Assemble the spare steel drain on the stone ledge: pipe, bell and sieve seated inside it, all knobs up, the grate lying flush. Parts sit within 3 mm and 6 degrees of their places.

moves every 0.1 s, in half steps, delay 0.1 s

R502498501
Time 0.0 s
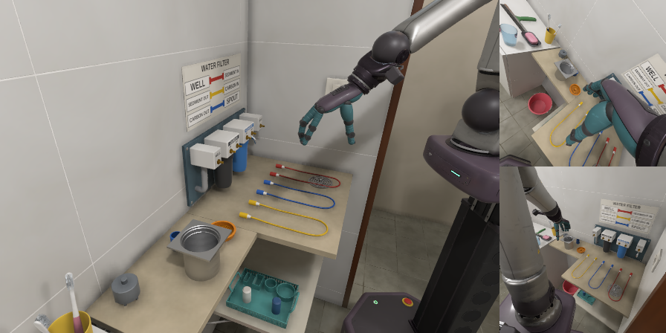C527 R550566418500600500400500499096t515488623i521606624m504606625r487607622l472604602e649465439

B501502500
B505509500
R502500501 B510518500
B516528500
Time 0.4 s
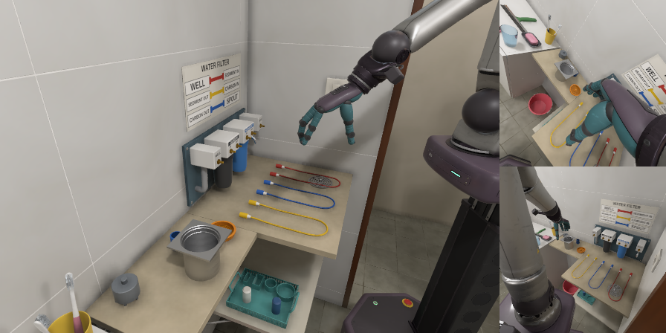C527 R549565417500600500400500499096t515488623i521606624m504606625r487607622l472604602e649465438

B521536500
B525543500
B528549500
B531554500
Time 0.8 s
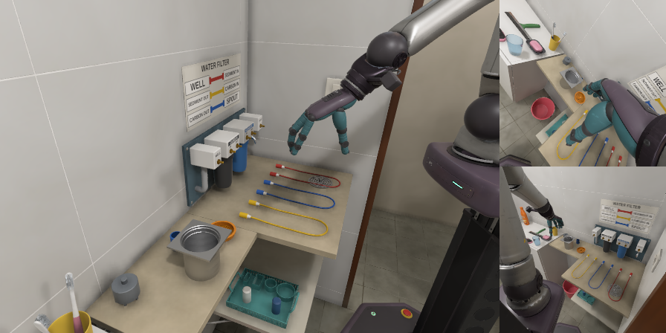C527 R540566401500600500400500499096t515488623i521606624m504606625r487607622l472604602e641465424

B534558500
B535560500
B535561500
B535561499
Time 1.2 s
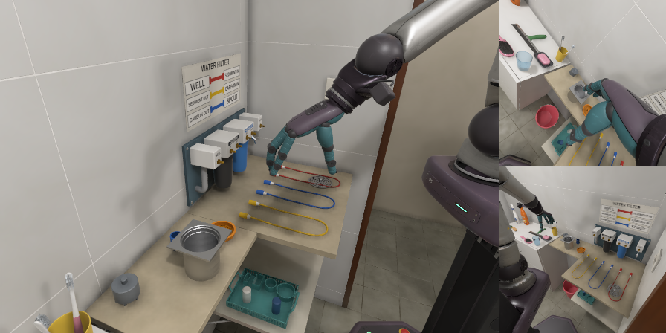C527 R526566376500600500400500499096t515488623i521606624m504606625r487607622l472604602e627465400

B534559499
B532556500
B529551500
B526546500
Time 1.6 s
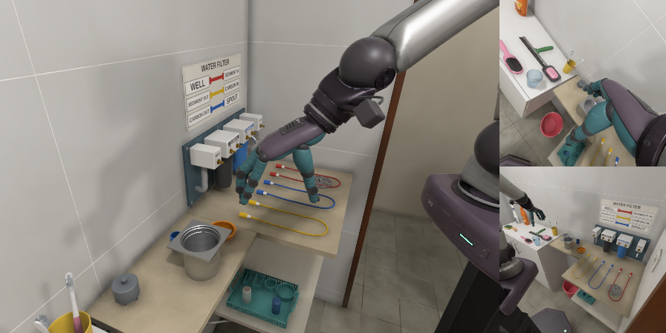C527 R512566351500600500400500499096t515488623i521606624m504606625r487607622l472604602e613465375

B523539500
B518531500
B513522500
B507513500
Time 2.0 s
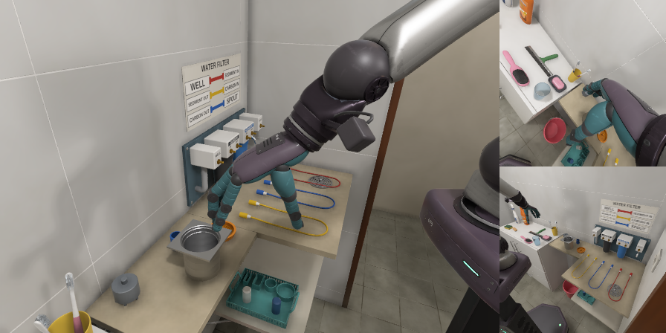C527 R503566336500600500400500499096t515488623i521606624m504606625r487607622l472604602e604465358

hold
hold
hold
hold
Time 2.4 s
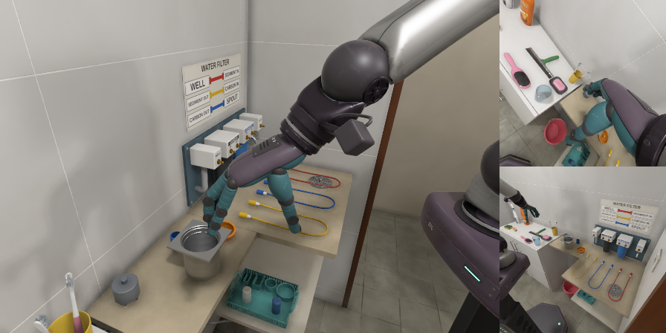C527 R503565334500600500400500499096t515488623i521606624m504606625r487607622l472604602e603465354

hold
hold
hold
hold
hold
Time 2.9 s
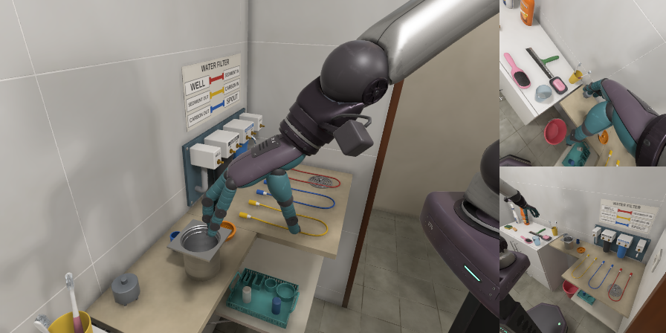C527 R503566334500600500400500499096t515488623i521606624m504606625r487607622l472604602e602465354

Ri499500500m500490500r500497501
Ri497500500m500466493r500476499l501488505
Ri495500500m501445471r501442481l505457504
Ri495500500m502450457r502440455l507437481
Rm502472461r502461450l505449456
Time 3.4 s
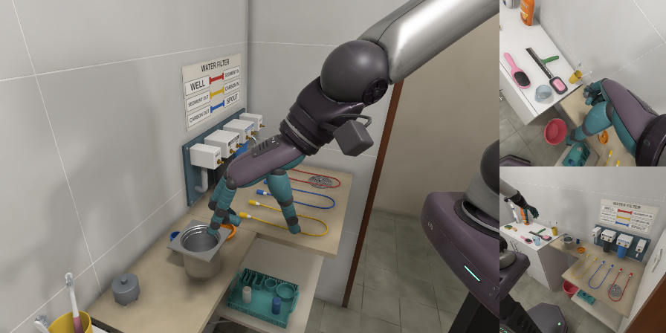C527 R503566334500600500400500499079t515488623i517605624m505560609r487563614l475576609e602465354

Rm501492479l503477457
Rm501497492r501499488
Rm500500495l500502493
Rm500500496r501500498l500501497
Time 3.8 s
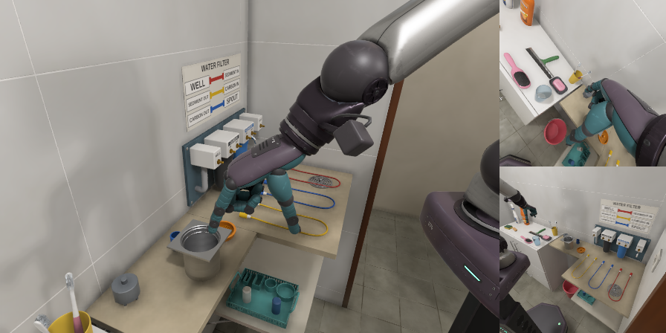C527 R503566334500600500400500499071t515488623i515605624m506543578r490540570l479538563e602465354

R498498506500502500500t500511502i500483502r500500496l500500497
R492498516502504501500
R482498536502510501500t500513501i500485501
R467498559503518502500t500510500i500490500
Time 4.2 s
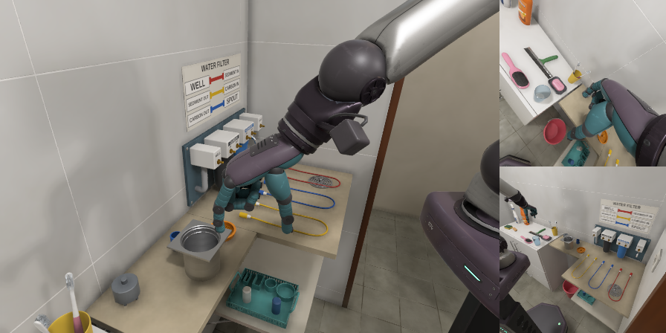C527 R502565335500600501400500500054t515497625i515590626m506544575r490540567l478539560e602465354

R452498581505526503500t500509500i500490500
R441498600507530504500t500510500i500489500
R434498610508534505500t500510500i500489500
R430498617508536505500t500509500i500488500
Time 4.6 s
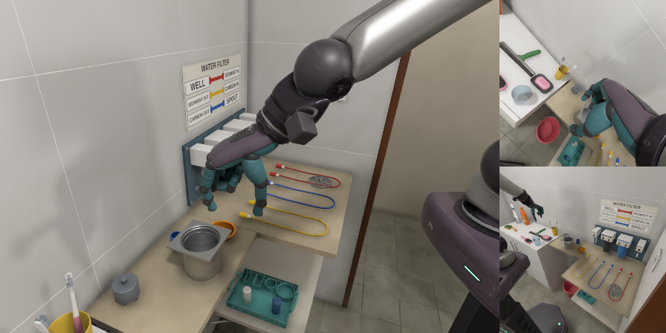C527 R493565349499600504401498515036t515509625i515578626m506544575r490540566l478539560e597466354

R429500618508536505500t500509500i500487500
R430504617508536505500t500509500i501487500
R430508617508536505500t500510499i500493499
R429514614508534505500t500512499i500495499
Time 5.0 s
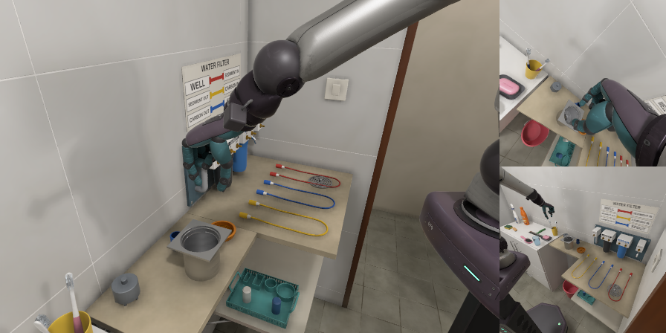C527 R481566368498600509407495535018t515520625i516563626m506544575r490540566l478539560e586469352

R432522613508534505500t500512500i500498500
R433530611508534505500t500503499i501494499m500500499r500501499
R434540610508534505500t501514495i503482493m500500497r500500498l501501498
R435550605508534505500t500504499i500496499m500500499r500500499l501500500
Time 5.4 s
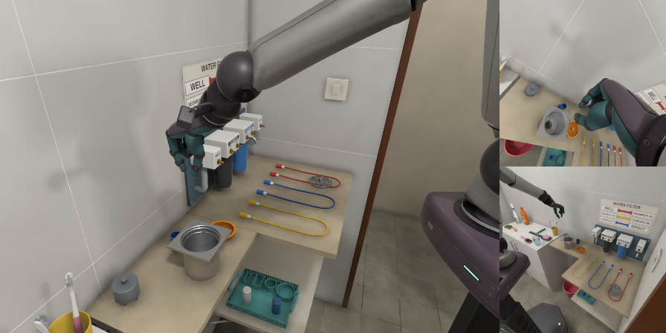C527 R468570388497599514416491553004t515531624i516557625m506544574r490540566l478539560e571476351

R438564600508532505500t501516496i502489496m500500498r500500498l500500498
R443576596509530504500t502516495i502490496m500500497r500500497l500500497
R448586588509526504500t500498501i499504501m500500501r500500501l500500501
R454598580507524504500t499494502i498510503m500500503l500500502
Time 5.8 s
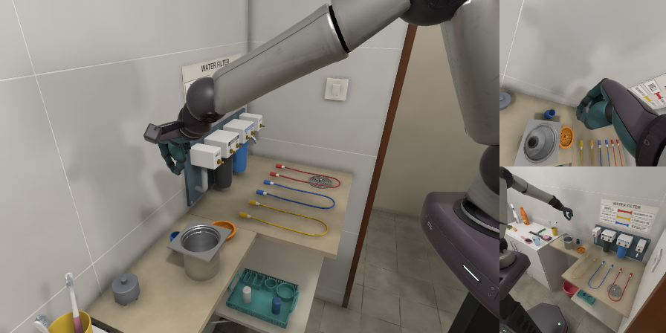C527 R457581405499598519427486567000t516540622i518550623m506544571r490540563l479539557e554488351

R459606567505520503500r500500502l500500502
R467616559505518503500r500500501l500500501
R472622546505514503500e435610513
R478628538503512502500e443614511
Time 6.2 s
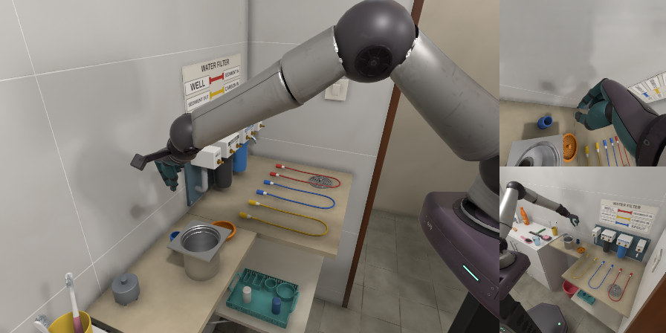C527 R450600417500598522436483575002t515534624i516559626m506544574r490540566l479539559e540506352

R484630528502508504500e450612511
R491632521501506503500
R497616512
R498592506502502501500
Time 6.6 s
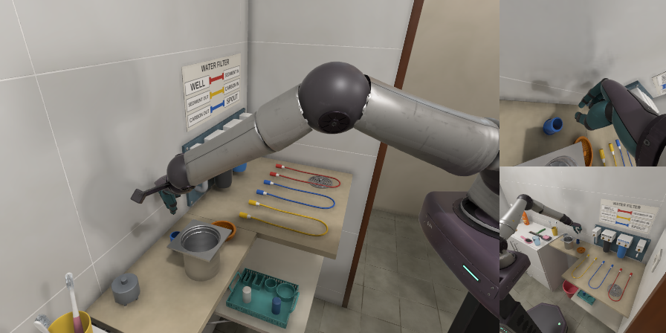C527 R447622421500597523440481578003t515534624i516559626m506544575r490540566l479539560e531524354

R501560503
R502532501
R502512501
hold
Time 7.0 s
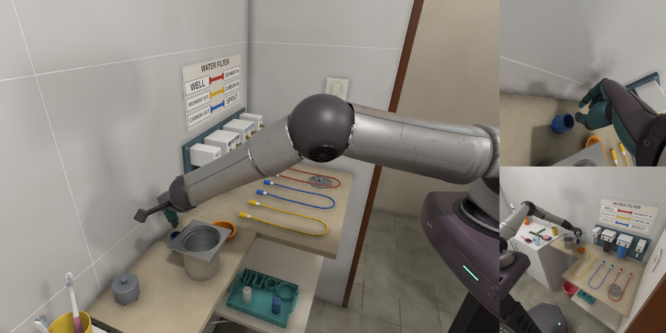C527 R447632422500597524441481578003t515534624i516559626m506544575r490540566l479539560e528535354

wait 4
R504498500
hold
hold
hold
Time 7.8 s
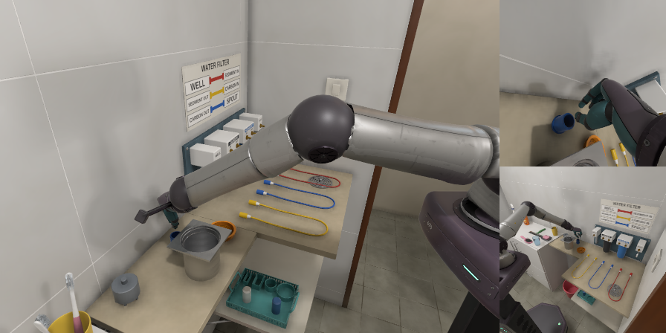C527 R447633422500597524441481578003t515534624i516559626m506544575r490540566l479539560e528535354

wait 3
R503508499
R502518497
R502534497
R502540497
R503536499
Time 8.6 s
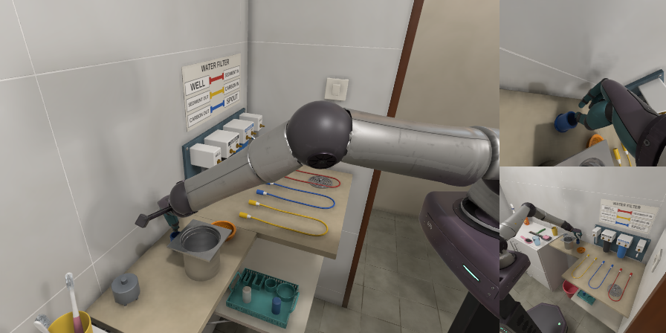C527 R447636422500597524441481578003t515534624i516559626m506544575r490540566l479539560e528538353

R503526499499500502500
hold
R502506501
hold
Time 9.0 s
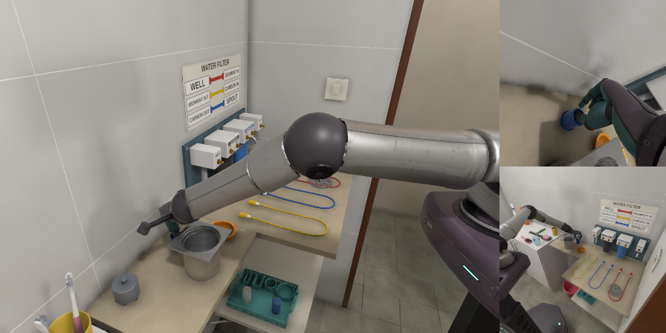C527 R447641421499597523441481578003t515534624i516559626m506544575r490540566l479539560e527542353

hold
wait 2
Rt500505500i500495500
hold
Ri501494500
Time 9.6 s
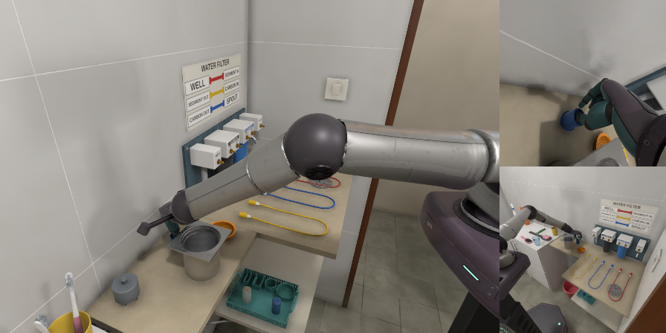C527 R447641422499597523441481578002t515535624i516559626m506544574r490540566l479539560e527542353

Rt500504500i501494499
R503494499t500502500i500496499
R503484499t501505498i501494498m500500499r500500499l500500499
R503466499t502510496i502490496m500500497r500500497l501500498
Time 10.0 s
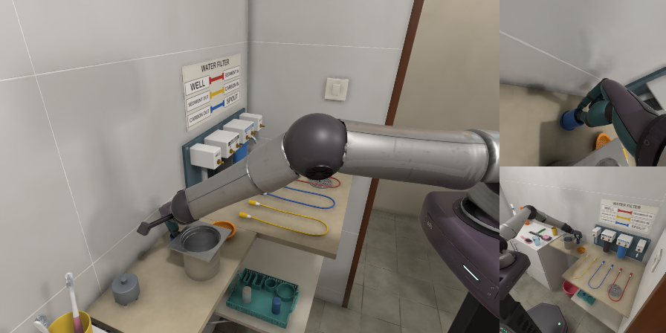C527 R447641422499597523441481578000t515538625i516554626m506544574r490540566l479539560e527542353

R504440500t502515494i503486494l501500497
R507414497500498500500m500500497r500500497
R510390492498494499500m500500497r500500497l501500497
R518378483498488499500m500500497r500500497
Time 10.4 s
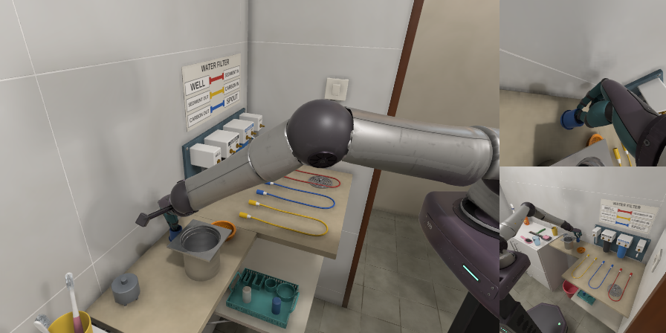C527 R447633421499597523441481578000t515539624i518552625m506544571r490540563l479539557e528535353

R528374475500482500500m500500497r500500497l501501498
R540386464501474498500m500500497r500500497l500500498
R550402451501464498500
R560428444501458498500m500500497r500501498l500500498
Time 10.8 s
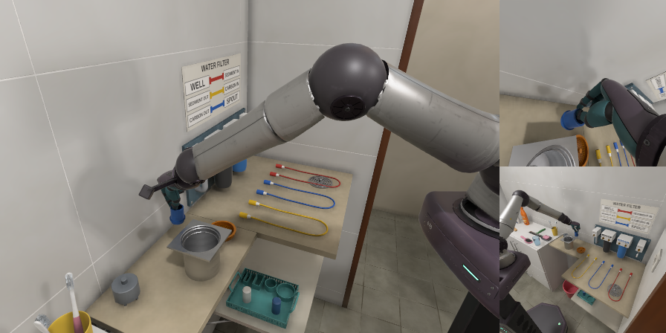C527 R451612418497597523434481572000t515539624i519552625m506544568r491540560l479539554e535516350

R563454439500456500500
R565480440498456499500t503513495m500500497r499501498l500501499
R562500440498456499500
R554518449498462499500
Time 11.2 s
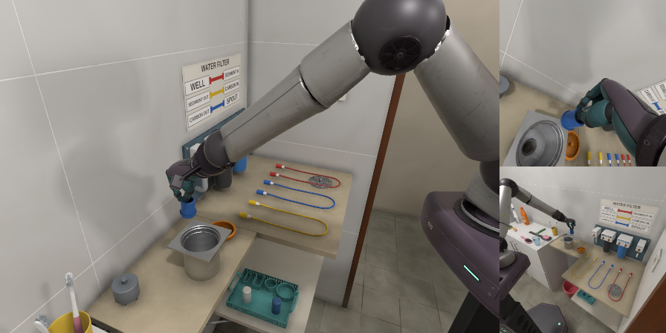C527 R461603407492597522418481553000t515539624i519552625m506544565r490540558l479540552e544501344

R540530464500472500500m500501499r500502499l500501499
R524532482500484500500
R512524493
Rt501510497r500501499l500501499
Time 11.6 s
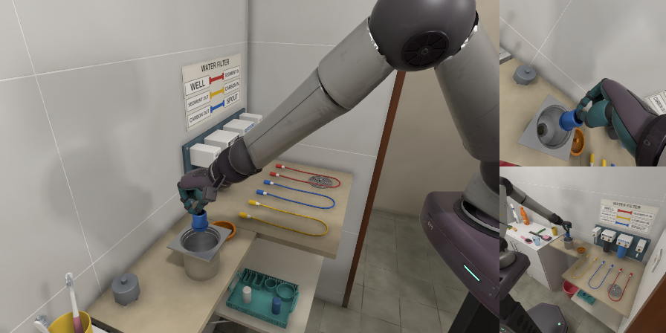C527 R468607400488597521409481537000t515542623i519550624m506545563r490542556l478541551e546500338

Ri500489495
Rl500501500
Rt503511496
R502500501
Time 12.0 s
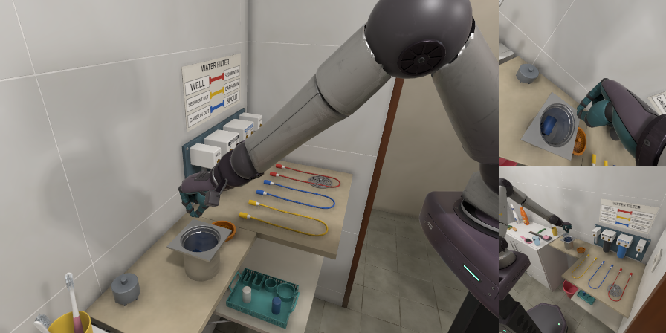C527 R468608400488597520409481536000t513541623i517550624m506545563r490543556l478542551e545501337

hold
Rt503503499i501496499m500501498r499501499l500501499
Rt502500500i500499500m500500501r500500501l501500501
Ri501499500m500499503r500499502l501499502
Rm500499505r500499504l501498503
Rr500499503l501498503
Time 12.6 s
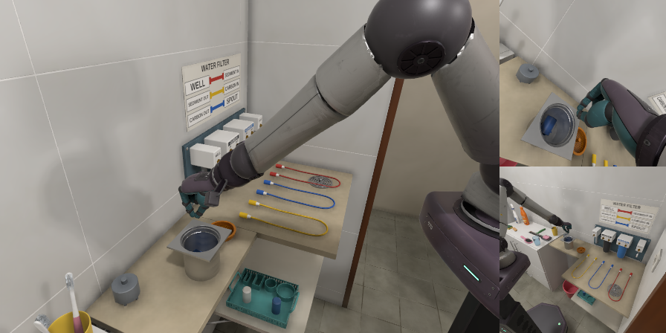C527 R468608400488597520409481536000t514540624i517551625m506544564r490542557l478542552e545501337

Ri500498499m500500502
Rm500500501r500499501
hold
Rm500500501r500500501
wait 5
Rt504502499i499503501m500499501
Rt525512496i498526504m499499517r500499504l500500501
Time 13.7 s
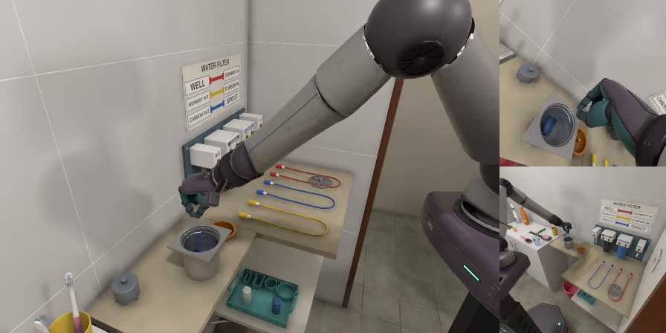C527 R468608400488597520409481536000t514540624i517551625m506544568r490541560l479540554e545501337

Rt543526485i498561495m498520547r499503533l501497513
Rt545540471i507579477m497571553r495540558l494514542
Rt525547460i507564470m499603521r488594539l484555546
Rt501543461i509533478m500585492r492597508l478582518
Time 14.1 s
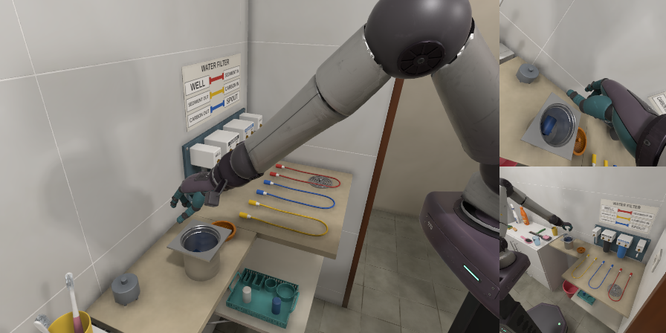C527 R468608400488597520409481536017t562570605i518621616m504583625r487557609l479542584e545501337

Rt491526475i506510491r498563482l484569491
Rt492509492i503498502m500510493l495528487
Rt498494506i495477518m500481511r502496503l500506494
Rt496479513i491445527m500433515r503456518l503480511
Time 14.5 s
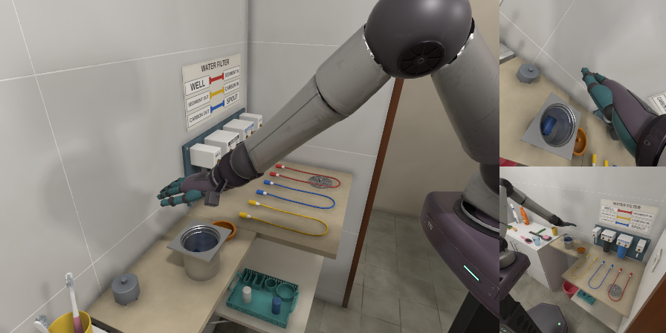C527 R468608400488597520409481536025t558603574i525638603m504647609r482640602l459617591e545501337

Rt485465513i492421520m501404483r506412500l511442507
Rt472456504i498431506m502422455r507412462l517425480
Rt471462495m502462456r504446450l514444462
Rt480475494i501485497m501492479l510478465
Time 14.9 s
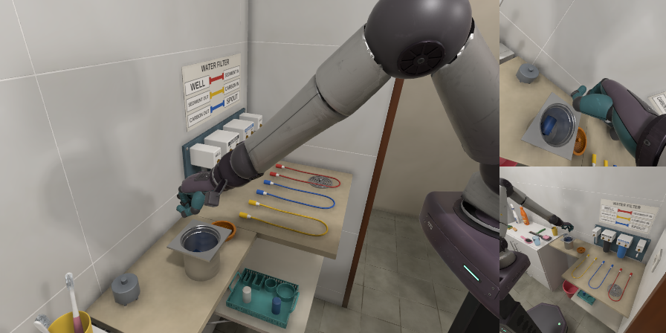C527 R468608400488597520409481536000t538564587i517557627m505547589r489545591l471547588e545501337

Rm500498493
Rt496496498m500500495r500500494l501499494
Rl500500496
Rt498498499i500498499
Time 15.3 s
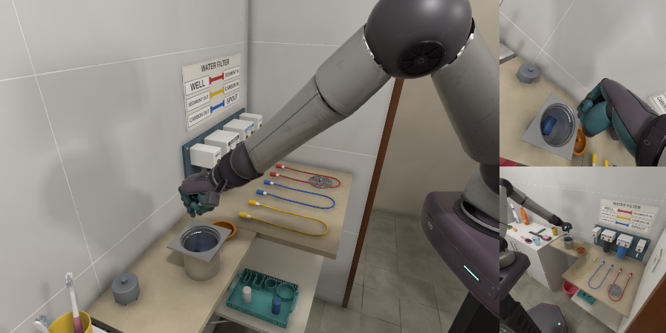C527 R468608400488597520409481536000t523546582i517550625m506544575r490540568l478538562e545501337

Rl500501498
hold
Ri500499500
Ri500500501
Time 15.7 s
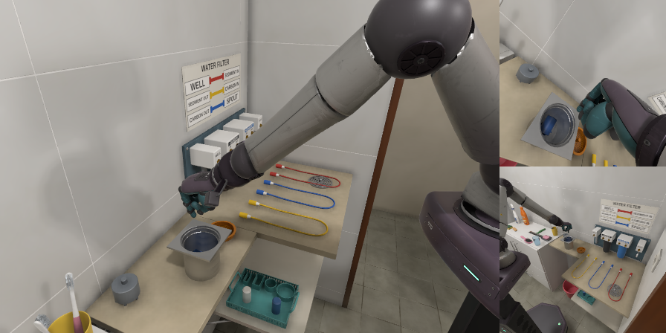C527 R468608400488597520409481536000t521544581i517548624m506544574r490540567l478539560e545501337

Ri500499500
Ri500499500
Ri500501500
Rt500501506i499509503
Rt498492529i498525505
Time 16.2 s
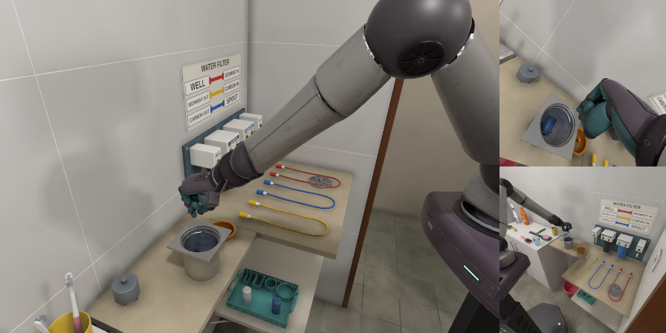C527 R468608400488597520409481536000t521544581i517546624m506544574r490540567l478539560e545501337

Rt495468543i496545503l501500500
Rt495449535i499545499
Rt496454516i500536495
Rt499471500
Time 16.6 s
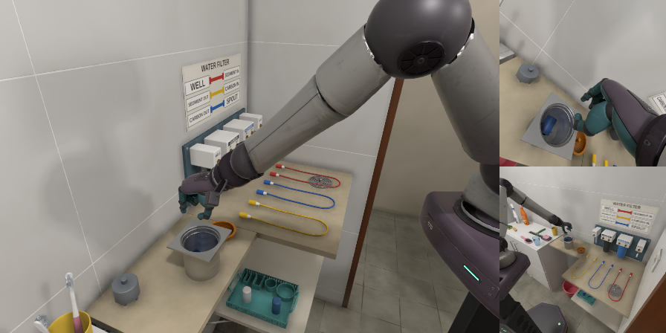C527 R468608400488597520409481536032t517517623i514586628m506544574r490540567l478539560e545501337

Rt499488498
hold
hold
R502498501499504502500t500509501i500495501
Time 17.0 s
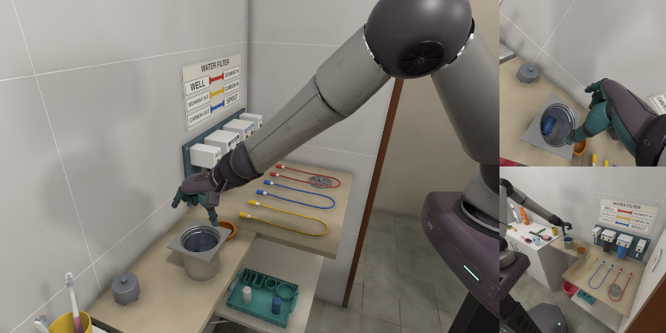C527 R468608400488597520409481536071t515488623i515606624m506544574r490540567l478539560e545501337

R501500503496510502500
R501500503495520504500i500495501
R498502503491528506500t500505500i500493500
R497502505490536508500t500505500i500493500
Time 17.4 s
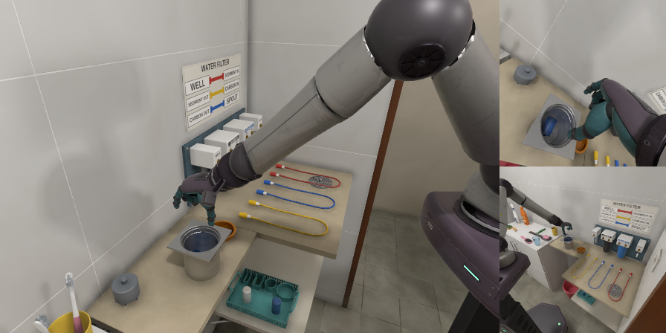C527 R468609400488597519412481543059t515498624i515600625m506544574r490540567l478539560e545502337

R495502504486542510500t500505500i500494500
R497504505486544510500t500506500i500493500
R497506505486546510500t500506500i500493500
R497506505486546510500t500505500i500494500
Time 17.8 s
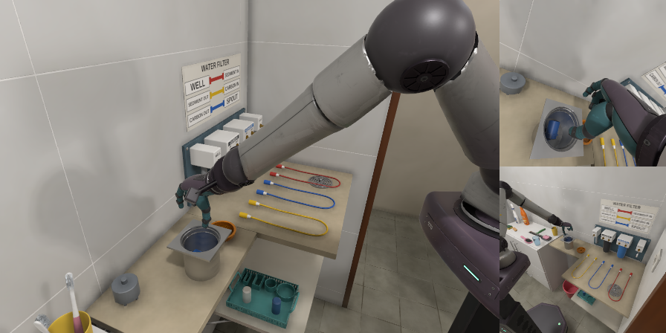C527 R467609401487598514426480564048t515504624i515590625m506544574r490540567l478539560e544505333

R497506505486546510500t500505500i500494500
R497508505486546510500t500505500i500494500
R498508503486544510500t500505500i500494500e492518495
R498508506486546510500t500504500i500494500e491518499
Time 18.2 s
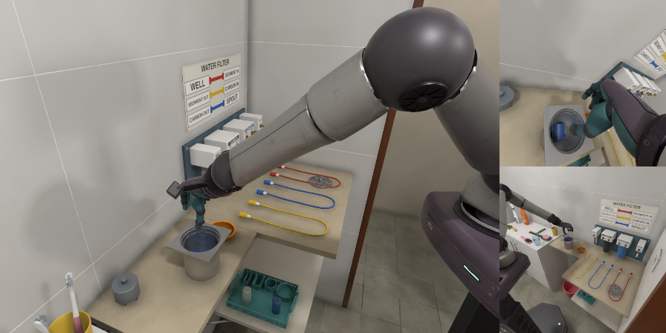C527 R466611401484598510447483583038t515510624i515582625m506544574r490540567l478539560e543509330

R498508506486546510500t500504500i500495500e490518501
R500508504486546510500t500503500i500495500
R500510504486544510500t500503500i500495500
R501512503486546510500t500504500
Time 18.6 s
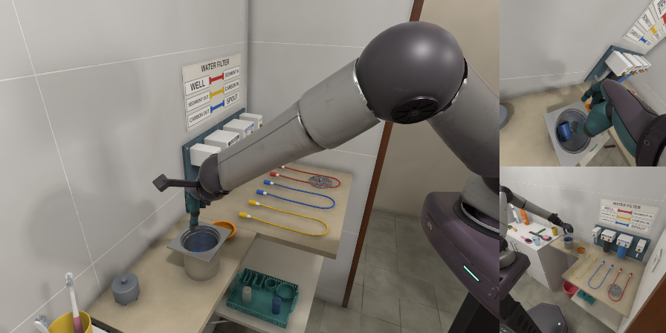C527 R465612402481598507473488595031t515514624i515576625m506544574r490540567l478539560e542512329

R500512504485546512500t500504500i500496500
R501512503485546509500t500504500i500496500
R500512504485544509500t500504500
R501514503485544509500t500504500i500496500
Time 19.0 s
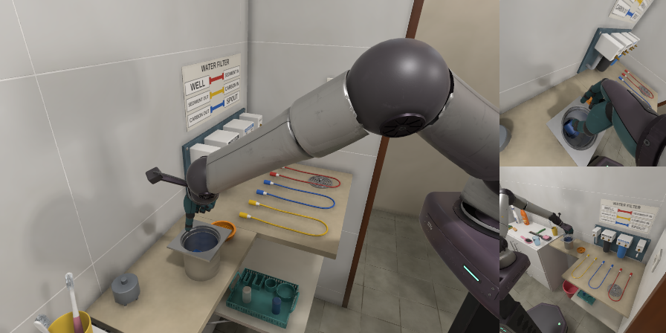C527 R465614402476597505500495600024t515519624i516571625m506544574r490540567l478539560e539515329

R502516504486546510500t500504500
R502514504486546510500t500504500i500496500
R502514504486546510500t500504500i500496500
R502516501486546510500t499504500i499496500
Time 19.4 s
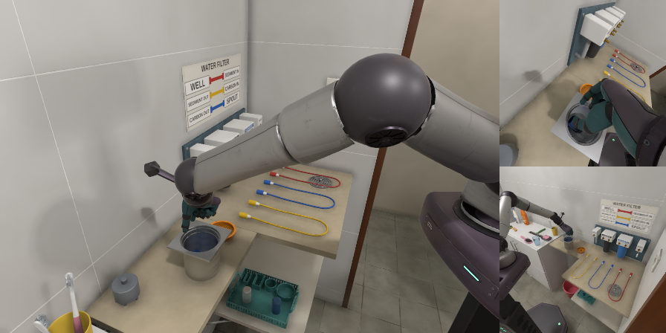C527 R464617402471596504527504596017t515523624i516568625m506544574r490540567l478539560e537519331

R502516501486544510500t500504500i500496500
R502518501486542510500t500504500i500496500
R502514501487538509500t500505500i500496500
R503512502488530507500t500505500i500496500
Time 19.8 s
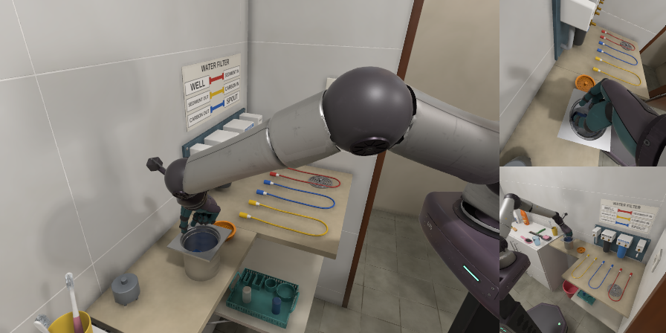C527 R464620402467594504550514585010t515528624i516563625m506544574r490540567l478539560e535523334

R503508502492520505500t500504500i500495500
Rt500504500i500495500
R503500499499504502500t500504500i501495500
Rt500505500i501495500
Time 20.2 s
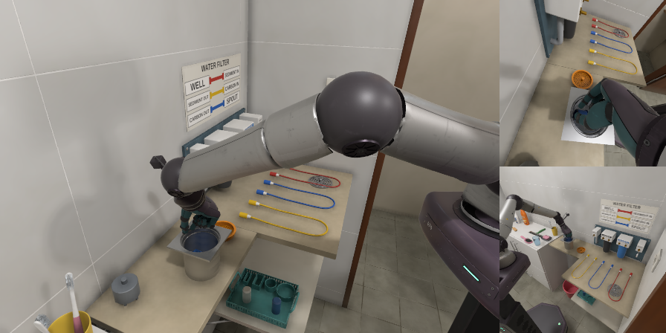C527 R464622402465593504559519578002t515533624i516557626m506544574r490540567l478539560e534525336

Rt500505500i501495500
Rt500505500i501495500
Rt500505500i500497500
Rt500505500
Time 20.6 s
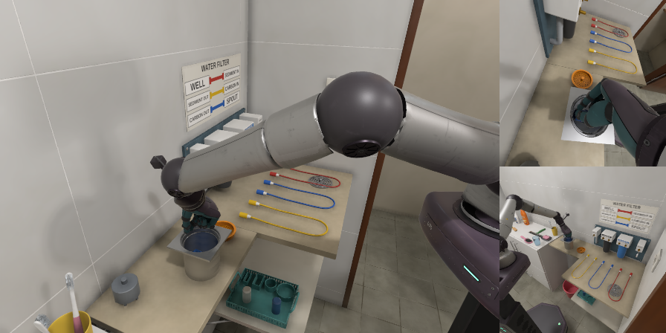C527 R464622402464593505560519578000t515539625i517552626m506544574r490540567l478539560e534525336

Rt500504499i500495499r500500499
Rt500508497i501491497m500500498r500500498l501500498
Rt500505498i501494498m500500497r500500497l501500497
Rm500500497r500500497
R502504501m500500497r500500497l500501498
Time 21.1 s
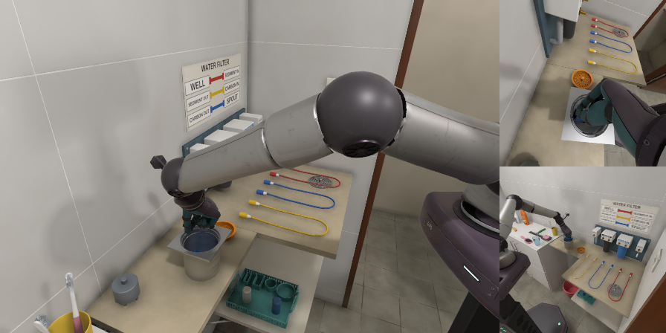C527 R464622402464593504559519578000t515540624i517551626m506544573r490540565l479539558e534525336

R502508501503498499500m500500497r500501498l500501498
R502512501506494499500t501504498r500501498
R502512501507492497500i501496498
R504514500507492497500i501496499r500501499
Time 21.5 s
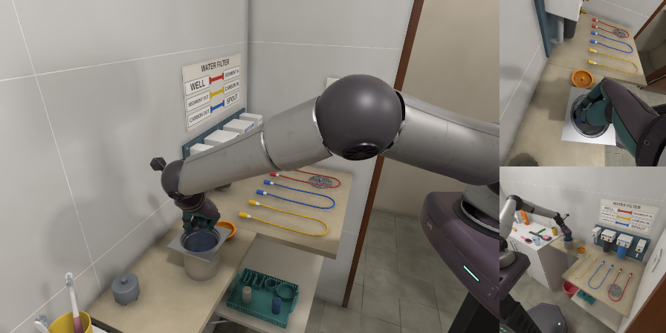C527 R464623402465593505559518579000t515540624i517551625m506544569r490540562l478540555e533526336

R503514499507494497500t500504499
R503514499506494499500t500504499
R502512501506494499500
R502512501506494499500
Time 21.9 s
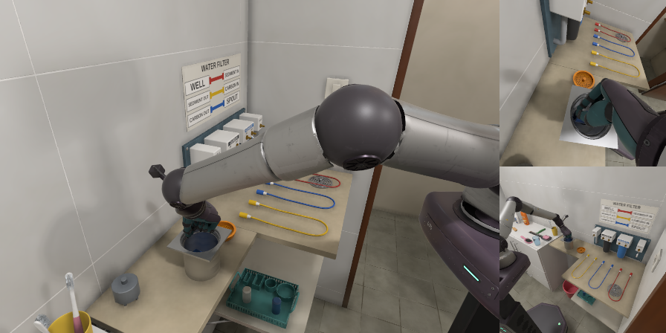C527 R464625402466594507555514582000t515540624i517551626m506544569r490541561l478540555e533528334

R502514501506494499500
R502514501506494499500
R502512501506492499500
R503512499506494499500
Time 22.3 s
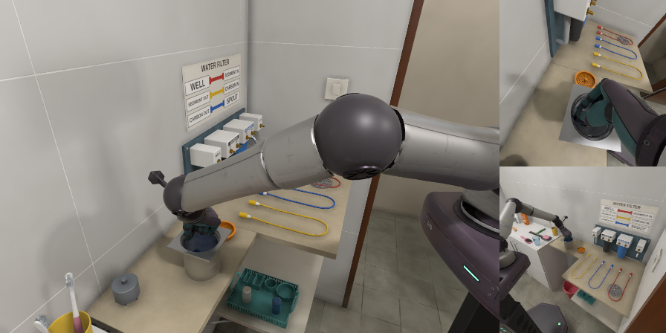C527 R464628402466594509553511584000t515540624i517551625m506544569r490541561l478540555e533530332

R503514499
R503514499503498499500t500504499
R502514501
R502512501
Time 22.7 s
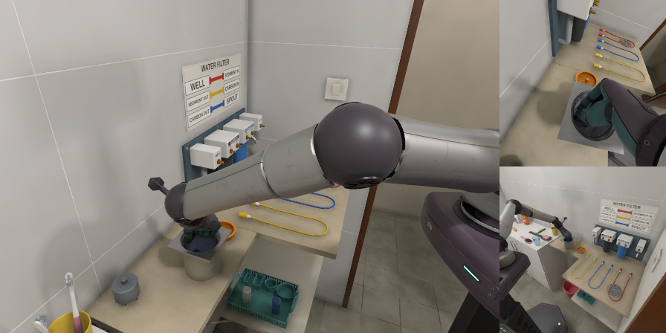C527 R464630402467594511550508586000t515539624i517551625m506544569r490541561l478540555e533533331

R502514501t500504498i500497499
R502514501
R501514503
R501514503t500504499i501498499
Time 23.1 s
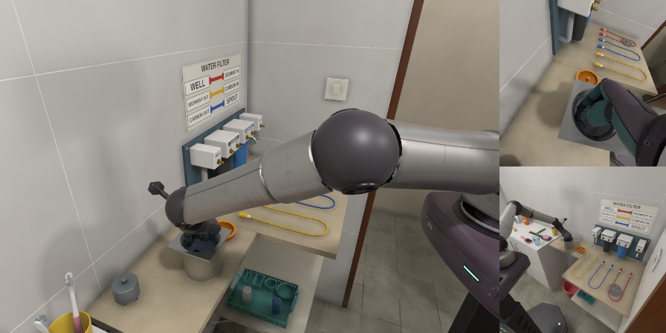C527 R464633402467594511550507586000t515539624i517550625m506544569r490541561l478540555e532535331

R501512503
R502512501
R502512501t500504499
R501514503i500501500
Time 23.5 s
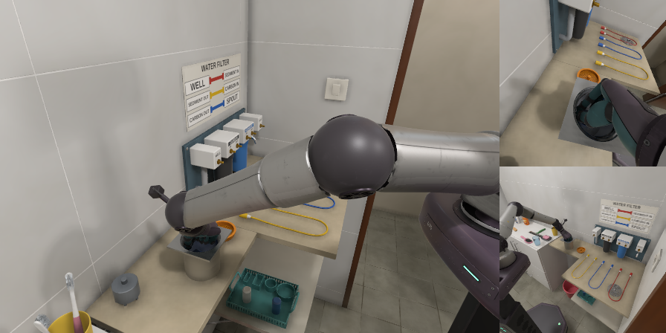C527 R464635402467594511550507586000t515538624i518549625m506544569r490541561l478540555e532537331

R501512503t500504498m500500501r500500501l500500501
R501508503
R502504501
Ri500500499l501500500
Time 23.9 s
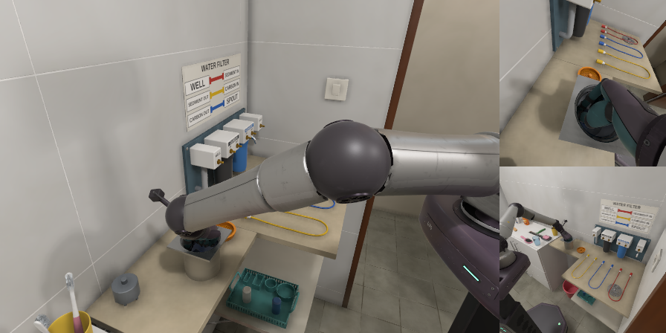C527 R464637402467594511550507586000t515538624i518549625m506544569r490541562l478540556e531538332

Rm500500499r500500499l501500499
hold
Ri500501500
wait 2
R504500500
R504502500
R506504499
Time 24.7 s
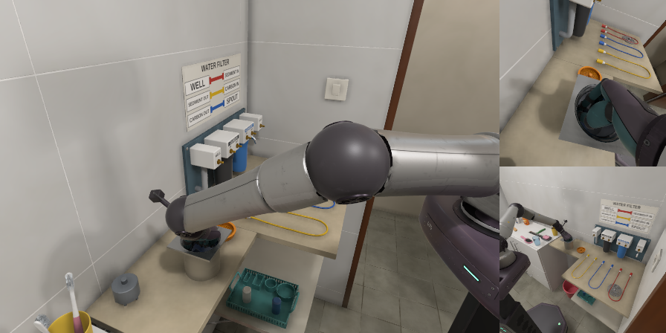C527 R464638402467594511550507586000t514537624i518548625m506544569r490541561l479540555e531539332

R504504500
R504504500
Ri500502500
Rt500504499
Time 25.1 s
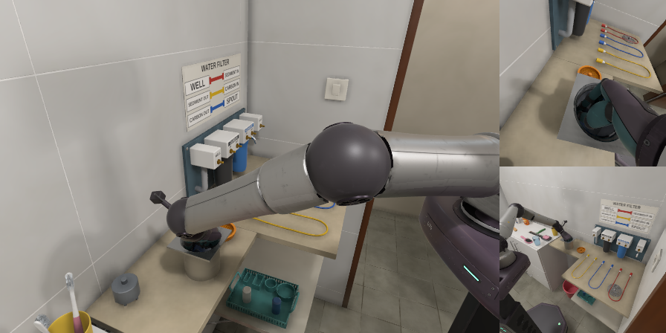C527 R464639402467594511550507586000t514537624i518548625m506544569r490541561l479540555e531539332

hold
hold
Rt500504498
hold
R503500502
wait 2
R503500502499498497500
R503500502499496494500
R502500504497494491500t500503499
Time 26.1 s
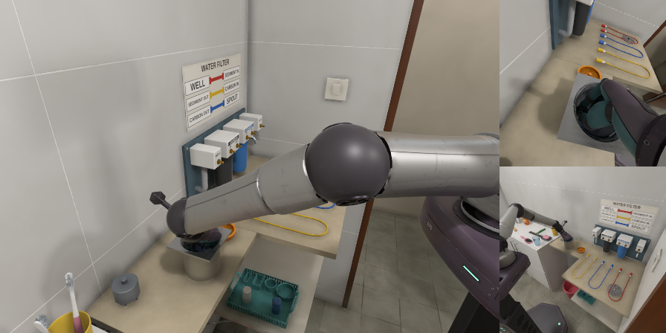C527 R465639402468594511550507587000t515537623i518549625m506544569r490541561l479540555e531539332

R502500504496494488500
hold
Rt500509497i501497498m500500499
R504500500499498497500t500513496i501493496m500500497r500501498l500501498
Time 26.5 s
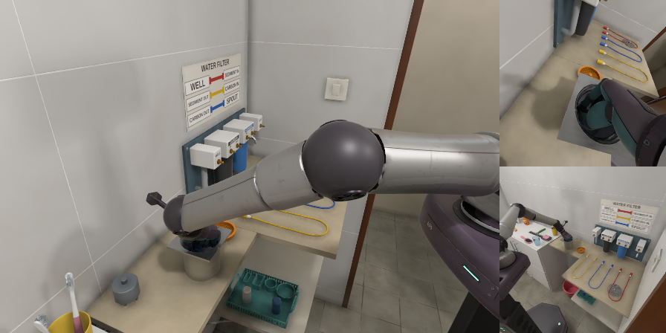C527 R465639402473596508547506588000t515537623i518548625m506544569r490541561l479540555e531539334

Rt500515496i501492496r500500497
Rt501517495i501491495m500500497r500501497l500501498
Rm500501497r500501497l500501498
hold
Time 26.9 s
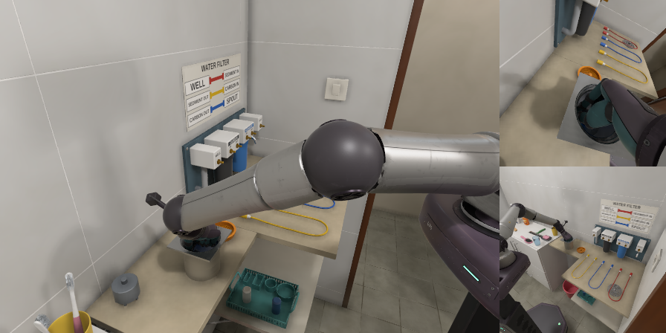C527 R465639402474596508547505588000t516538624i519547624m506544565r490542558l478541553e531539334

Ri501490495l500501498
Rt500515495i500488495r499501499l500500499
Rt500515495m500500499
Rt500515495
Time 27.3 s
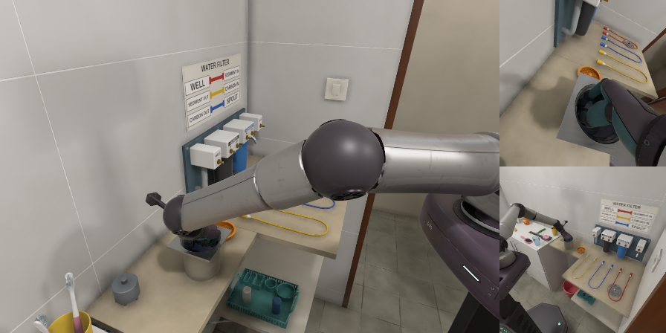C527 R465639402474596508547505588000t517541624i522549625m506545563r490543556l478542551e531539334

Rt500515495i498486494
R503502502t499506498i498496498m500501499r500501498l500501499
Rt499502499i496500499m500500502r500499501l501499501
Rt498502499i494503500m500499505r500498504l501498504
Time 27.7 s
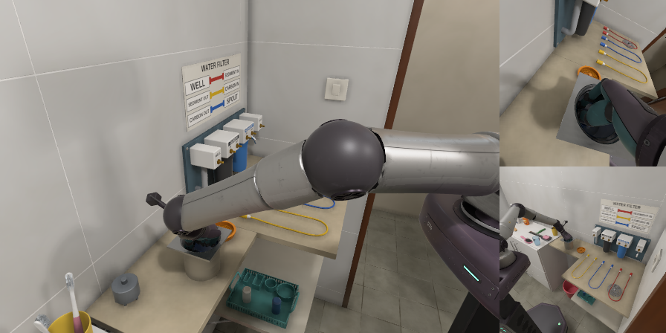C527 R465639402474596508547505588000t516540624i522548625m506545562r490544555l478542550e531539334

Ri498501500m500498507r500498506l501498505
Rt499507498i500498499m500499506r500499505l501499505
R503500499t500511497i501494498m500500502l501500502
Rm500501499r500500499l500500499
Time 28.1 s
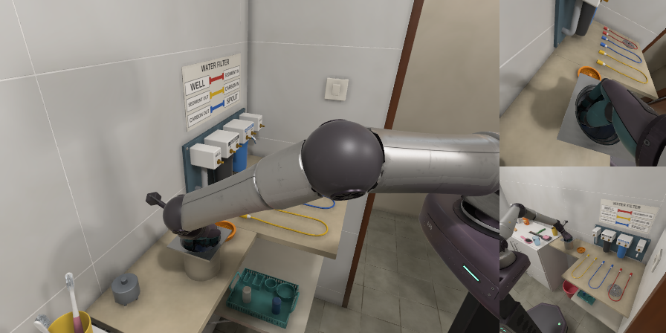C527 R465639402474596508547505588000t515538624i518549625m506543569r490541562l479540556e530539335

R506498499499498497500t500509497i500496498m500500498
R507496497502498494500t500506498i499497499l500500499
R509494497501496491500m500500501r500500501l501500501
R510492495502496489500t500507499m500500502
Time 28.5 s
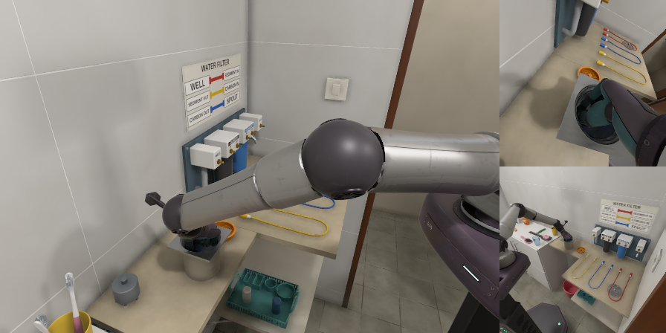C527 R465638402476597508546504589000t515539624i517549625m506544568r490541560l478540555e531539335

R512492496500496488500t500511497i501493497m500500501r501500500l501500500
R513492494500498486500m500500497r500501498l500501498
R513494494499498483500t500510497
R511492498499498483500r499500497l500501498
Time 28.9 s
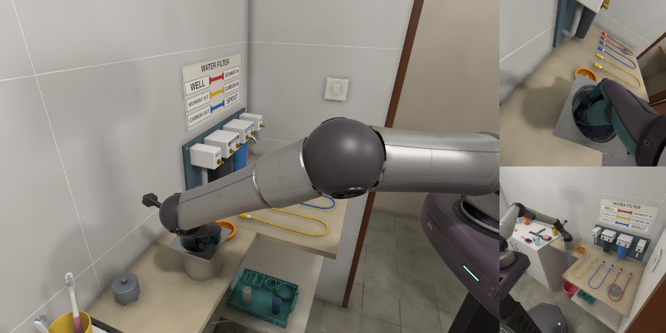C527 R467637401483598508545501589000t514541624i517551625m506544567r490542560l479540554e531538334

R509490497497500482500t502507498i501493498m500501498r500500498
R511490498497500482500t502505499i501495499m500501500r500500499
R512494496496500483500m500500501r500500501l501500501
R514496497498500484500m500499502r500500502
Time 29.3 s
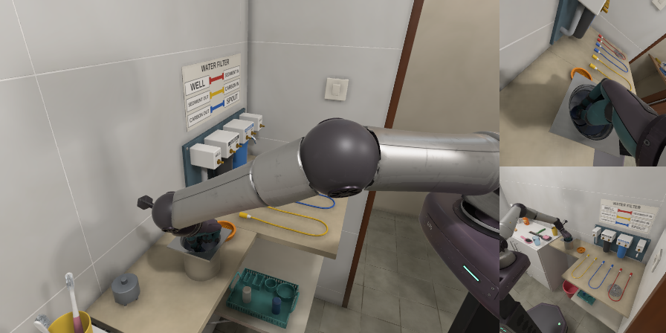C527 R469636400494600507544497590000t514541625i517551626m506545565r490542558l478541553e530539336

R512498496497500486500t501504499i500497499m500499503r500499502l500499502
R512498496498500489500m500499503r500499503l500499503
R511500498498500492500m500500503r500499503
R508500498499500494500m500500503l501499502
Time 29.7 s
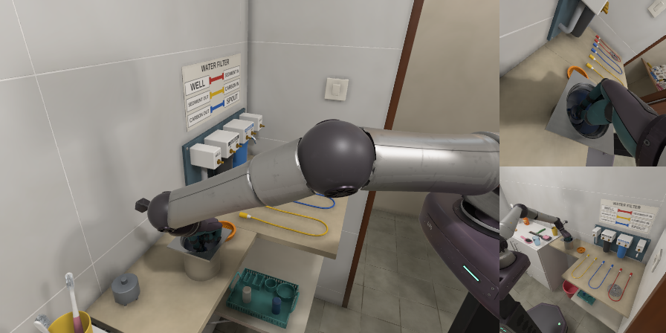C527 R471636400501600505544494590000t514540625i517551625m506543569r490541561l478540556e530540338

Rr500500502
R504500500
R504500500
Rl500500501
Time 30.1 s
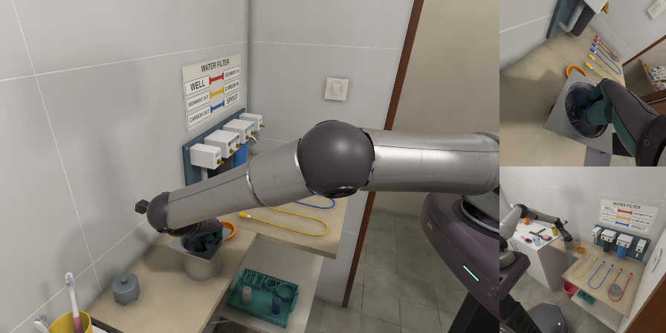C527 R472636399503600505544494590000t514540625i517551625m506543571r490541563l479539557e529540338

hold
hold
R502498501502500497500
R500498500504502493500
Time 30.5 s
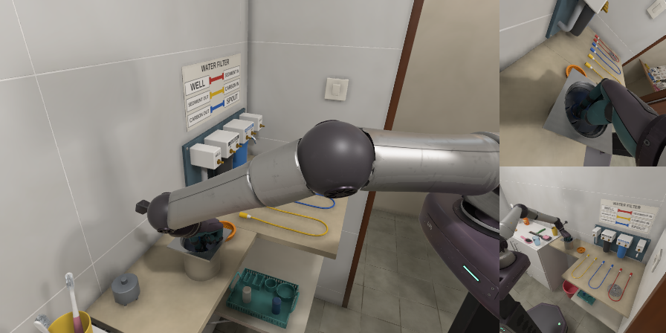C527 R472636399503600505544494590000t514540625i517551625m506543571r490541564l479539558e529540338

R499498497510502485500
R498498496515502481500
R498498496517502478500
R498496496516502479500t501505498i500496499
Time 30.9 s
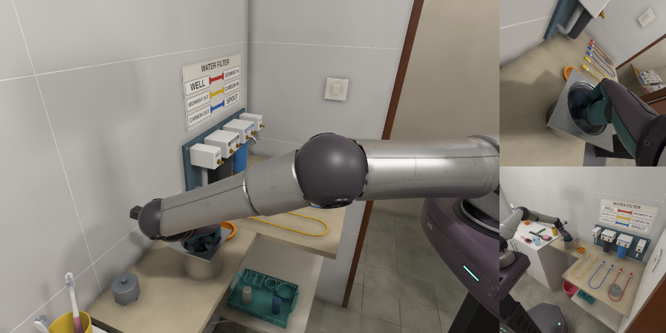C527 R472636399512599511544485589000t514540625i517551625m506543571r490541564l479539558e529545339

R498496499513502484500l500500499
Rt502507498i501495498m500500499r500500499
Rt501506498i501495498m500500497r500500497l500501498
hold
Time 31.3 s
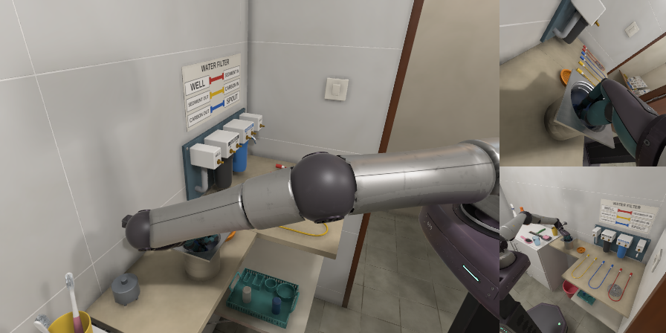C527 R471635399521596518543475587000t514541625i517551625m506544571r490541563l478539557e528553341

Rt501505498l501501498
hold
Ri501495499
Rt501504499
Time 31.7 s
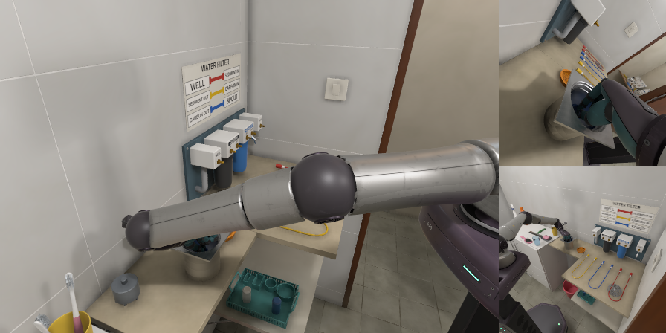C527 R471635399521596518543475587000t514541624i517551625m506543568r490541561l479540555e528553341

Ri500503501m499499499r500498499l501499500
Ri500502501
Rt501505499
Rt501504499i500502500m500499499r500499499l501499499
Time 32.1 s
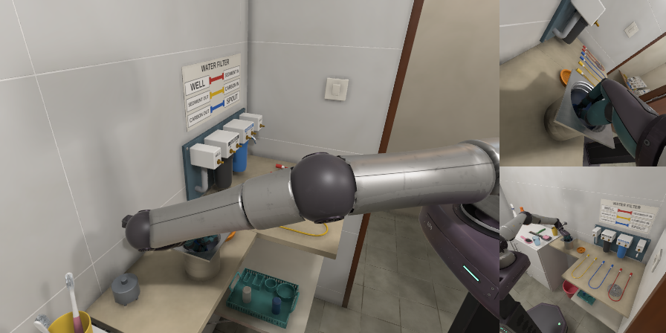C527 R471635399521596518543475587000t514542624i517554626m505543568r490539560l479539555e528553341

Rm500499499
Ri500502501m500499499
Rm500499499r500499499
Rm500499499
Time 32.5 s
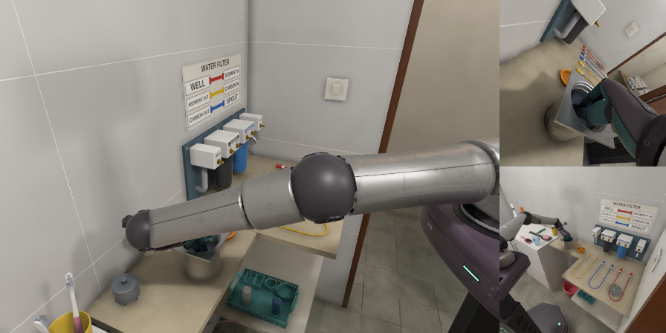C527 R471635399521596518543475587000t514543624i517556627m505542567r491538560l480539554e528553341

Ri501502500m500499499
Rm500499499
Rm500500498
Ri501502500m500500498
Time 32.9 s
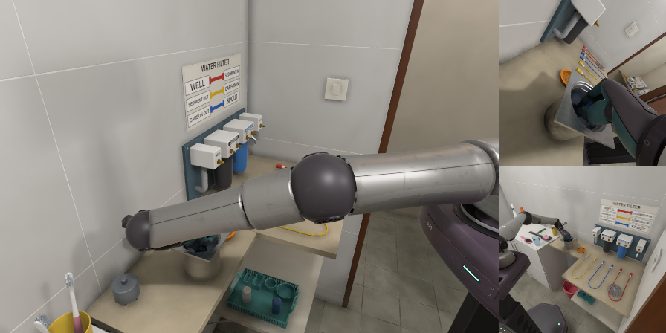C527 R471635399521596518543475587000t515545623i518558627m505541565r491538559l480538554e528553341

hold
Ri501502500
hold
Ri501502500
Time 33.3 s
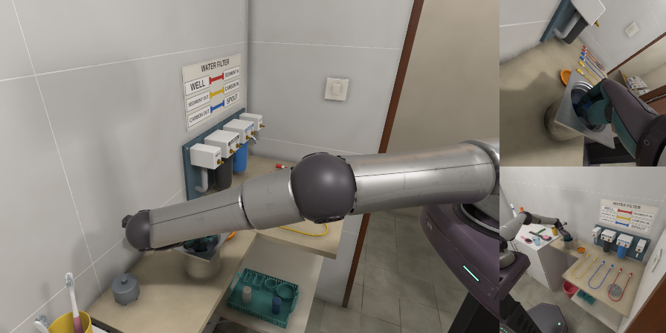C527 R471635399521596518543475587000t515546623i519560627m505541564r491538559l480538554e528553341

hold
Ri501502500
hold
R502500501497500501500i501502500
R501500503494500501500
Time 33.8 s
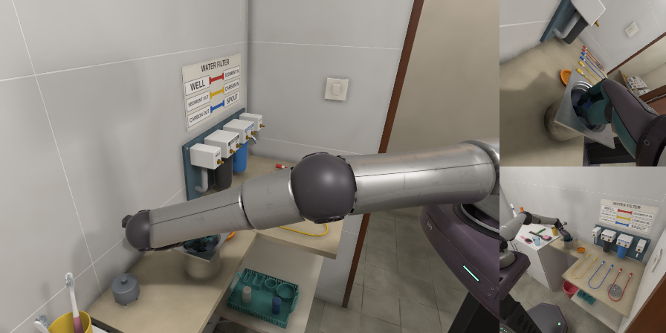C527 R471635399521596518543475587000t515546623i520562627m505541564r491538559l480538554e528553341

R500502504489500502500
R499504509483500504500i500502500
R500506507481500504500
R501508506482500505500
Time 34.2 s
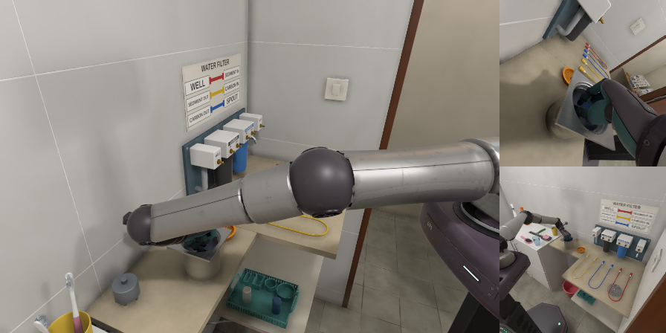C527 R471636399519597511543481588000t515546623i521564627m505541564r491538559l480538554e528552343

R501506503488500504500i500502500
R502508497
R502506494497500501500
R501506491i500502500
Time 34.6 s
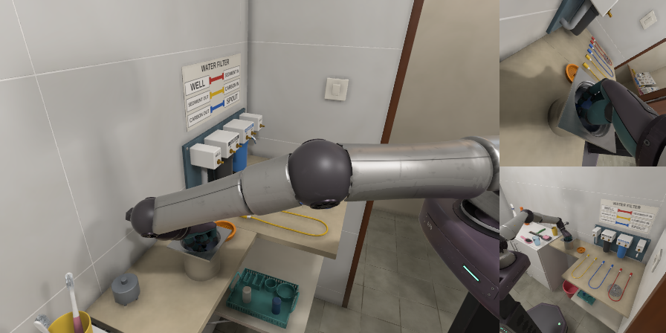C527 R471638399517598504544488589000t515546623i521566627m505541564r491538559l480538554e527550345

R501504491
Ri501502500
hold
R504502498
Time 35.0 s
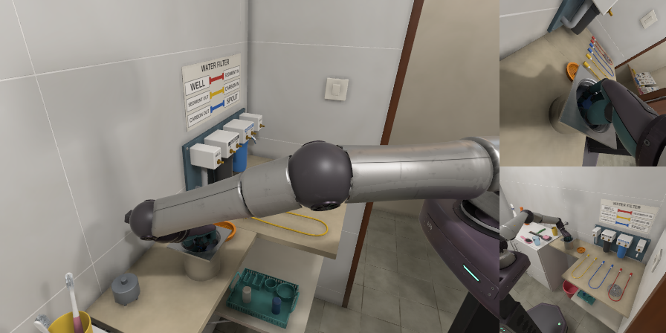C527 R471638398518598504543488589000t515546623i521570627m505541564r491538559l480538554e527550345

Ri500499500
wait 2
R503494499
R503484499i500499500
R503468499497496501500
R503452502497490501500
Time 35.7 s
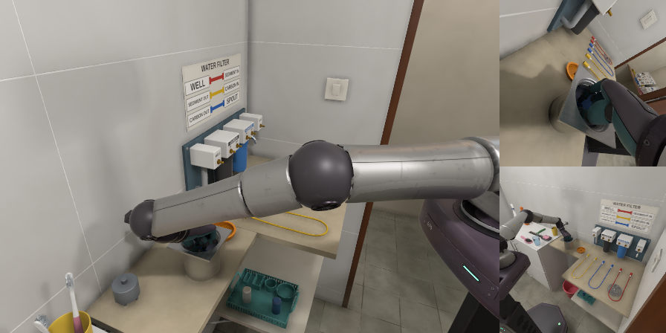C527 R471637398518598504543488589000t515546623i522571627m505541564r491538559l480538554e528550344

R502446504496478502500
R503448502495468504500
R503452499493460503500
R503456499492456505500
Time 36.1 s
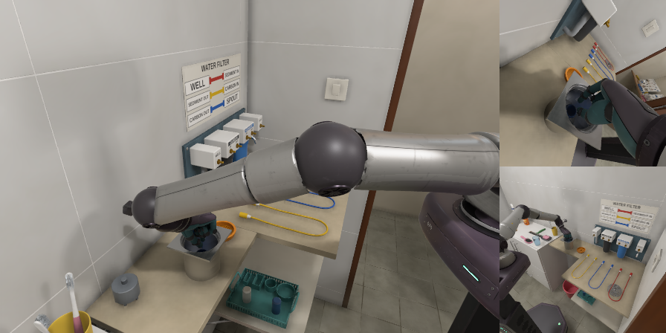C527 R471630398516599504534491594000t515546623i522570627m505541564r491538559l480538554e529540340

R502460501492456505500
R502462501492456505500
R502462501495456504500
R501464498495456504500
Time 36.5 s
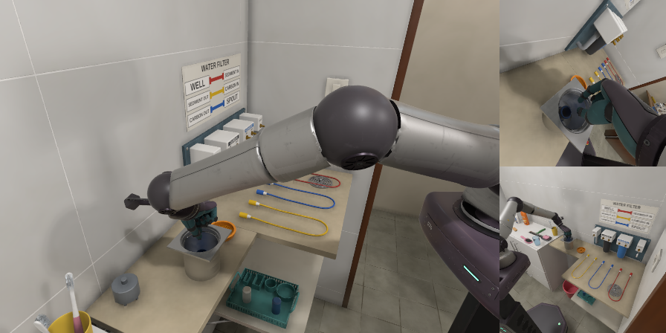C527 R470623398513599503509496599000t515546623i522570627m505541564r491538559l480538554e533527335

R499468497495460504500
R498474499493466503500
R498480499495476504500
R500486500496484502500
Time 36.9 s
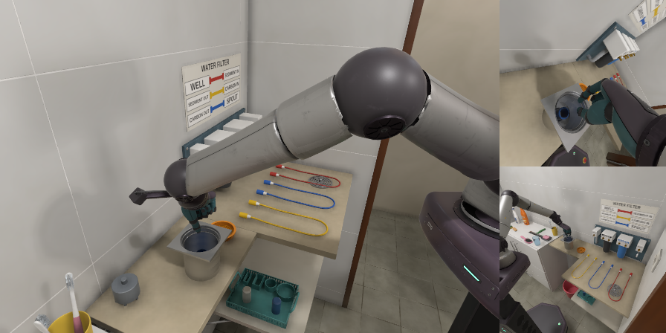C527 R470617397510599503485499599000t515546623i522570627m505541564r491538559l480538554e537517334

hold
R500496500
R502498501500498500500
hold
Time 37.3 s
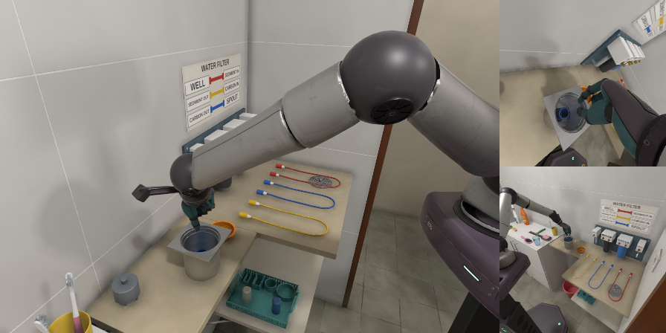C527 R470616397509600502478500598000t515546623i522570627m505541564r491538559l480538554e539514334

hold
hold
R498498499500496500500t500481501i495497498m501502509r499502507l500500504
R491498496500490500500
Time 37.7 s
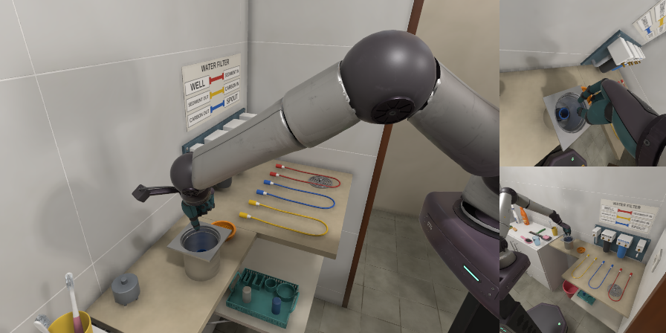C527 R469616397509600502477500597000t515545623i522570627m505541564r491538559l480538554e539514334

R476498489500480500500
R466498483499470502500i497500500m500502504r500501501
R455498478499460502500r500501501l500500501
R448498474499454502500
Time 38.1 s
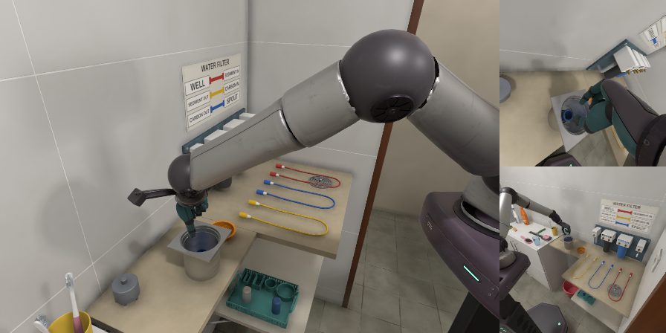C527 R465616394509600503465500594013t515527624i516568625m506543573r490540565l479538558e539514335

R445498471500452500500
R443498470500452500500l500501501
R443500470499450502500
R444502473499450502500
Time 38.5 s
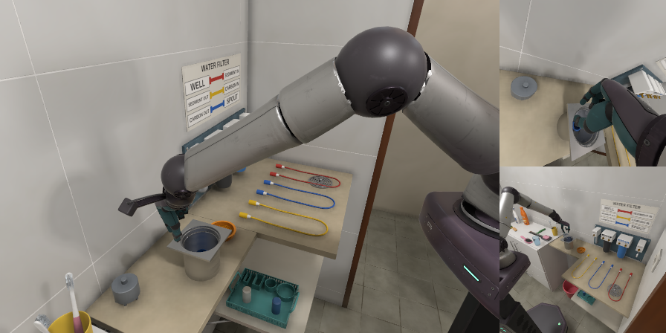C527 R455615389508600505440501580014t515527624i515568626m506544574r490540566l479539559e538513338

R444502473501450503500
R445504471501452503500
R445508471499452502500
R445512471499450502500
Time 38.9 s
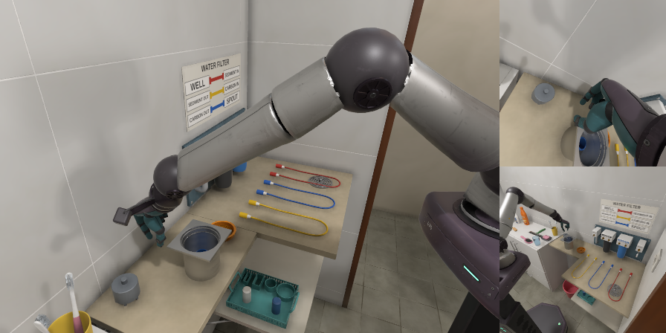C527 R445616385506600507420500560014t515527624i515568626m506544574r490540566l479539559e536513344

R445516471499450502500
R443520470499450502500
R445532471499452502500
R445542474499454502500
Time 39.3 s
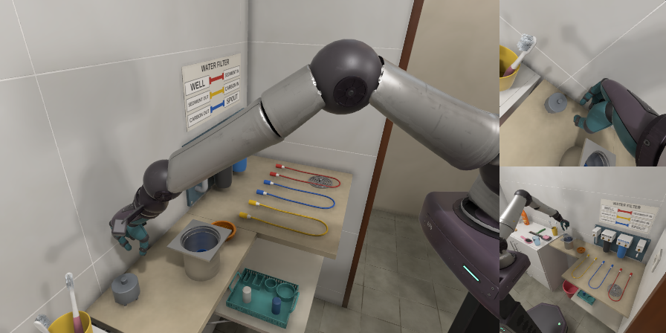C527 R435620379503600508406500534014t515527624i515568626m506544574r490540566l479539559e534517355

R460552481499464502500
R474554488499474502500
R490542494
R498524496
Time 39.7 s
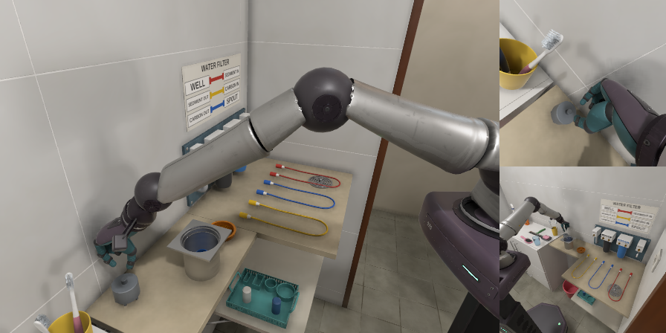C527 R428628376501600509401500513014t515527624i515568626m506544574r490540566l479539559e530528365

R500508500
R502502501500500500500
R502500501
hold
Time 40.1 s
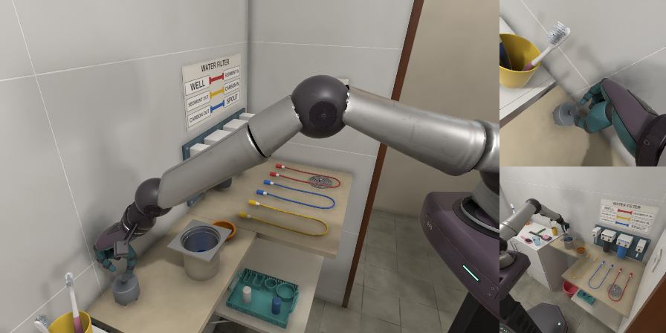C527 R428630376501600509401500512014t515527624i515568626m506544574r490540566l479539559e530531366

hold
hold
hold
hold
R503498499
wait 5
R502506501
R501516503
R501530503
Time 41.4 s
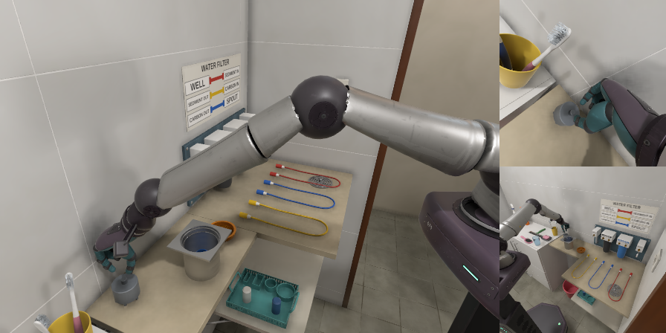C527 R428631376501600509401500512014t515527624i515568626m506544574r490540566l479539559e530531365

R501536503
R502532501
R503522499
R503510499
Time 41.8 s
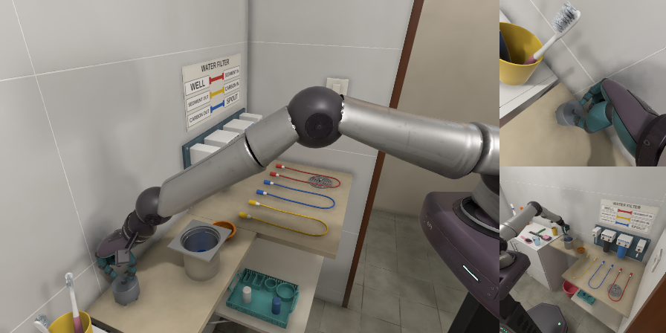C527 R427636376501600509401500512014t515527624i515568626m506544574r490540566l479539559e529535366

hold
hold
R502500501
hold
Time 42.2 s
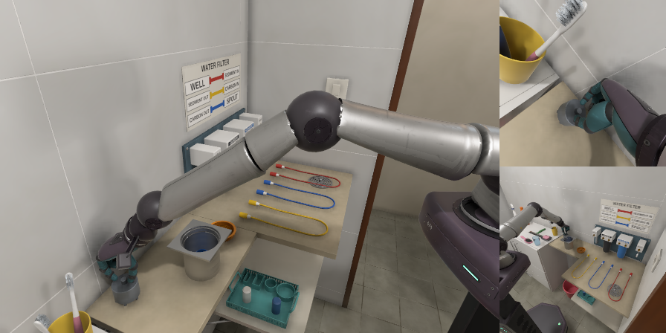C527 R427638376501600509401500512014t515527624i515568626m506544574r490540566l479539559e528537365

hold
hold
Rt500504501i500494500
hold
Rt500504500i500494500
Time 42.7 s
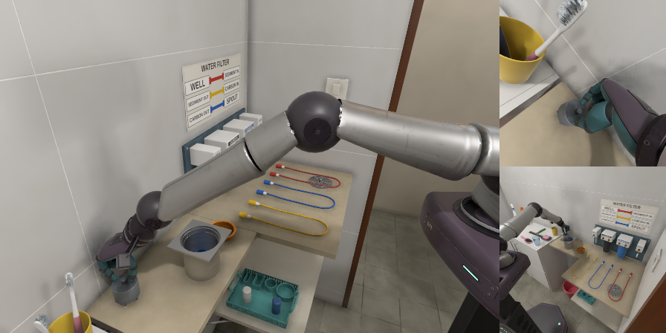C527 R427638376501600509401500512013t515527624i515567626m506544574r490540566l479539559e528537365

Rt500506500i501493500
Rt500506500i501494500
Rt500505500i501493500
Rt500503499i500496499r500500499
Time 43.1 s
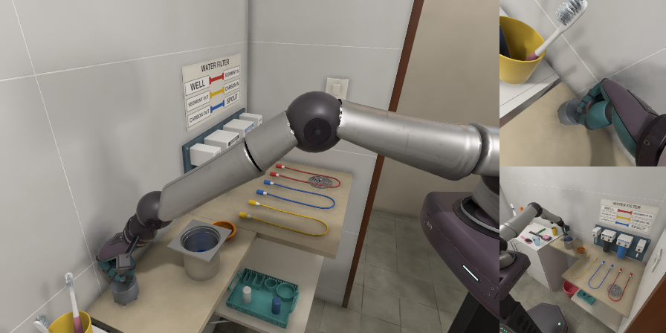C527 R427638376501600509401500512004t515533625i516559626m506544574r490540566l479539559e528537365

Rt501505498i501494498m500500498r500500497l500500498
R504498500t500505498m500500497
R504490500r500500497l501500497
R504476500m500500497r500500497
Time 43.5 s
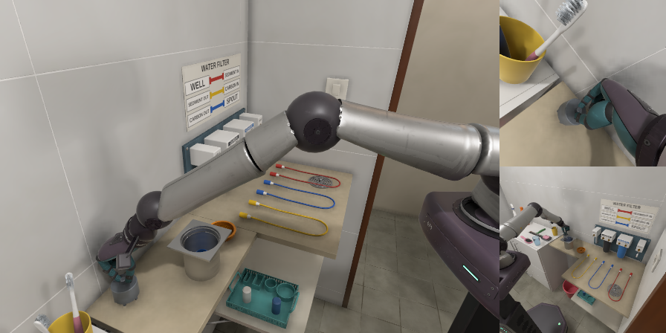C527 R427638376501600509401500512003t515533625i516558626m506544573r490540564l478539558e528537365

R503450502
R507426504m500500497r500501498l500501498
R520402510500502500500
R534388517
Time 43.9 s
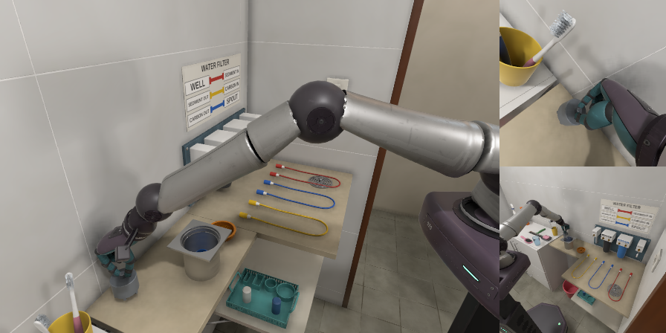C527 R428632376501600509401500512003t515533625i516558626m506544570r490540561l479540556e530531366

R555390529500504500500
R575400539500506500500
R592422550500508500500
R605440555500508500500
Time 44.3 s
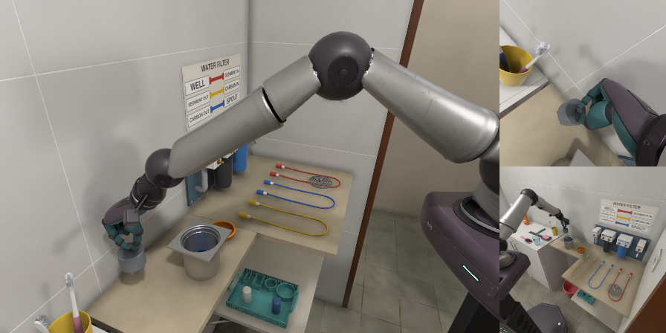C527 R435614380501600509401500514003t515533625i516558626m506544568r490541561l479540555e536513367

R611462560498510499500
R616478560498510499500
R616492563499510497500t501505498m500500499r500500499
R610500559501508498500
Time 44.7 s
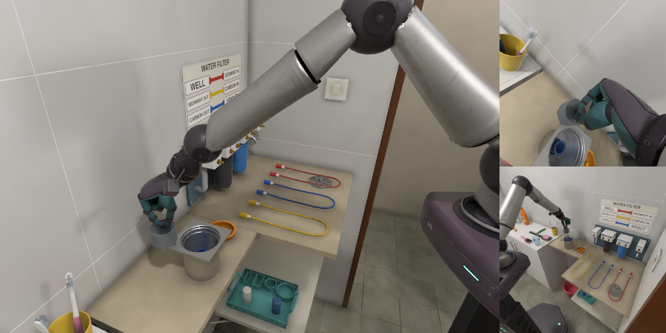C527 R453606390501600508402499520003t515533625i516558626m506544568r490541561l479540555e547497370

R588508547501506498500
R562514533500506500500
R536514518
R516510508
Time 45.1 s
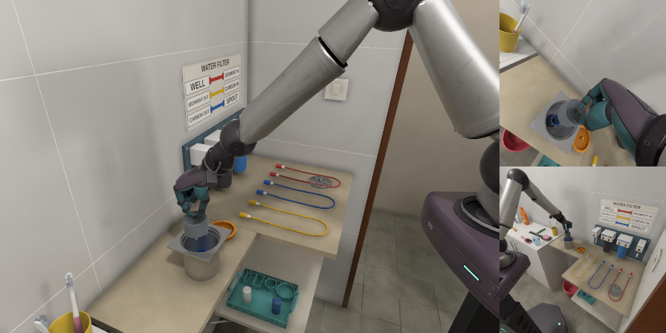C527 R469607398502600509403500524003t515533624i516558626m506544568r490541560l479540554e554490373

R508504503
hold
Rt502505499
hold
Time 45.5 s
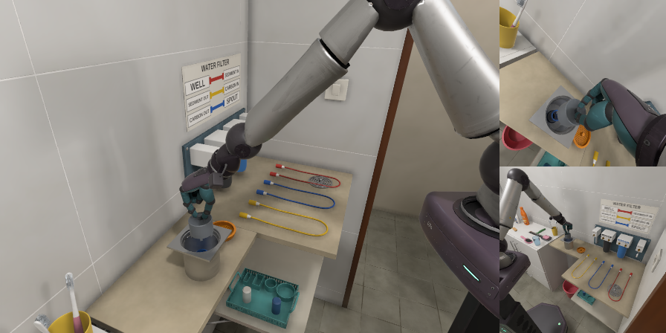C527 R471608399502600508403500525003t515533624i516558626m506544568r490541560l479540554e554490373

hold
hold
hold
hold
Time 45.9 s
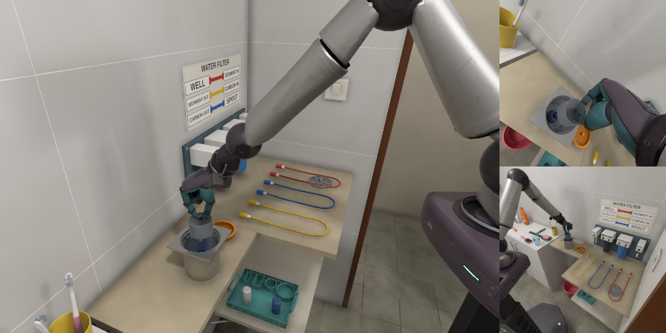C527 R471608399502600508403500525003t516533624i516558626m506544568r490541560l479540554e554490373

R500508500
R500522500501500503500
R500548500503500507500
R501570498503500507500
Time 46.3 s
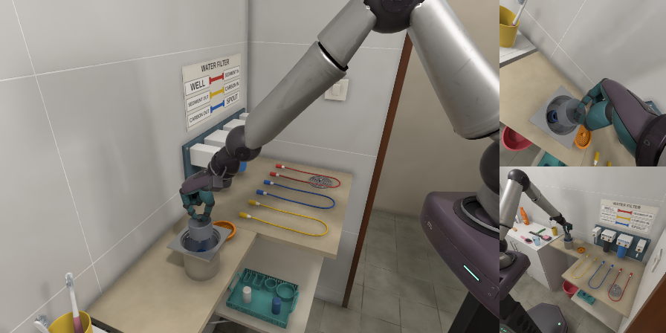C527 R471610400501600509403499525003t516533624i516558626m506544568r490541560l479540554e553491373

R501590498
R503598499502500504500
R502590501
R502572501
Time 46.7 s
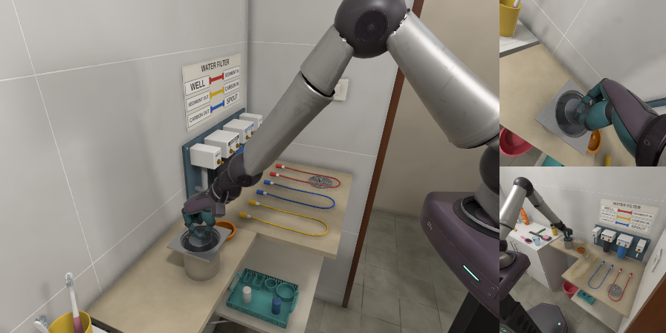C527 R471626399499599510403496525003t516533624i516558626m506544568r490541560l479540554e545500370

R503546499
R503528499500500500500
R503514499
hold
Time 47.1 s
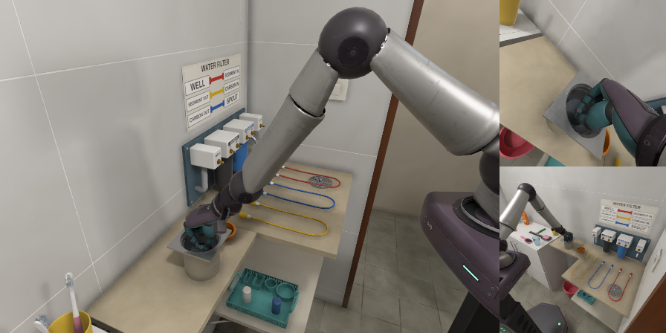C527 R471634399498599510403496525003t516533624i516558626m506544568r490541560l479540554e540507369

hold
R502500501
Rt499505499
hold
hold
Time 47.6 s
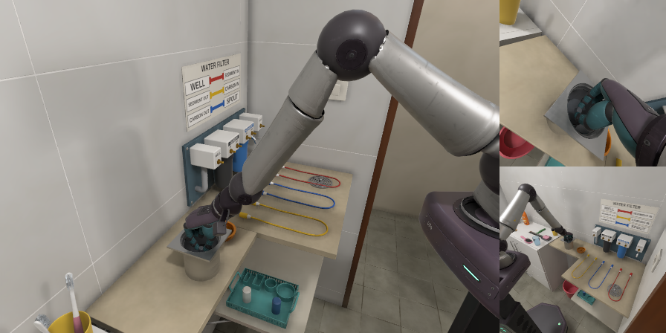C527 R471635399498599510403496525003t516533624i516558626m506544568r490541560l479540554e539508369

Rt500502499i500498499
Rt501500500i500499500
Rt501498500i500502500
Rt501496500i500504500
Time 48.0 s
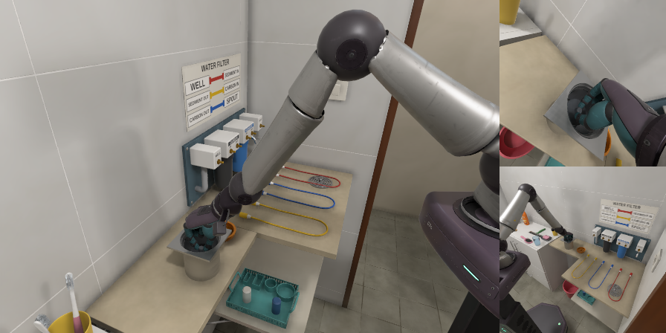C527 R471635399498599510403496525004t515532624i516558626m506544568r490541560l479540554e539508369

Rt500491500i499511499m500500502r500500502l500500501
Rt500491500i499509499l500499502
Rt499491500i499506500m500501503r500501503l500499504
Ri499501500m500500502r500500502l501499503
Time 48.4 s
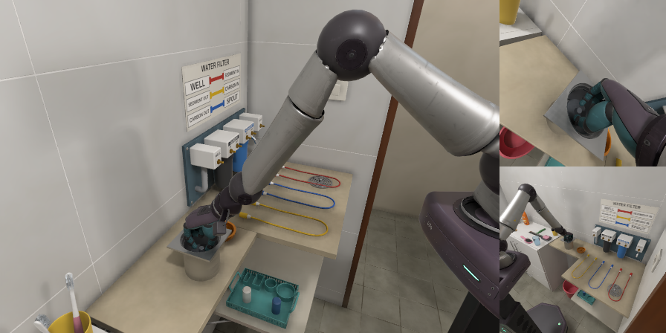C527 R471634399498599510403496525014t516526624i516567625m506544569r490541561l478540555e539508369

R503492499m500500502r500500502
R503480499i500499500m500500502r500500502l500500502
R502456504t500502500i501497499m500500503r500499502l500500501
R502428508t500507500i501495499m500500501r500499500l500500499
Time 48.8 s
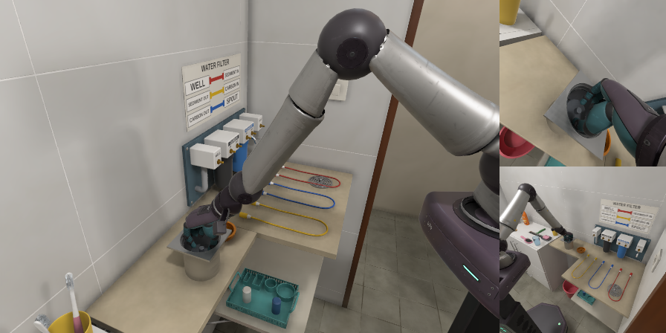C527 R471634399498599510403496525021t515520624i515568625m506544571r490541564l479539559e540508369

R509412530497506501500t500505500i500499500m500500502r500499501l500500501
R519414562496512500500t500501500l500500501
R530436598491518499500t500503500i500497500m500500499r500500499l500500499
R535466623489522498500t500501500i500499500m500500501r499500500l501500500
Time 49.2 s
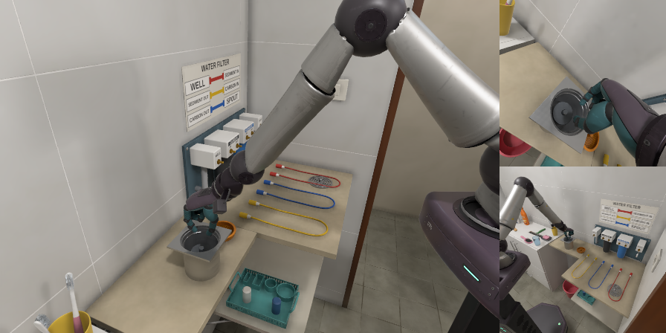C527 R472621403498600509404496527014t515525624i516566625m506544574r490540565l478539560e547498373

R536502628488524500500t500504499i500496499m500500498r500501498l501500498
R535538623490522501500t500500501i499503500m500500501r500500501l500500501
R531572603491520499500t500499500l500500501
R525598580493514500500r500500502
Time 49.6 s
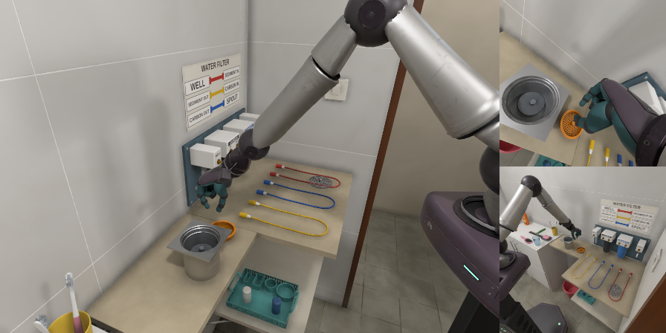C527 R477619424500600503408498540011t515528624i516564625m507544573r490540564l479539558e554498391

R517604551496510500500
R512590526
R506562509
R502534501
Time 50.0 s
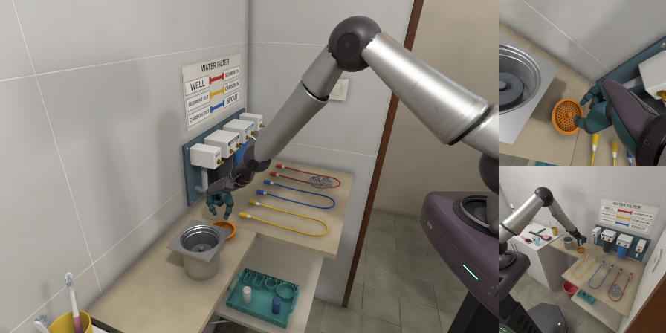C527 R480636435501600500411501546014t515526624i515567625m507544574r490540566l479539560e551511402

R501514498
hold
hold
R503498499
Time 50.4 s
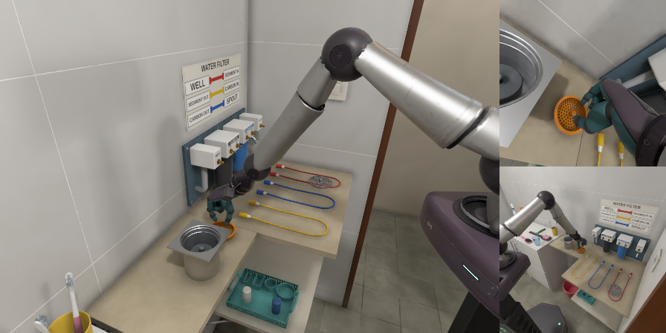C527 R480640435500600500412500547014t515526624i515567625m507544574r490540566l479539560e549515402

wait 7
R501498498
hold
hold
R501508498
R501518498
R502530497
R503536499
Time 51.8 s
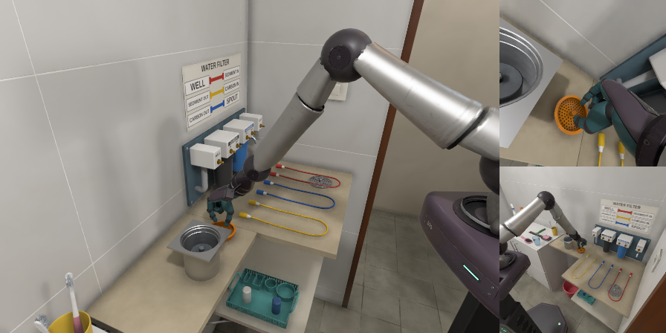C527 R480642435500600500412500547014t515526624i515567625m507544574r490540566l479539560e548516402

R503532499
R503524499
R501512498501500503500
R501504498
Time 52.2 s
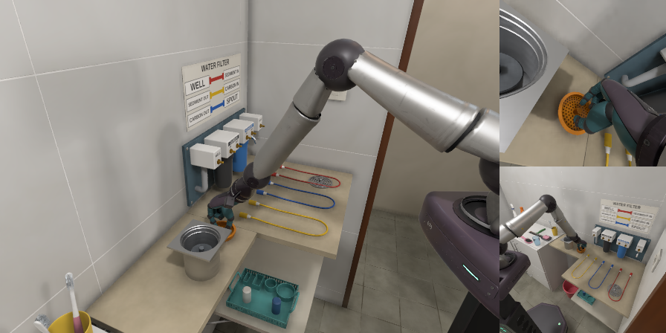C527 R481647435500600500412500547014t515526624i515567625m507544574r490540566l479539560e547520403

hold
R503500499500500500500
hold
hold
R501498498
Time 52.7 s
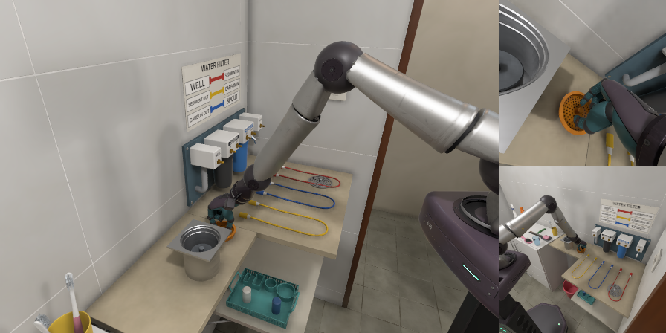C527 R480648435500600500411500547014t515526624i515567625m507544574r490540566l479539560e546521403

hold
hold
Rt500504500i500496500
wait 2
Rt500503500i501496500
Rt500503500i501496500
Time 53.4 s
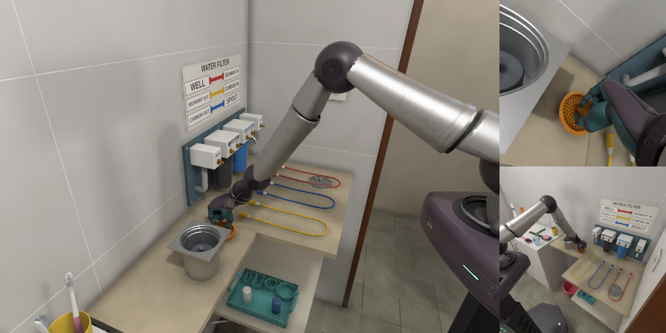C527 R480648435500600500411500547009t515530624i515563625m507544574r490540566l479539560e546521403

hold
Rt500503500i500496500
Rt500503500i500496500
Rt500503500i500496500
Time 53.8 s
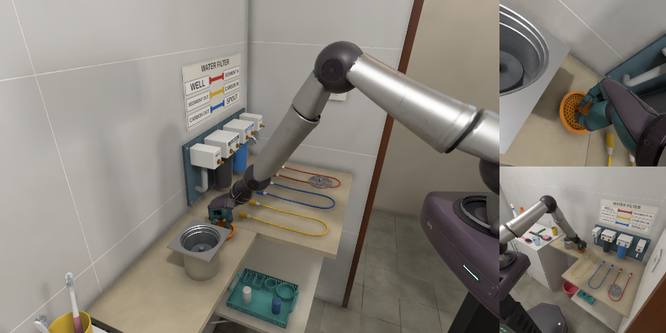C527 R480648435500600500411500547004t515532624i516559625m507544574r490540566l479539560e546521403

Rt500503499i500497499
Rt501509497i502491496m500500498r500500497l500500498
Rt501515495i503485494m500500497l501500497
R503492499t501516495r500500497
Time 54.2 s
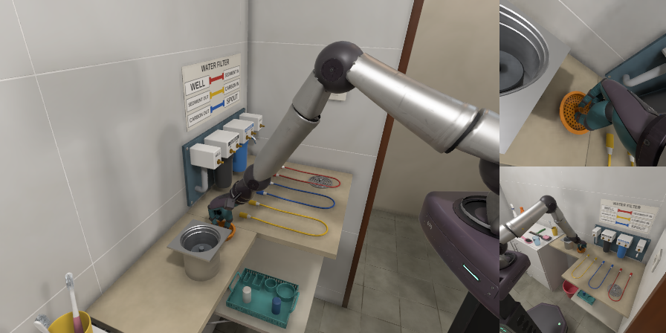C527 R480648435500600500411500547002t515534624i516557625m507544573r490540565l479539559e546521403

R503482499m500500497r500500497l501501497
R501460498i502485494m500500497r500500497
R500434496t503515495m500500497r500500497l500500498
R498406489m500500497r500500497l500500498
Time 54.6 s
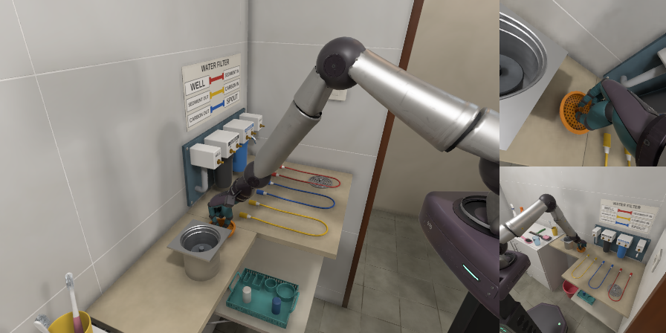C527 R480644435500600500412500547001t514535624i517557625m507544569r490540561l479540555e547519402

R496384476500498500500
R491376459500494500500m500500497r500501497l500501498
R485380438500492500500
R479400415500490500500m500500497l500501498
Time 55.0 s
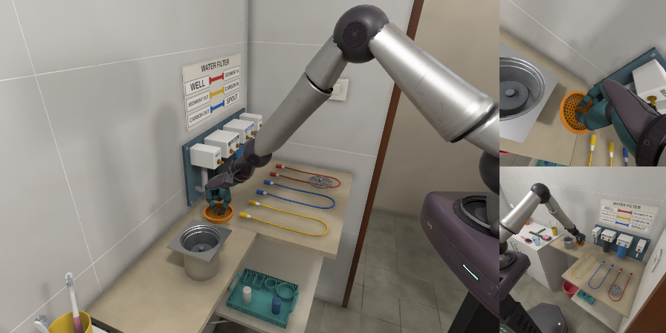C527 R479626431499600500411499545001t514535624i517557625m507544566r491541558l479540553e553505398

R471424393498488499500t504515495r499501499
R468456380499486497500
R467484374499484497500
R472508389500486500500m500501499r500501499l500501499
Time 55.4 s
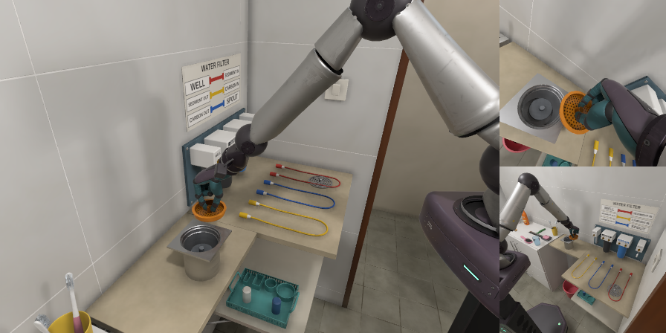C527 R474614413500600500408500539001t515535624i517557625m507544564r490542557l478541552e555495387

R481526419500490500500
R490532453
R497526482500498500500
R499512494
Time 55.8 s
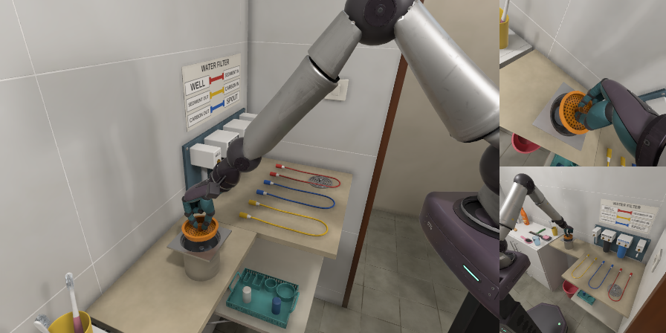C527 R471618400501600500406500533001t515535624i517557625m507545563r490542556l478542551e550496377

hold
hold
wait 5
R503510499
R503520499502500501500
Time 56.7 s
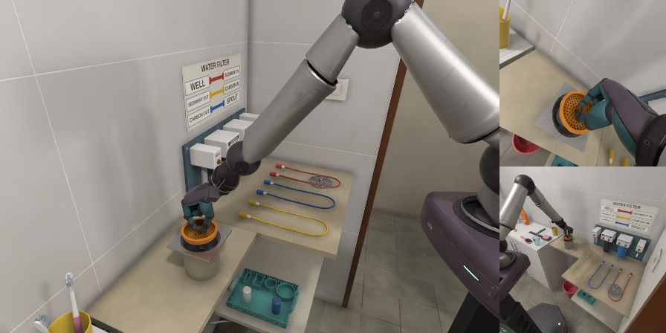C527 R471619399500600500406500533001t515535624i517557625m507545563r490542556l478542551e549497376

R503536499
R503540499
R503538499
R503530499
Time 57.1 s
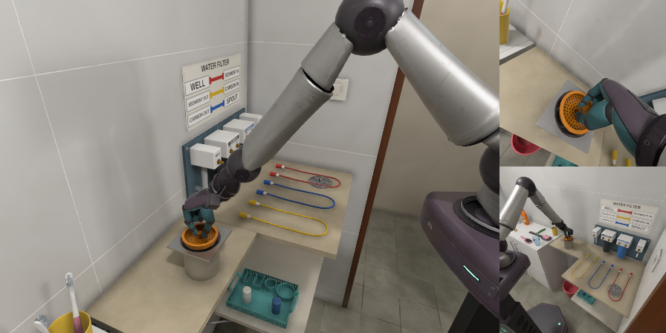C527 R471624399500600501406500533001t515535624i517557625m507545563r490542556l478542551e546500375

R502524501
R503518499
R502512501t504516494i502486494r500501500
hold
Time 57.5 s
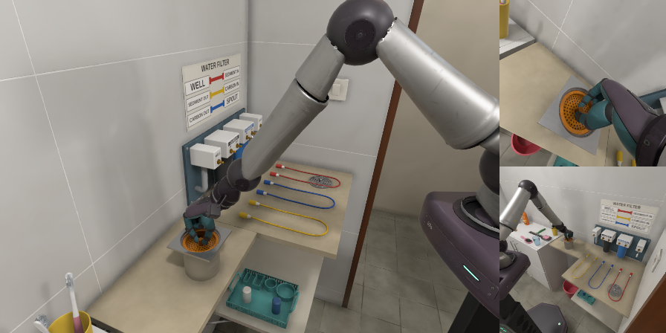C527 R471629399500600501406500533001t515535624i517557625m507545563r490542556l478542551e543504375

hold
hold
R503500499
hold
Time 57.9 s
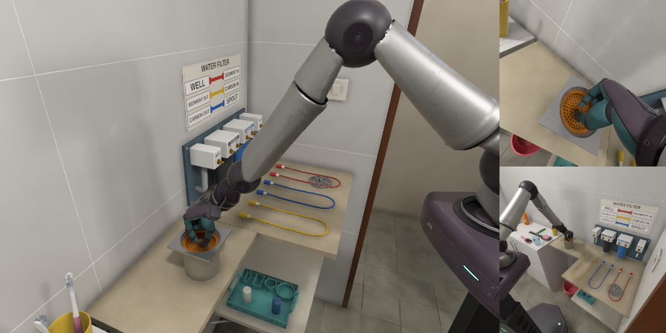C527 R471630399500600501406499533001t516535624i517557625m507545563r490543556l478542551e543504375

hold
hold
R503492499t502511496i501489496
R502484501t500504499i500496499
R507462507t500499500i500501500
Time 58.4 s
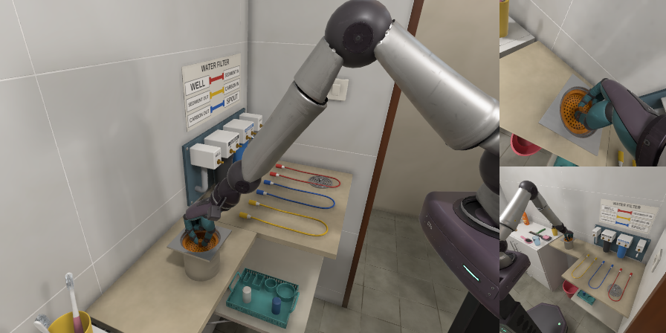C527 R471630399500600501406500533001t516535624i517557625m507545563r490543556l478542551e543504375

R515444517499502502500t500497500i500503500
R538432541499508502500t500495500i500505500
R562434566500514500500t499493500i499508500m500499505r500498503l500498504
R580446587500518500500m500499504r500497504l500499503
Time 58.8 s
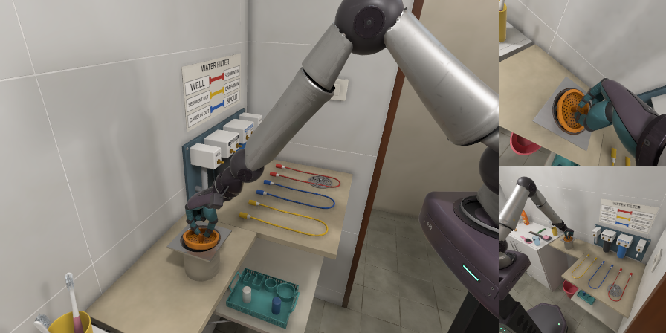C527 R473622402499600501406499534006t516532624i516561625m507545563r490543556l478542551e548498377

R588460597500520500500i499504500m500499508r500499505l501498506
R592476602500522500500m500500504r500499503l500500503
R595484604500522500500m499501504l500500503
R595492604500522500500m499500502r500500502l500500502
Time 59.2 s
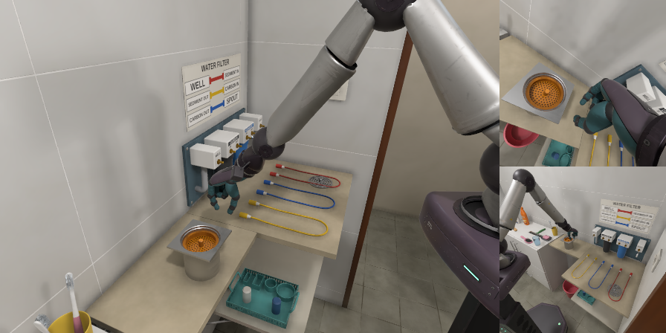C527 R487614418499600501411499545014t516526624i515567625m507544570r490541561l478540556e558490384

R595494604500522500500m500500502r500500502
R595498604500522500500m500500502r500500502
R595498604498522499500m500500502r500500502l501500501
R595498604500522500500r500500502
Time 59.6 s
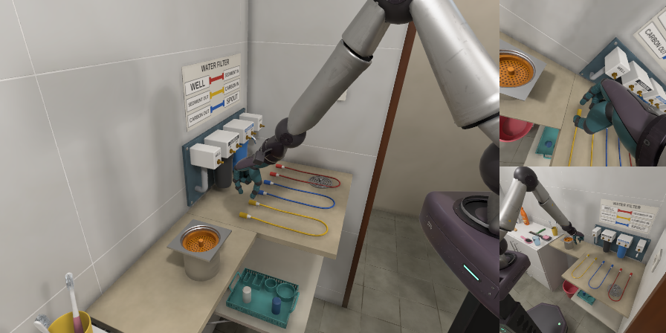C527 R503613435499600501417499556014t516526624i515567625m506544572r490540563l478540558e567488394

R597498605500522500500m500500502r500500502
R595500604500522500500m500500501l500499501
R595500604500522500500
R595498604500522500500
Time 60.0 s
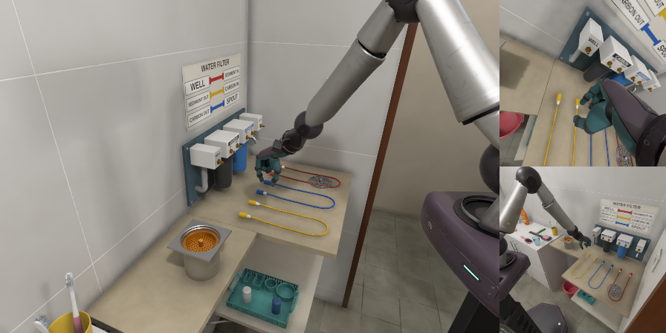C527 R518613453499600500425499566014t516526624i515567625m506544574r490540565l479540559e577488404

R595498604500522500500
R598500603500522500500
R596502602500522500500
R596506602500522500500
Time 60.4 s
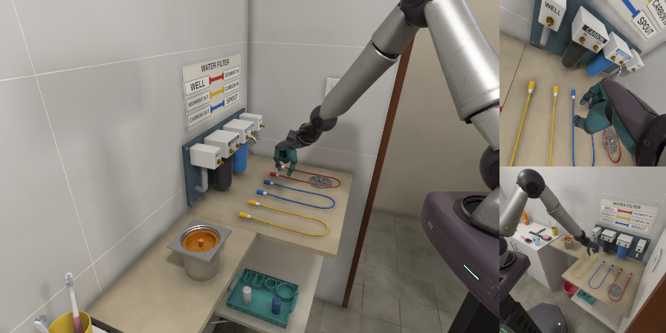C527 R534613471499600500435499576014t516526624i515567625m506544574r490540566l479539560e589490414

R594508601500522500500
R593512603500522500500
R594518601500522500500
R593524600500522500500
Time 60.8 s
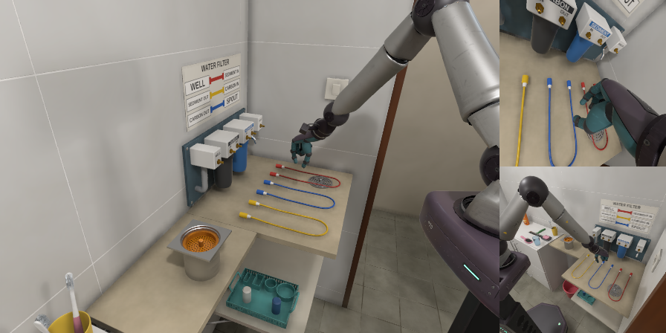C527 R550615489500600500445500583014t516526624i515567625m506544574r490540566l479539560e600495422

R591532599501522498500
R589544595503522499500e545564548
R585558590502520501500e542576549
R575576579502518501500e537588550
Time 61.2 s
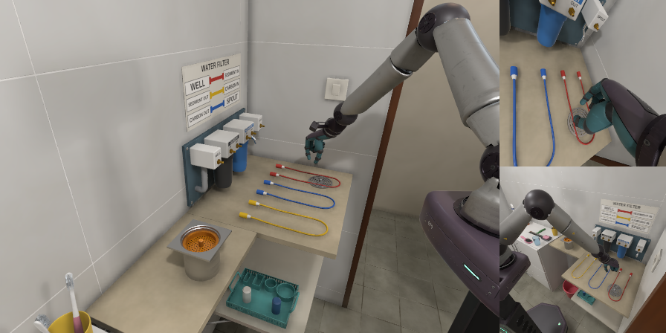C527 R565620507500600500456500590014t516526624i515567625m506544574r490540566l479539560e608504430

R560590565500514500500e520594546
R540586542501510498500
R522572521
R507544507
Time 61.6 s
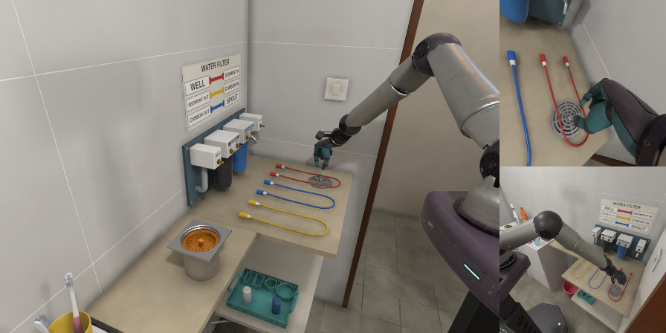C527 R577635519500600499465501594014t516526624i515567625m506544574r490540566l479539560e614519438

R503524499
R500506500
hold
hold
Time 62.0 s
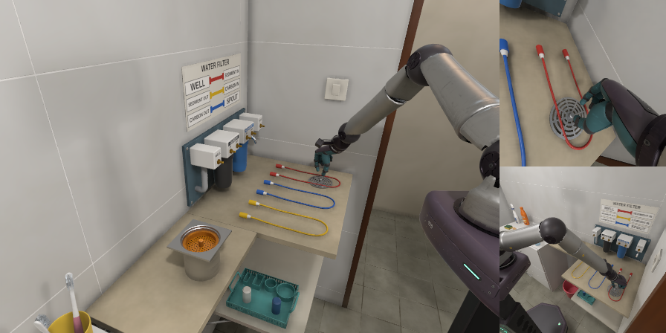C527 R578641520500600500465500594014t516526624i515567625m506544574r490540566l479539560e613524440

hold
hold
hold
R499498497
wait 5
R503506492
R505516489
R505530489
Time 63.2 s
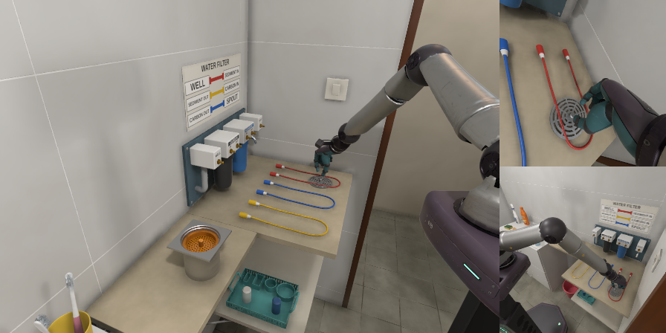C527 R578641520500600500465500594014t516526624i515567625m506544574r490540566l479539560e612524440

R504536493
R502532497
R502524497
R499512497
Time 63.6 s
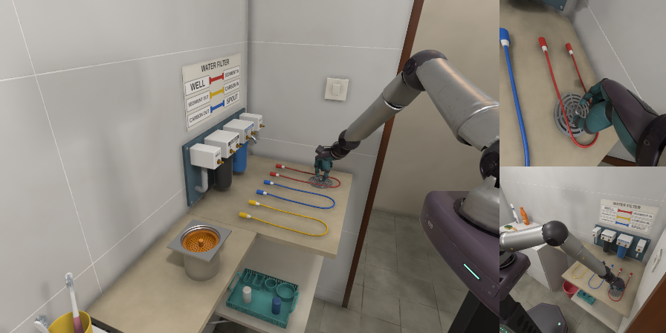C527 R578647519500600500465500594014t516526624i515567625m506544574r490540566l479539560e612527441

hold
hold
R501500498
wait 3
Rt500503500i500496500
hold
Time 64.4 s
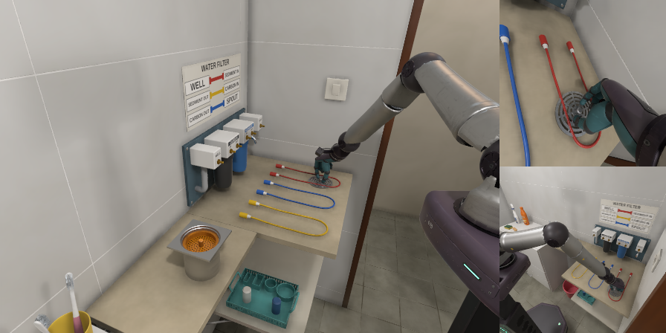C527 R578648519500600500465500594014t516526624i515567625m506544574r490540566l479539560e611529441

Ri500496500
Rt499503500i500496500
Ri500496500
Rt499503500i500496500
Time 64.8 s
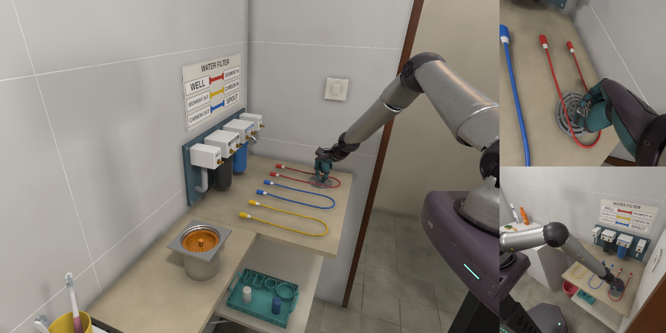C527 R578648519500600500465500594009t515529624i516563625m506544574r490540566l479539560e611529441

Rt500503500i500495500
Ri500495500
Rt500501500i500495500
Rt501503499i501496498
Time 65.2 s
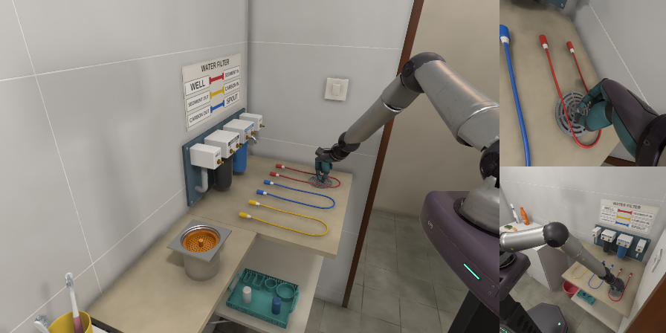C527 R578648519500600500465500594004t515532624i516558626m506544574r490540566l479539560e611529441

Rt501510497i502491496m500500497r500500498l500500498
Rt502516495i503485494r500500497l501500497
Rt502516495m500500497
R504492505i502485494m500500497r500500497l501501497
R507486514t502516495i502485494m500500497r500500497
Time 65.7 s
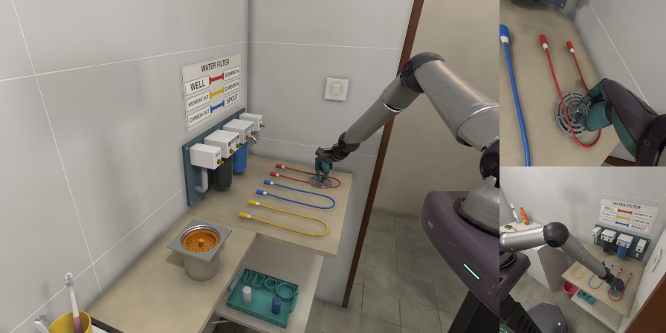C527 R578648519500600500465500594002t515533624i517556625m506544571r490540563l479539557e611529441

R512474529m500500497l500500498
R517460537m500500497r500500497l500500498
R512428526
R497400508499498502500m500500497r500501497l500501498
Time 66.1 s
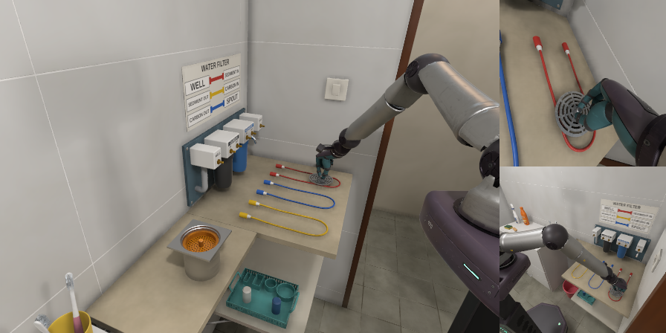C527 R580645523500600500465500594002t515533624i517556625m506544568r490540560l479540554e615529441

R469386478499494502500
R443394452500490500500m500500497l500501498
R420414432500486500500r499501499
R407434419500484500500
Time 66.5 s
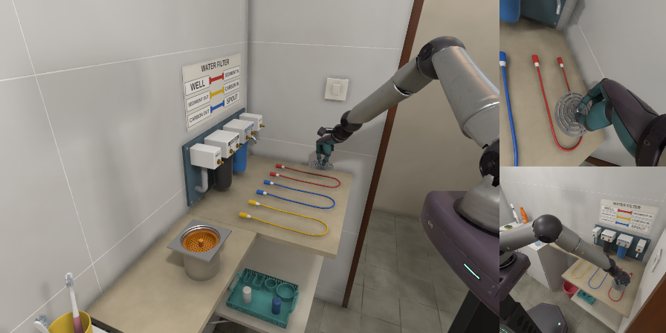C527 R577628521500600500463500593002t515533624i517556625m506544565r491541557l479541552e617517437

R402452413500482500500
R399464409500480500500m500501499r500501499l500501499
R401474406500480500500
R401480403500480500500
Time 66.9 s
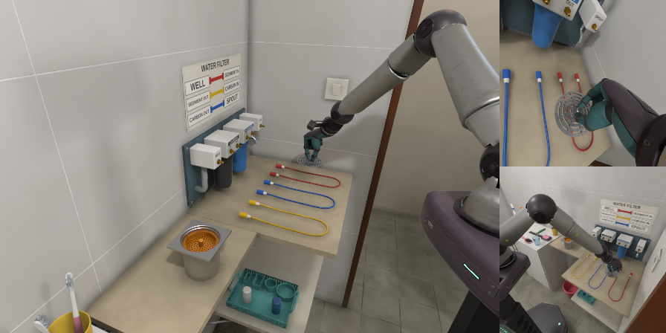C527 R560619508500600500454500589002t515533624i517556625m506544563r490542557l478541551e607505430

R402486401500482500500
R400490400500482500500
R403492399499482502500
R404494398497480501500
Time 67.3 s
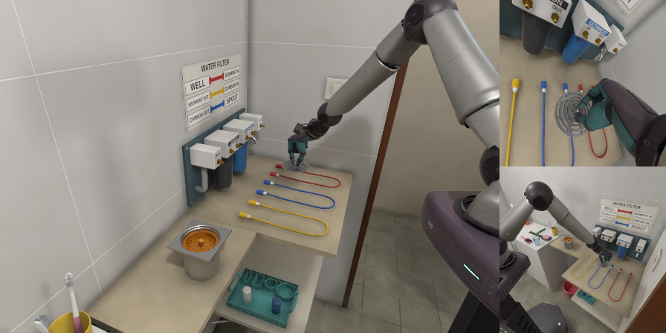C527 R543617491500600501444499583003t515533624i517556625m506545563r490542556l478542551e595498423

R407496397498480499500
R407498397500480500500
R408498396500482500500
R410498392500482500500
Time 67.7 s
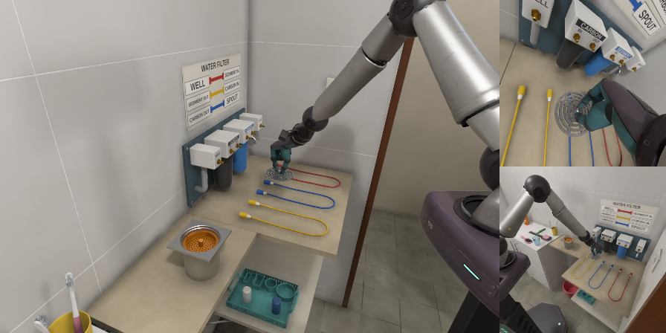C527 R527616474500600500435500576003t515533624i517556625m506545563r490542556l478542551e583494415

R410496392500482500500
R413496392500480500500
R414496390500480500500
R417498389500480500500
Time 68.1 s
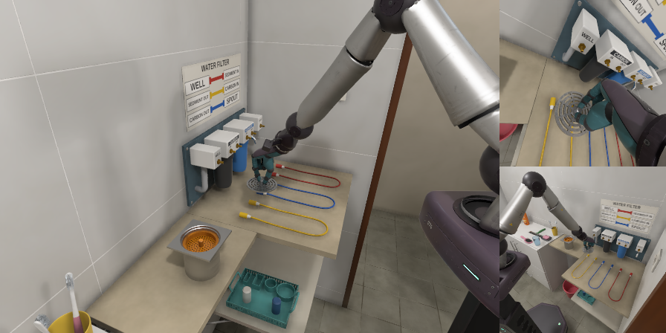C527 R511616456500600500427500568003t515533624i517556625m506545563r490542556l478542551e570493404

R417496389500482500500
R417496389500482500500
R418496388499482502500
R419498386499480502500
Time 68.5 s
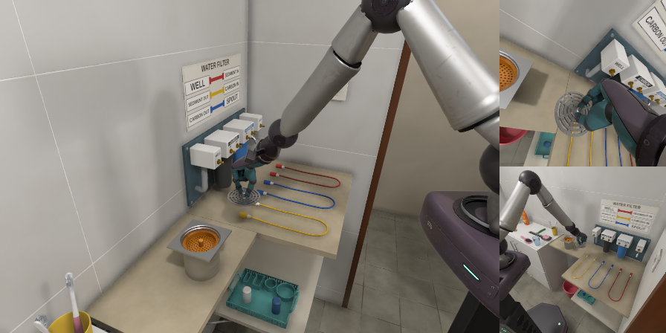C527 R496616437500600500420500560003t515533624i517556625m506545563r490542556l478542551e561492393

R422498385500480500500
R424500385500480500500
R424500385500482500500
R429504388499482502500
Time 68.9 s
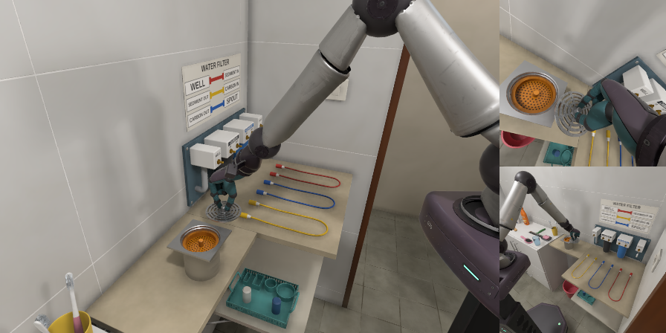C527 R483616418500600500413500550003t515533624i517556625m506545563r490542556l478542551e554493381

R442508408500486500500
R461512432500490500500
R477512462500494500500
hold
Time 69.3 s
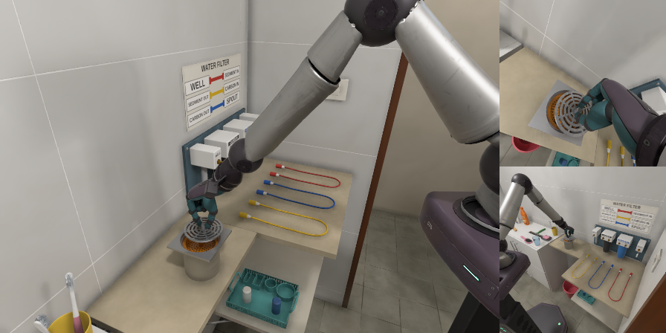C527 R472618401500600500409500542003t515533624i517556625m506545563r490542556l478542551e548496371

R499504497
hold
Rt503516494i502486494r500501500
hold
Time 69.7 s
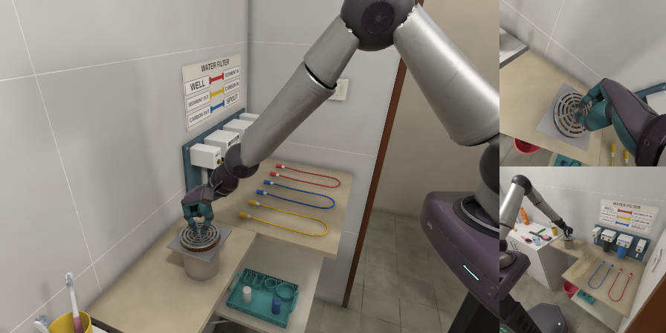C527 R470619399500600500409500541003t515533624i517556625m506545563r490542556l478542551e547497370

hold
hold
hold
R503496502
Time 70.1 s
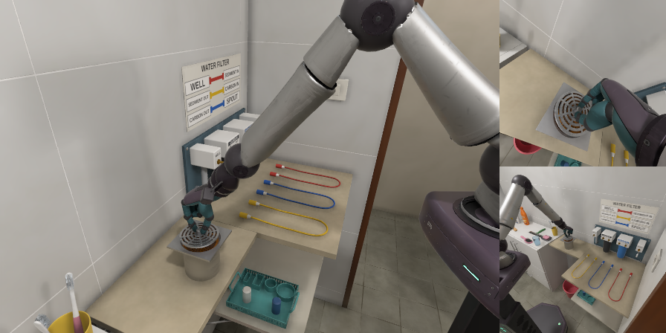C527 R470619399500600500409500541002t516534623i517557625m506545563r490543556l478542551e547498370

hold
hold
hold
hold
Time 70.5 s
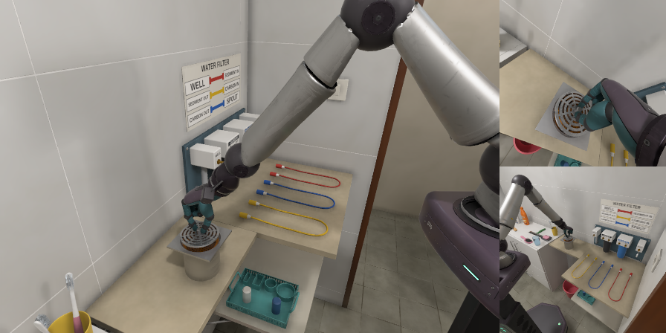C527 R471619399500600500409500541002t516534623i517557625m506545563r490543556l478542551e547497370

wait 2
R504504500502500504500
R508510503506500506500t501514496i502484494
R508516503506500506500
R504516500
R502516501501500503500
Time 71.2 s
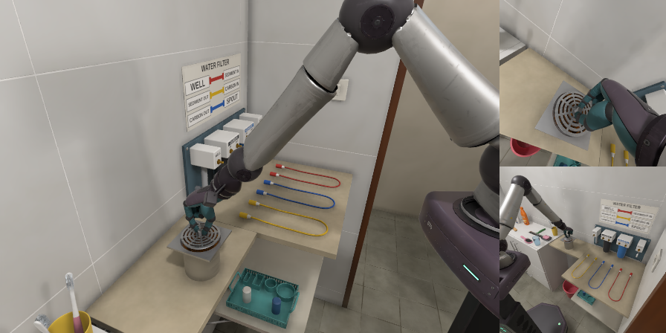C527 R471621400498600502409497541002t516534624i516557625m506545563r490543556l478542551e546498368

R503514499
R502508501
R503504499
hold
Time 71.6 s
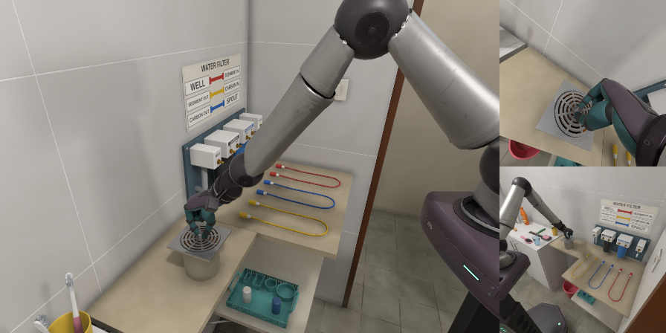C527 R471623400496600502409496541002t516534624i516557625m506545563r490543556l478542551e544500367

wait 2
R503498499
R503492499
R501490498
hold
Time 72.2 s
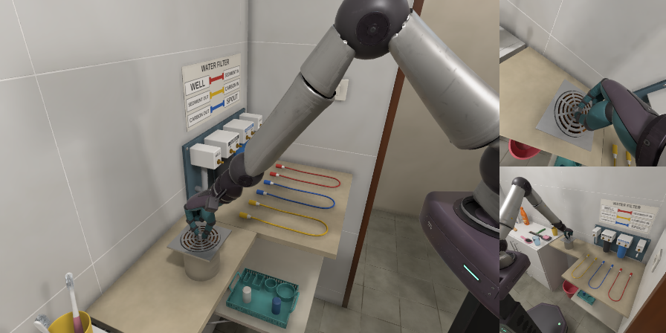C527 R471623400497600502409496541002t516534624i516557625m506545563r490543556l478542551e544500367

R501498498
R503504499
R502508501
R502506501
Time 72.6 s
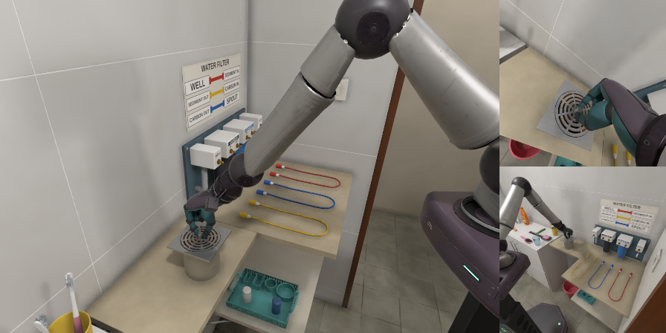C527 R471623399497600502409496541002t516534624i516557625m506545563r490543556l478542551e544500367

hold
Rt500515495
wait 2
R502496501t500508498i501492497
R502486501t501500500i500499500
R504462500t501498500i500502500
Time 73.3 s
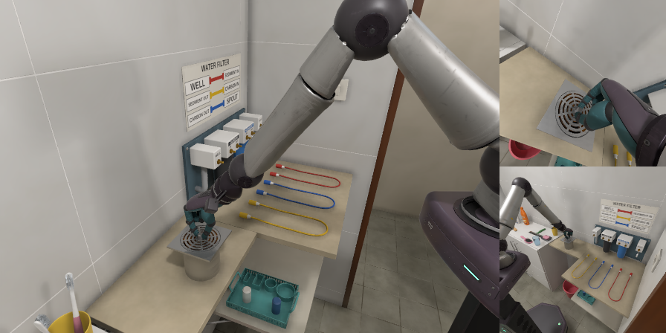C527 R471623399497600502409496541002t516534624i516557625m506545563r490543556l478542551e544500367

R506436499t500496500i499504500
R519410493t499490500i499512500m500500502r500499502l500499501
R533400486t499478500i499523500m500497504r500500504l501498505
R546408480t500469500i499532500m500500505r500499505l500499504
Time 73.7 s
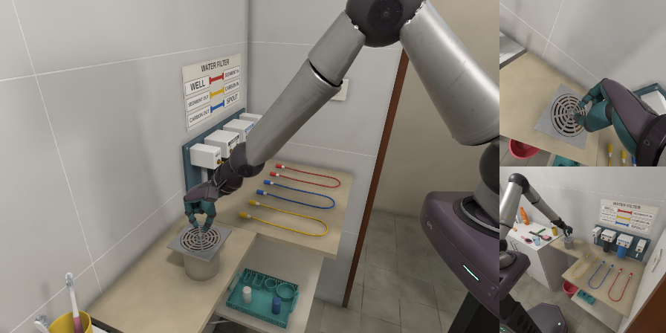C527 R472615399497600502409496541009t516529624i515562625m506545563r490543556l478542551e549494367

R550430478t500465499i500533499m500499508r500497505l501498504
R542456482i501523499r500497504l500499504
R529474488i501513498m500500505r500498503l501499504
R518486495500500500500m500500503r500500502l500500503
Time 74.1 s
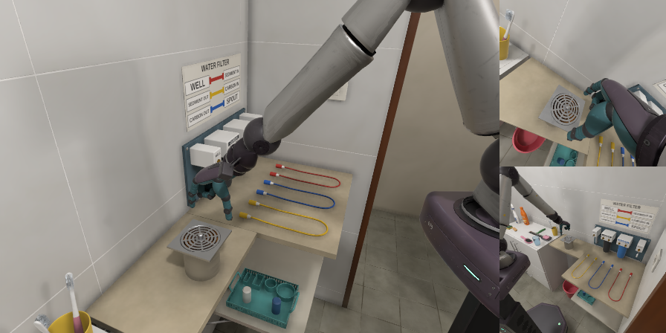C527 R479602396496600502409496541066t515491624i515601625m506543571r490540563l479539556e560484364

Rr500500502
Rl500500501
Ri500501500
R503500499r500501501
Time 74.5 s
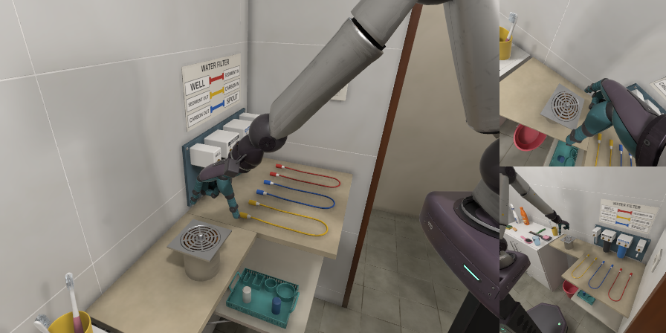C527 R481600395496600502409496541071t515488623i515605624m506543574r490540565l478539559e562482363

hold
hold
hold
hold
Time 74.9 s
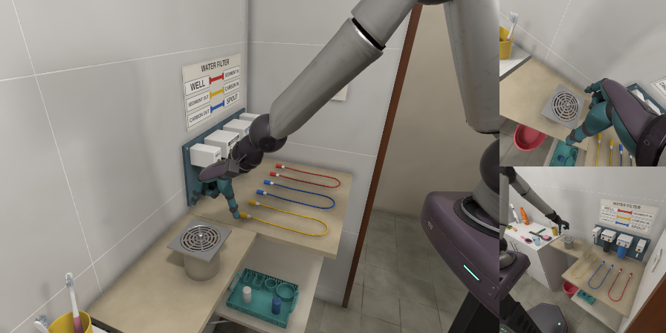C527 R481600395496600502409496541071t515488623i515604624m506543574r490540566l479539559e562482363

hold
hold
hold
hold
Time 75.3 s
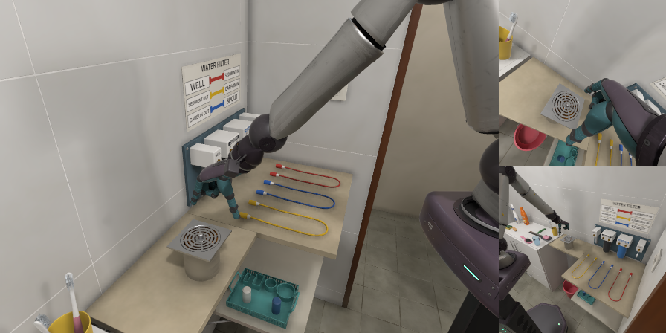C527 R481600395496600502409496541071t515488623i515604624m506543574r490540566l479539559e562482363

done
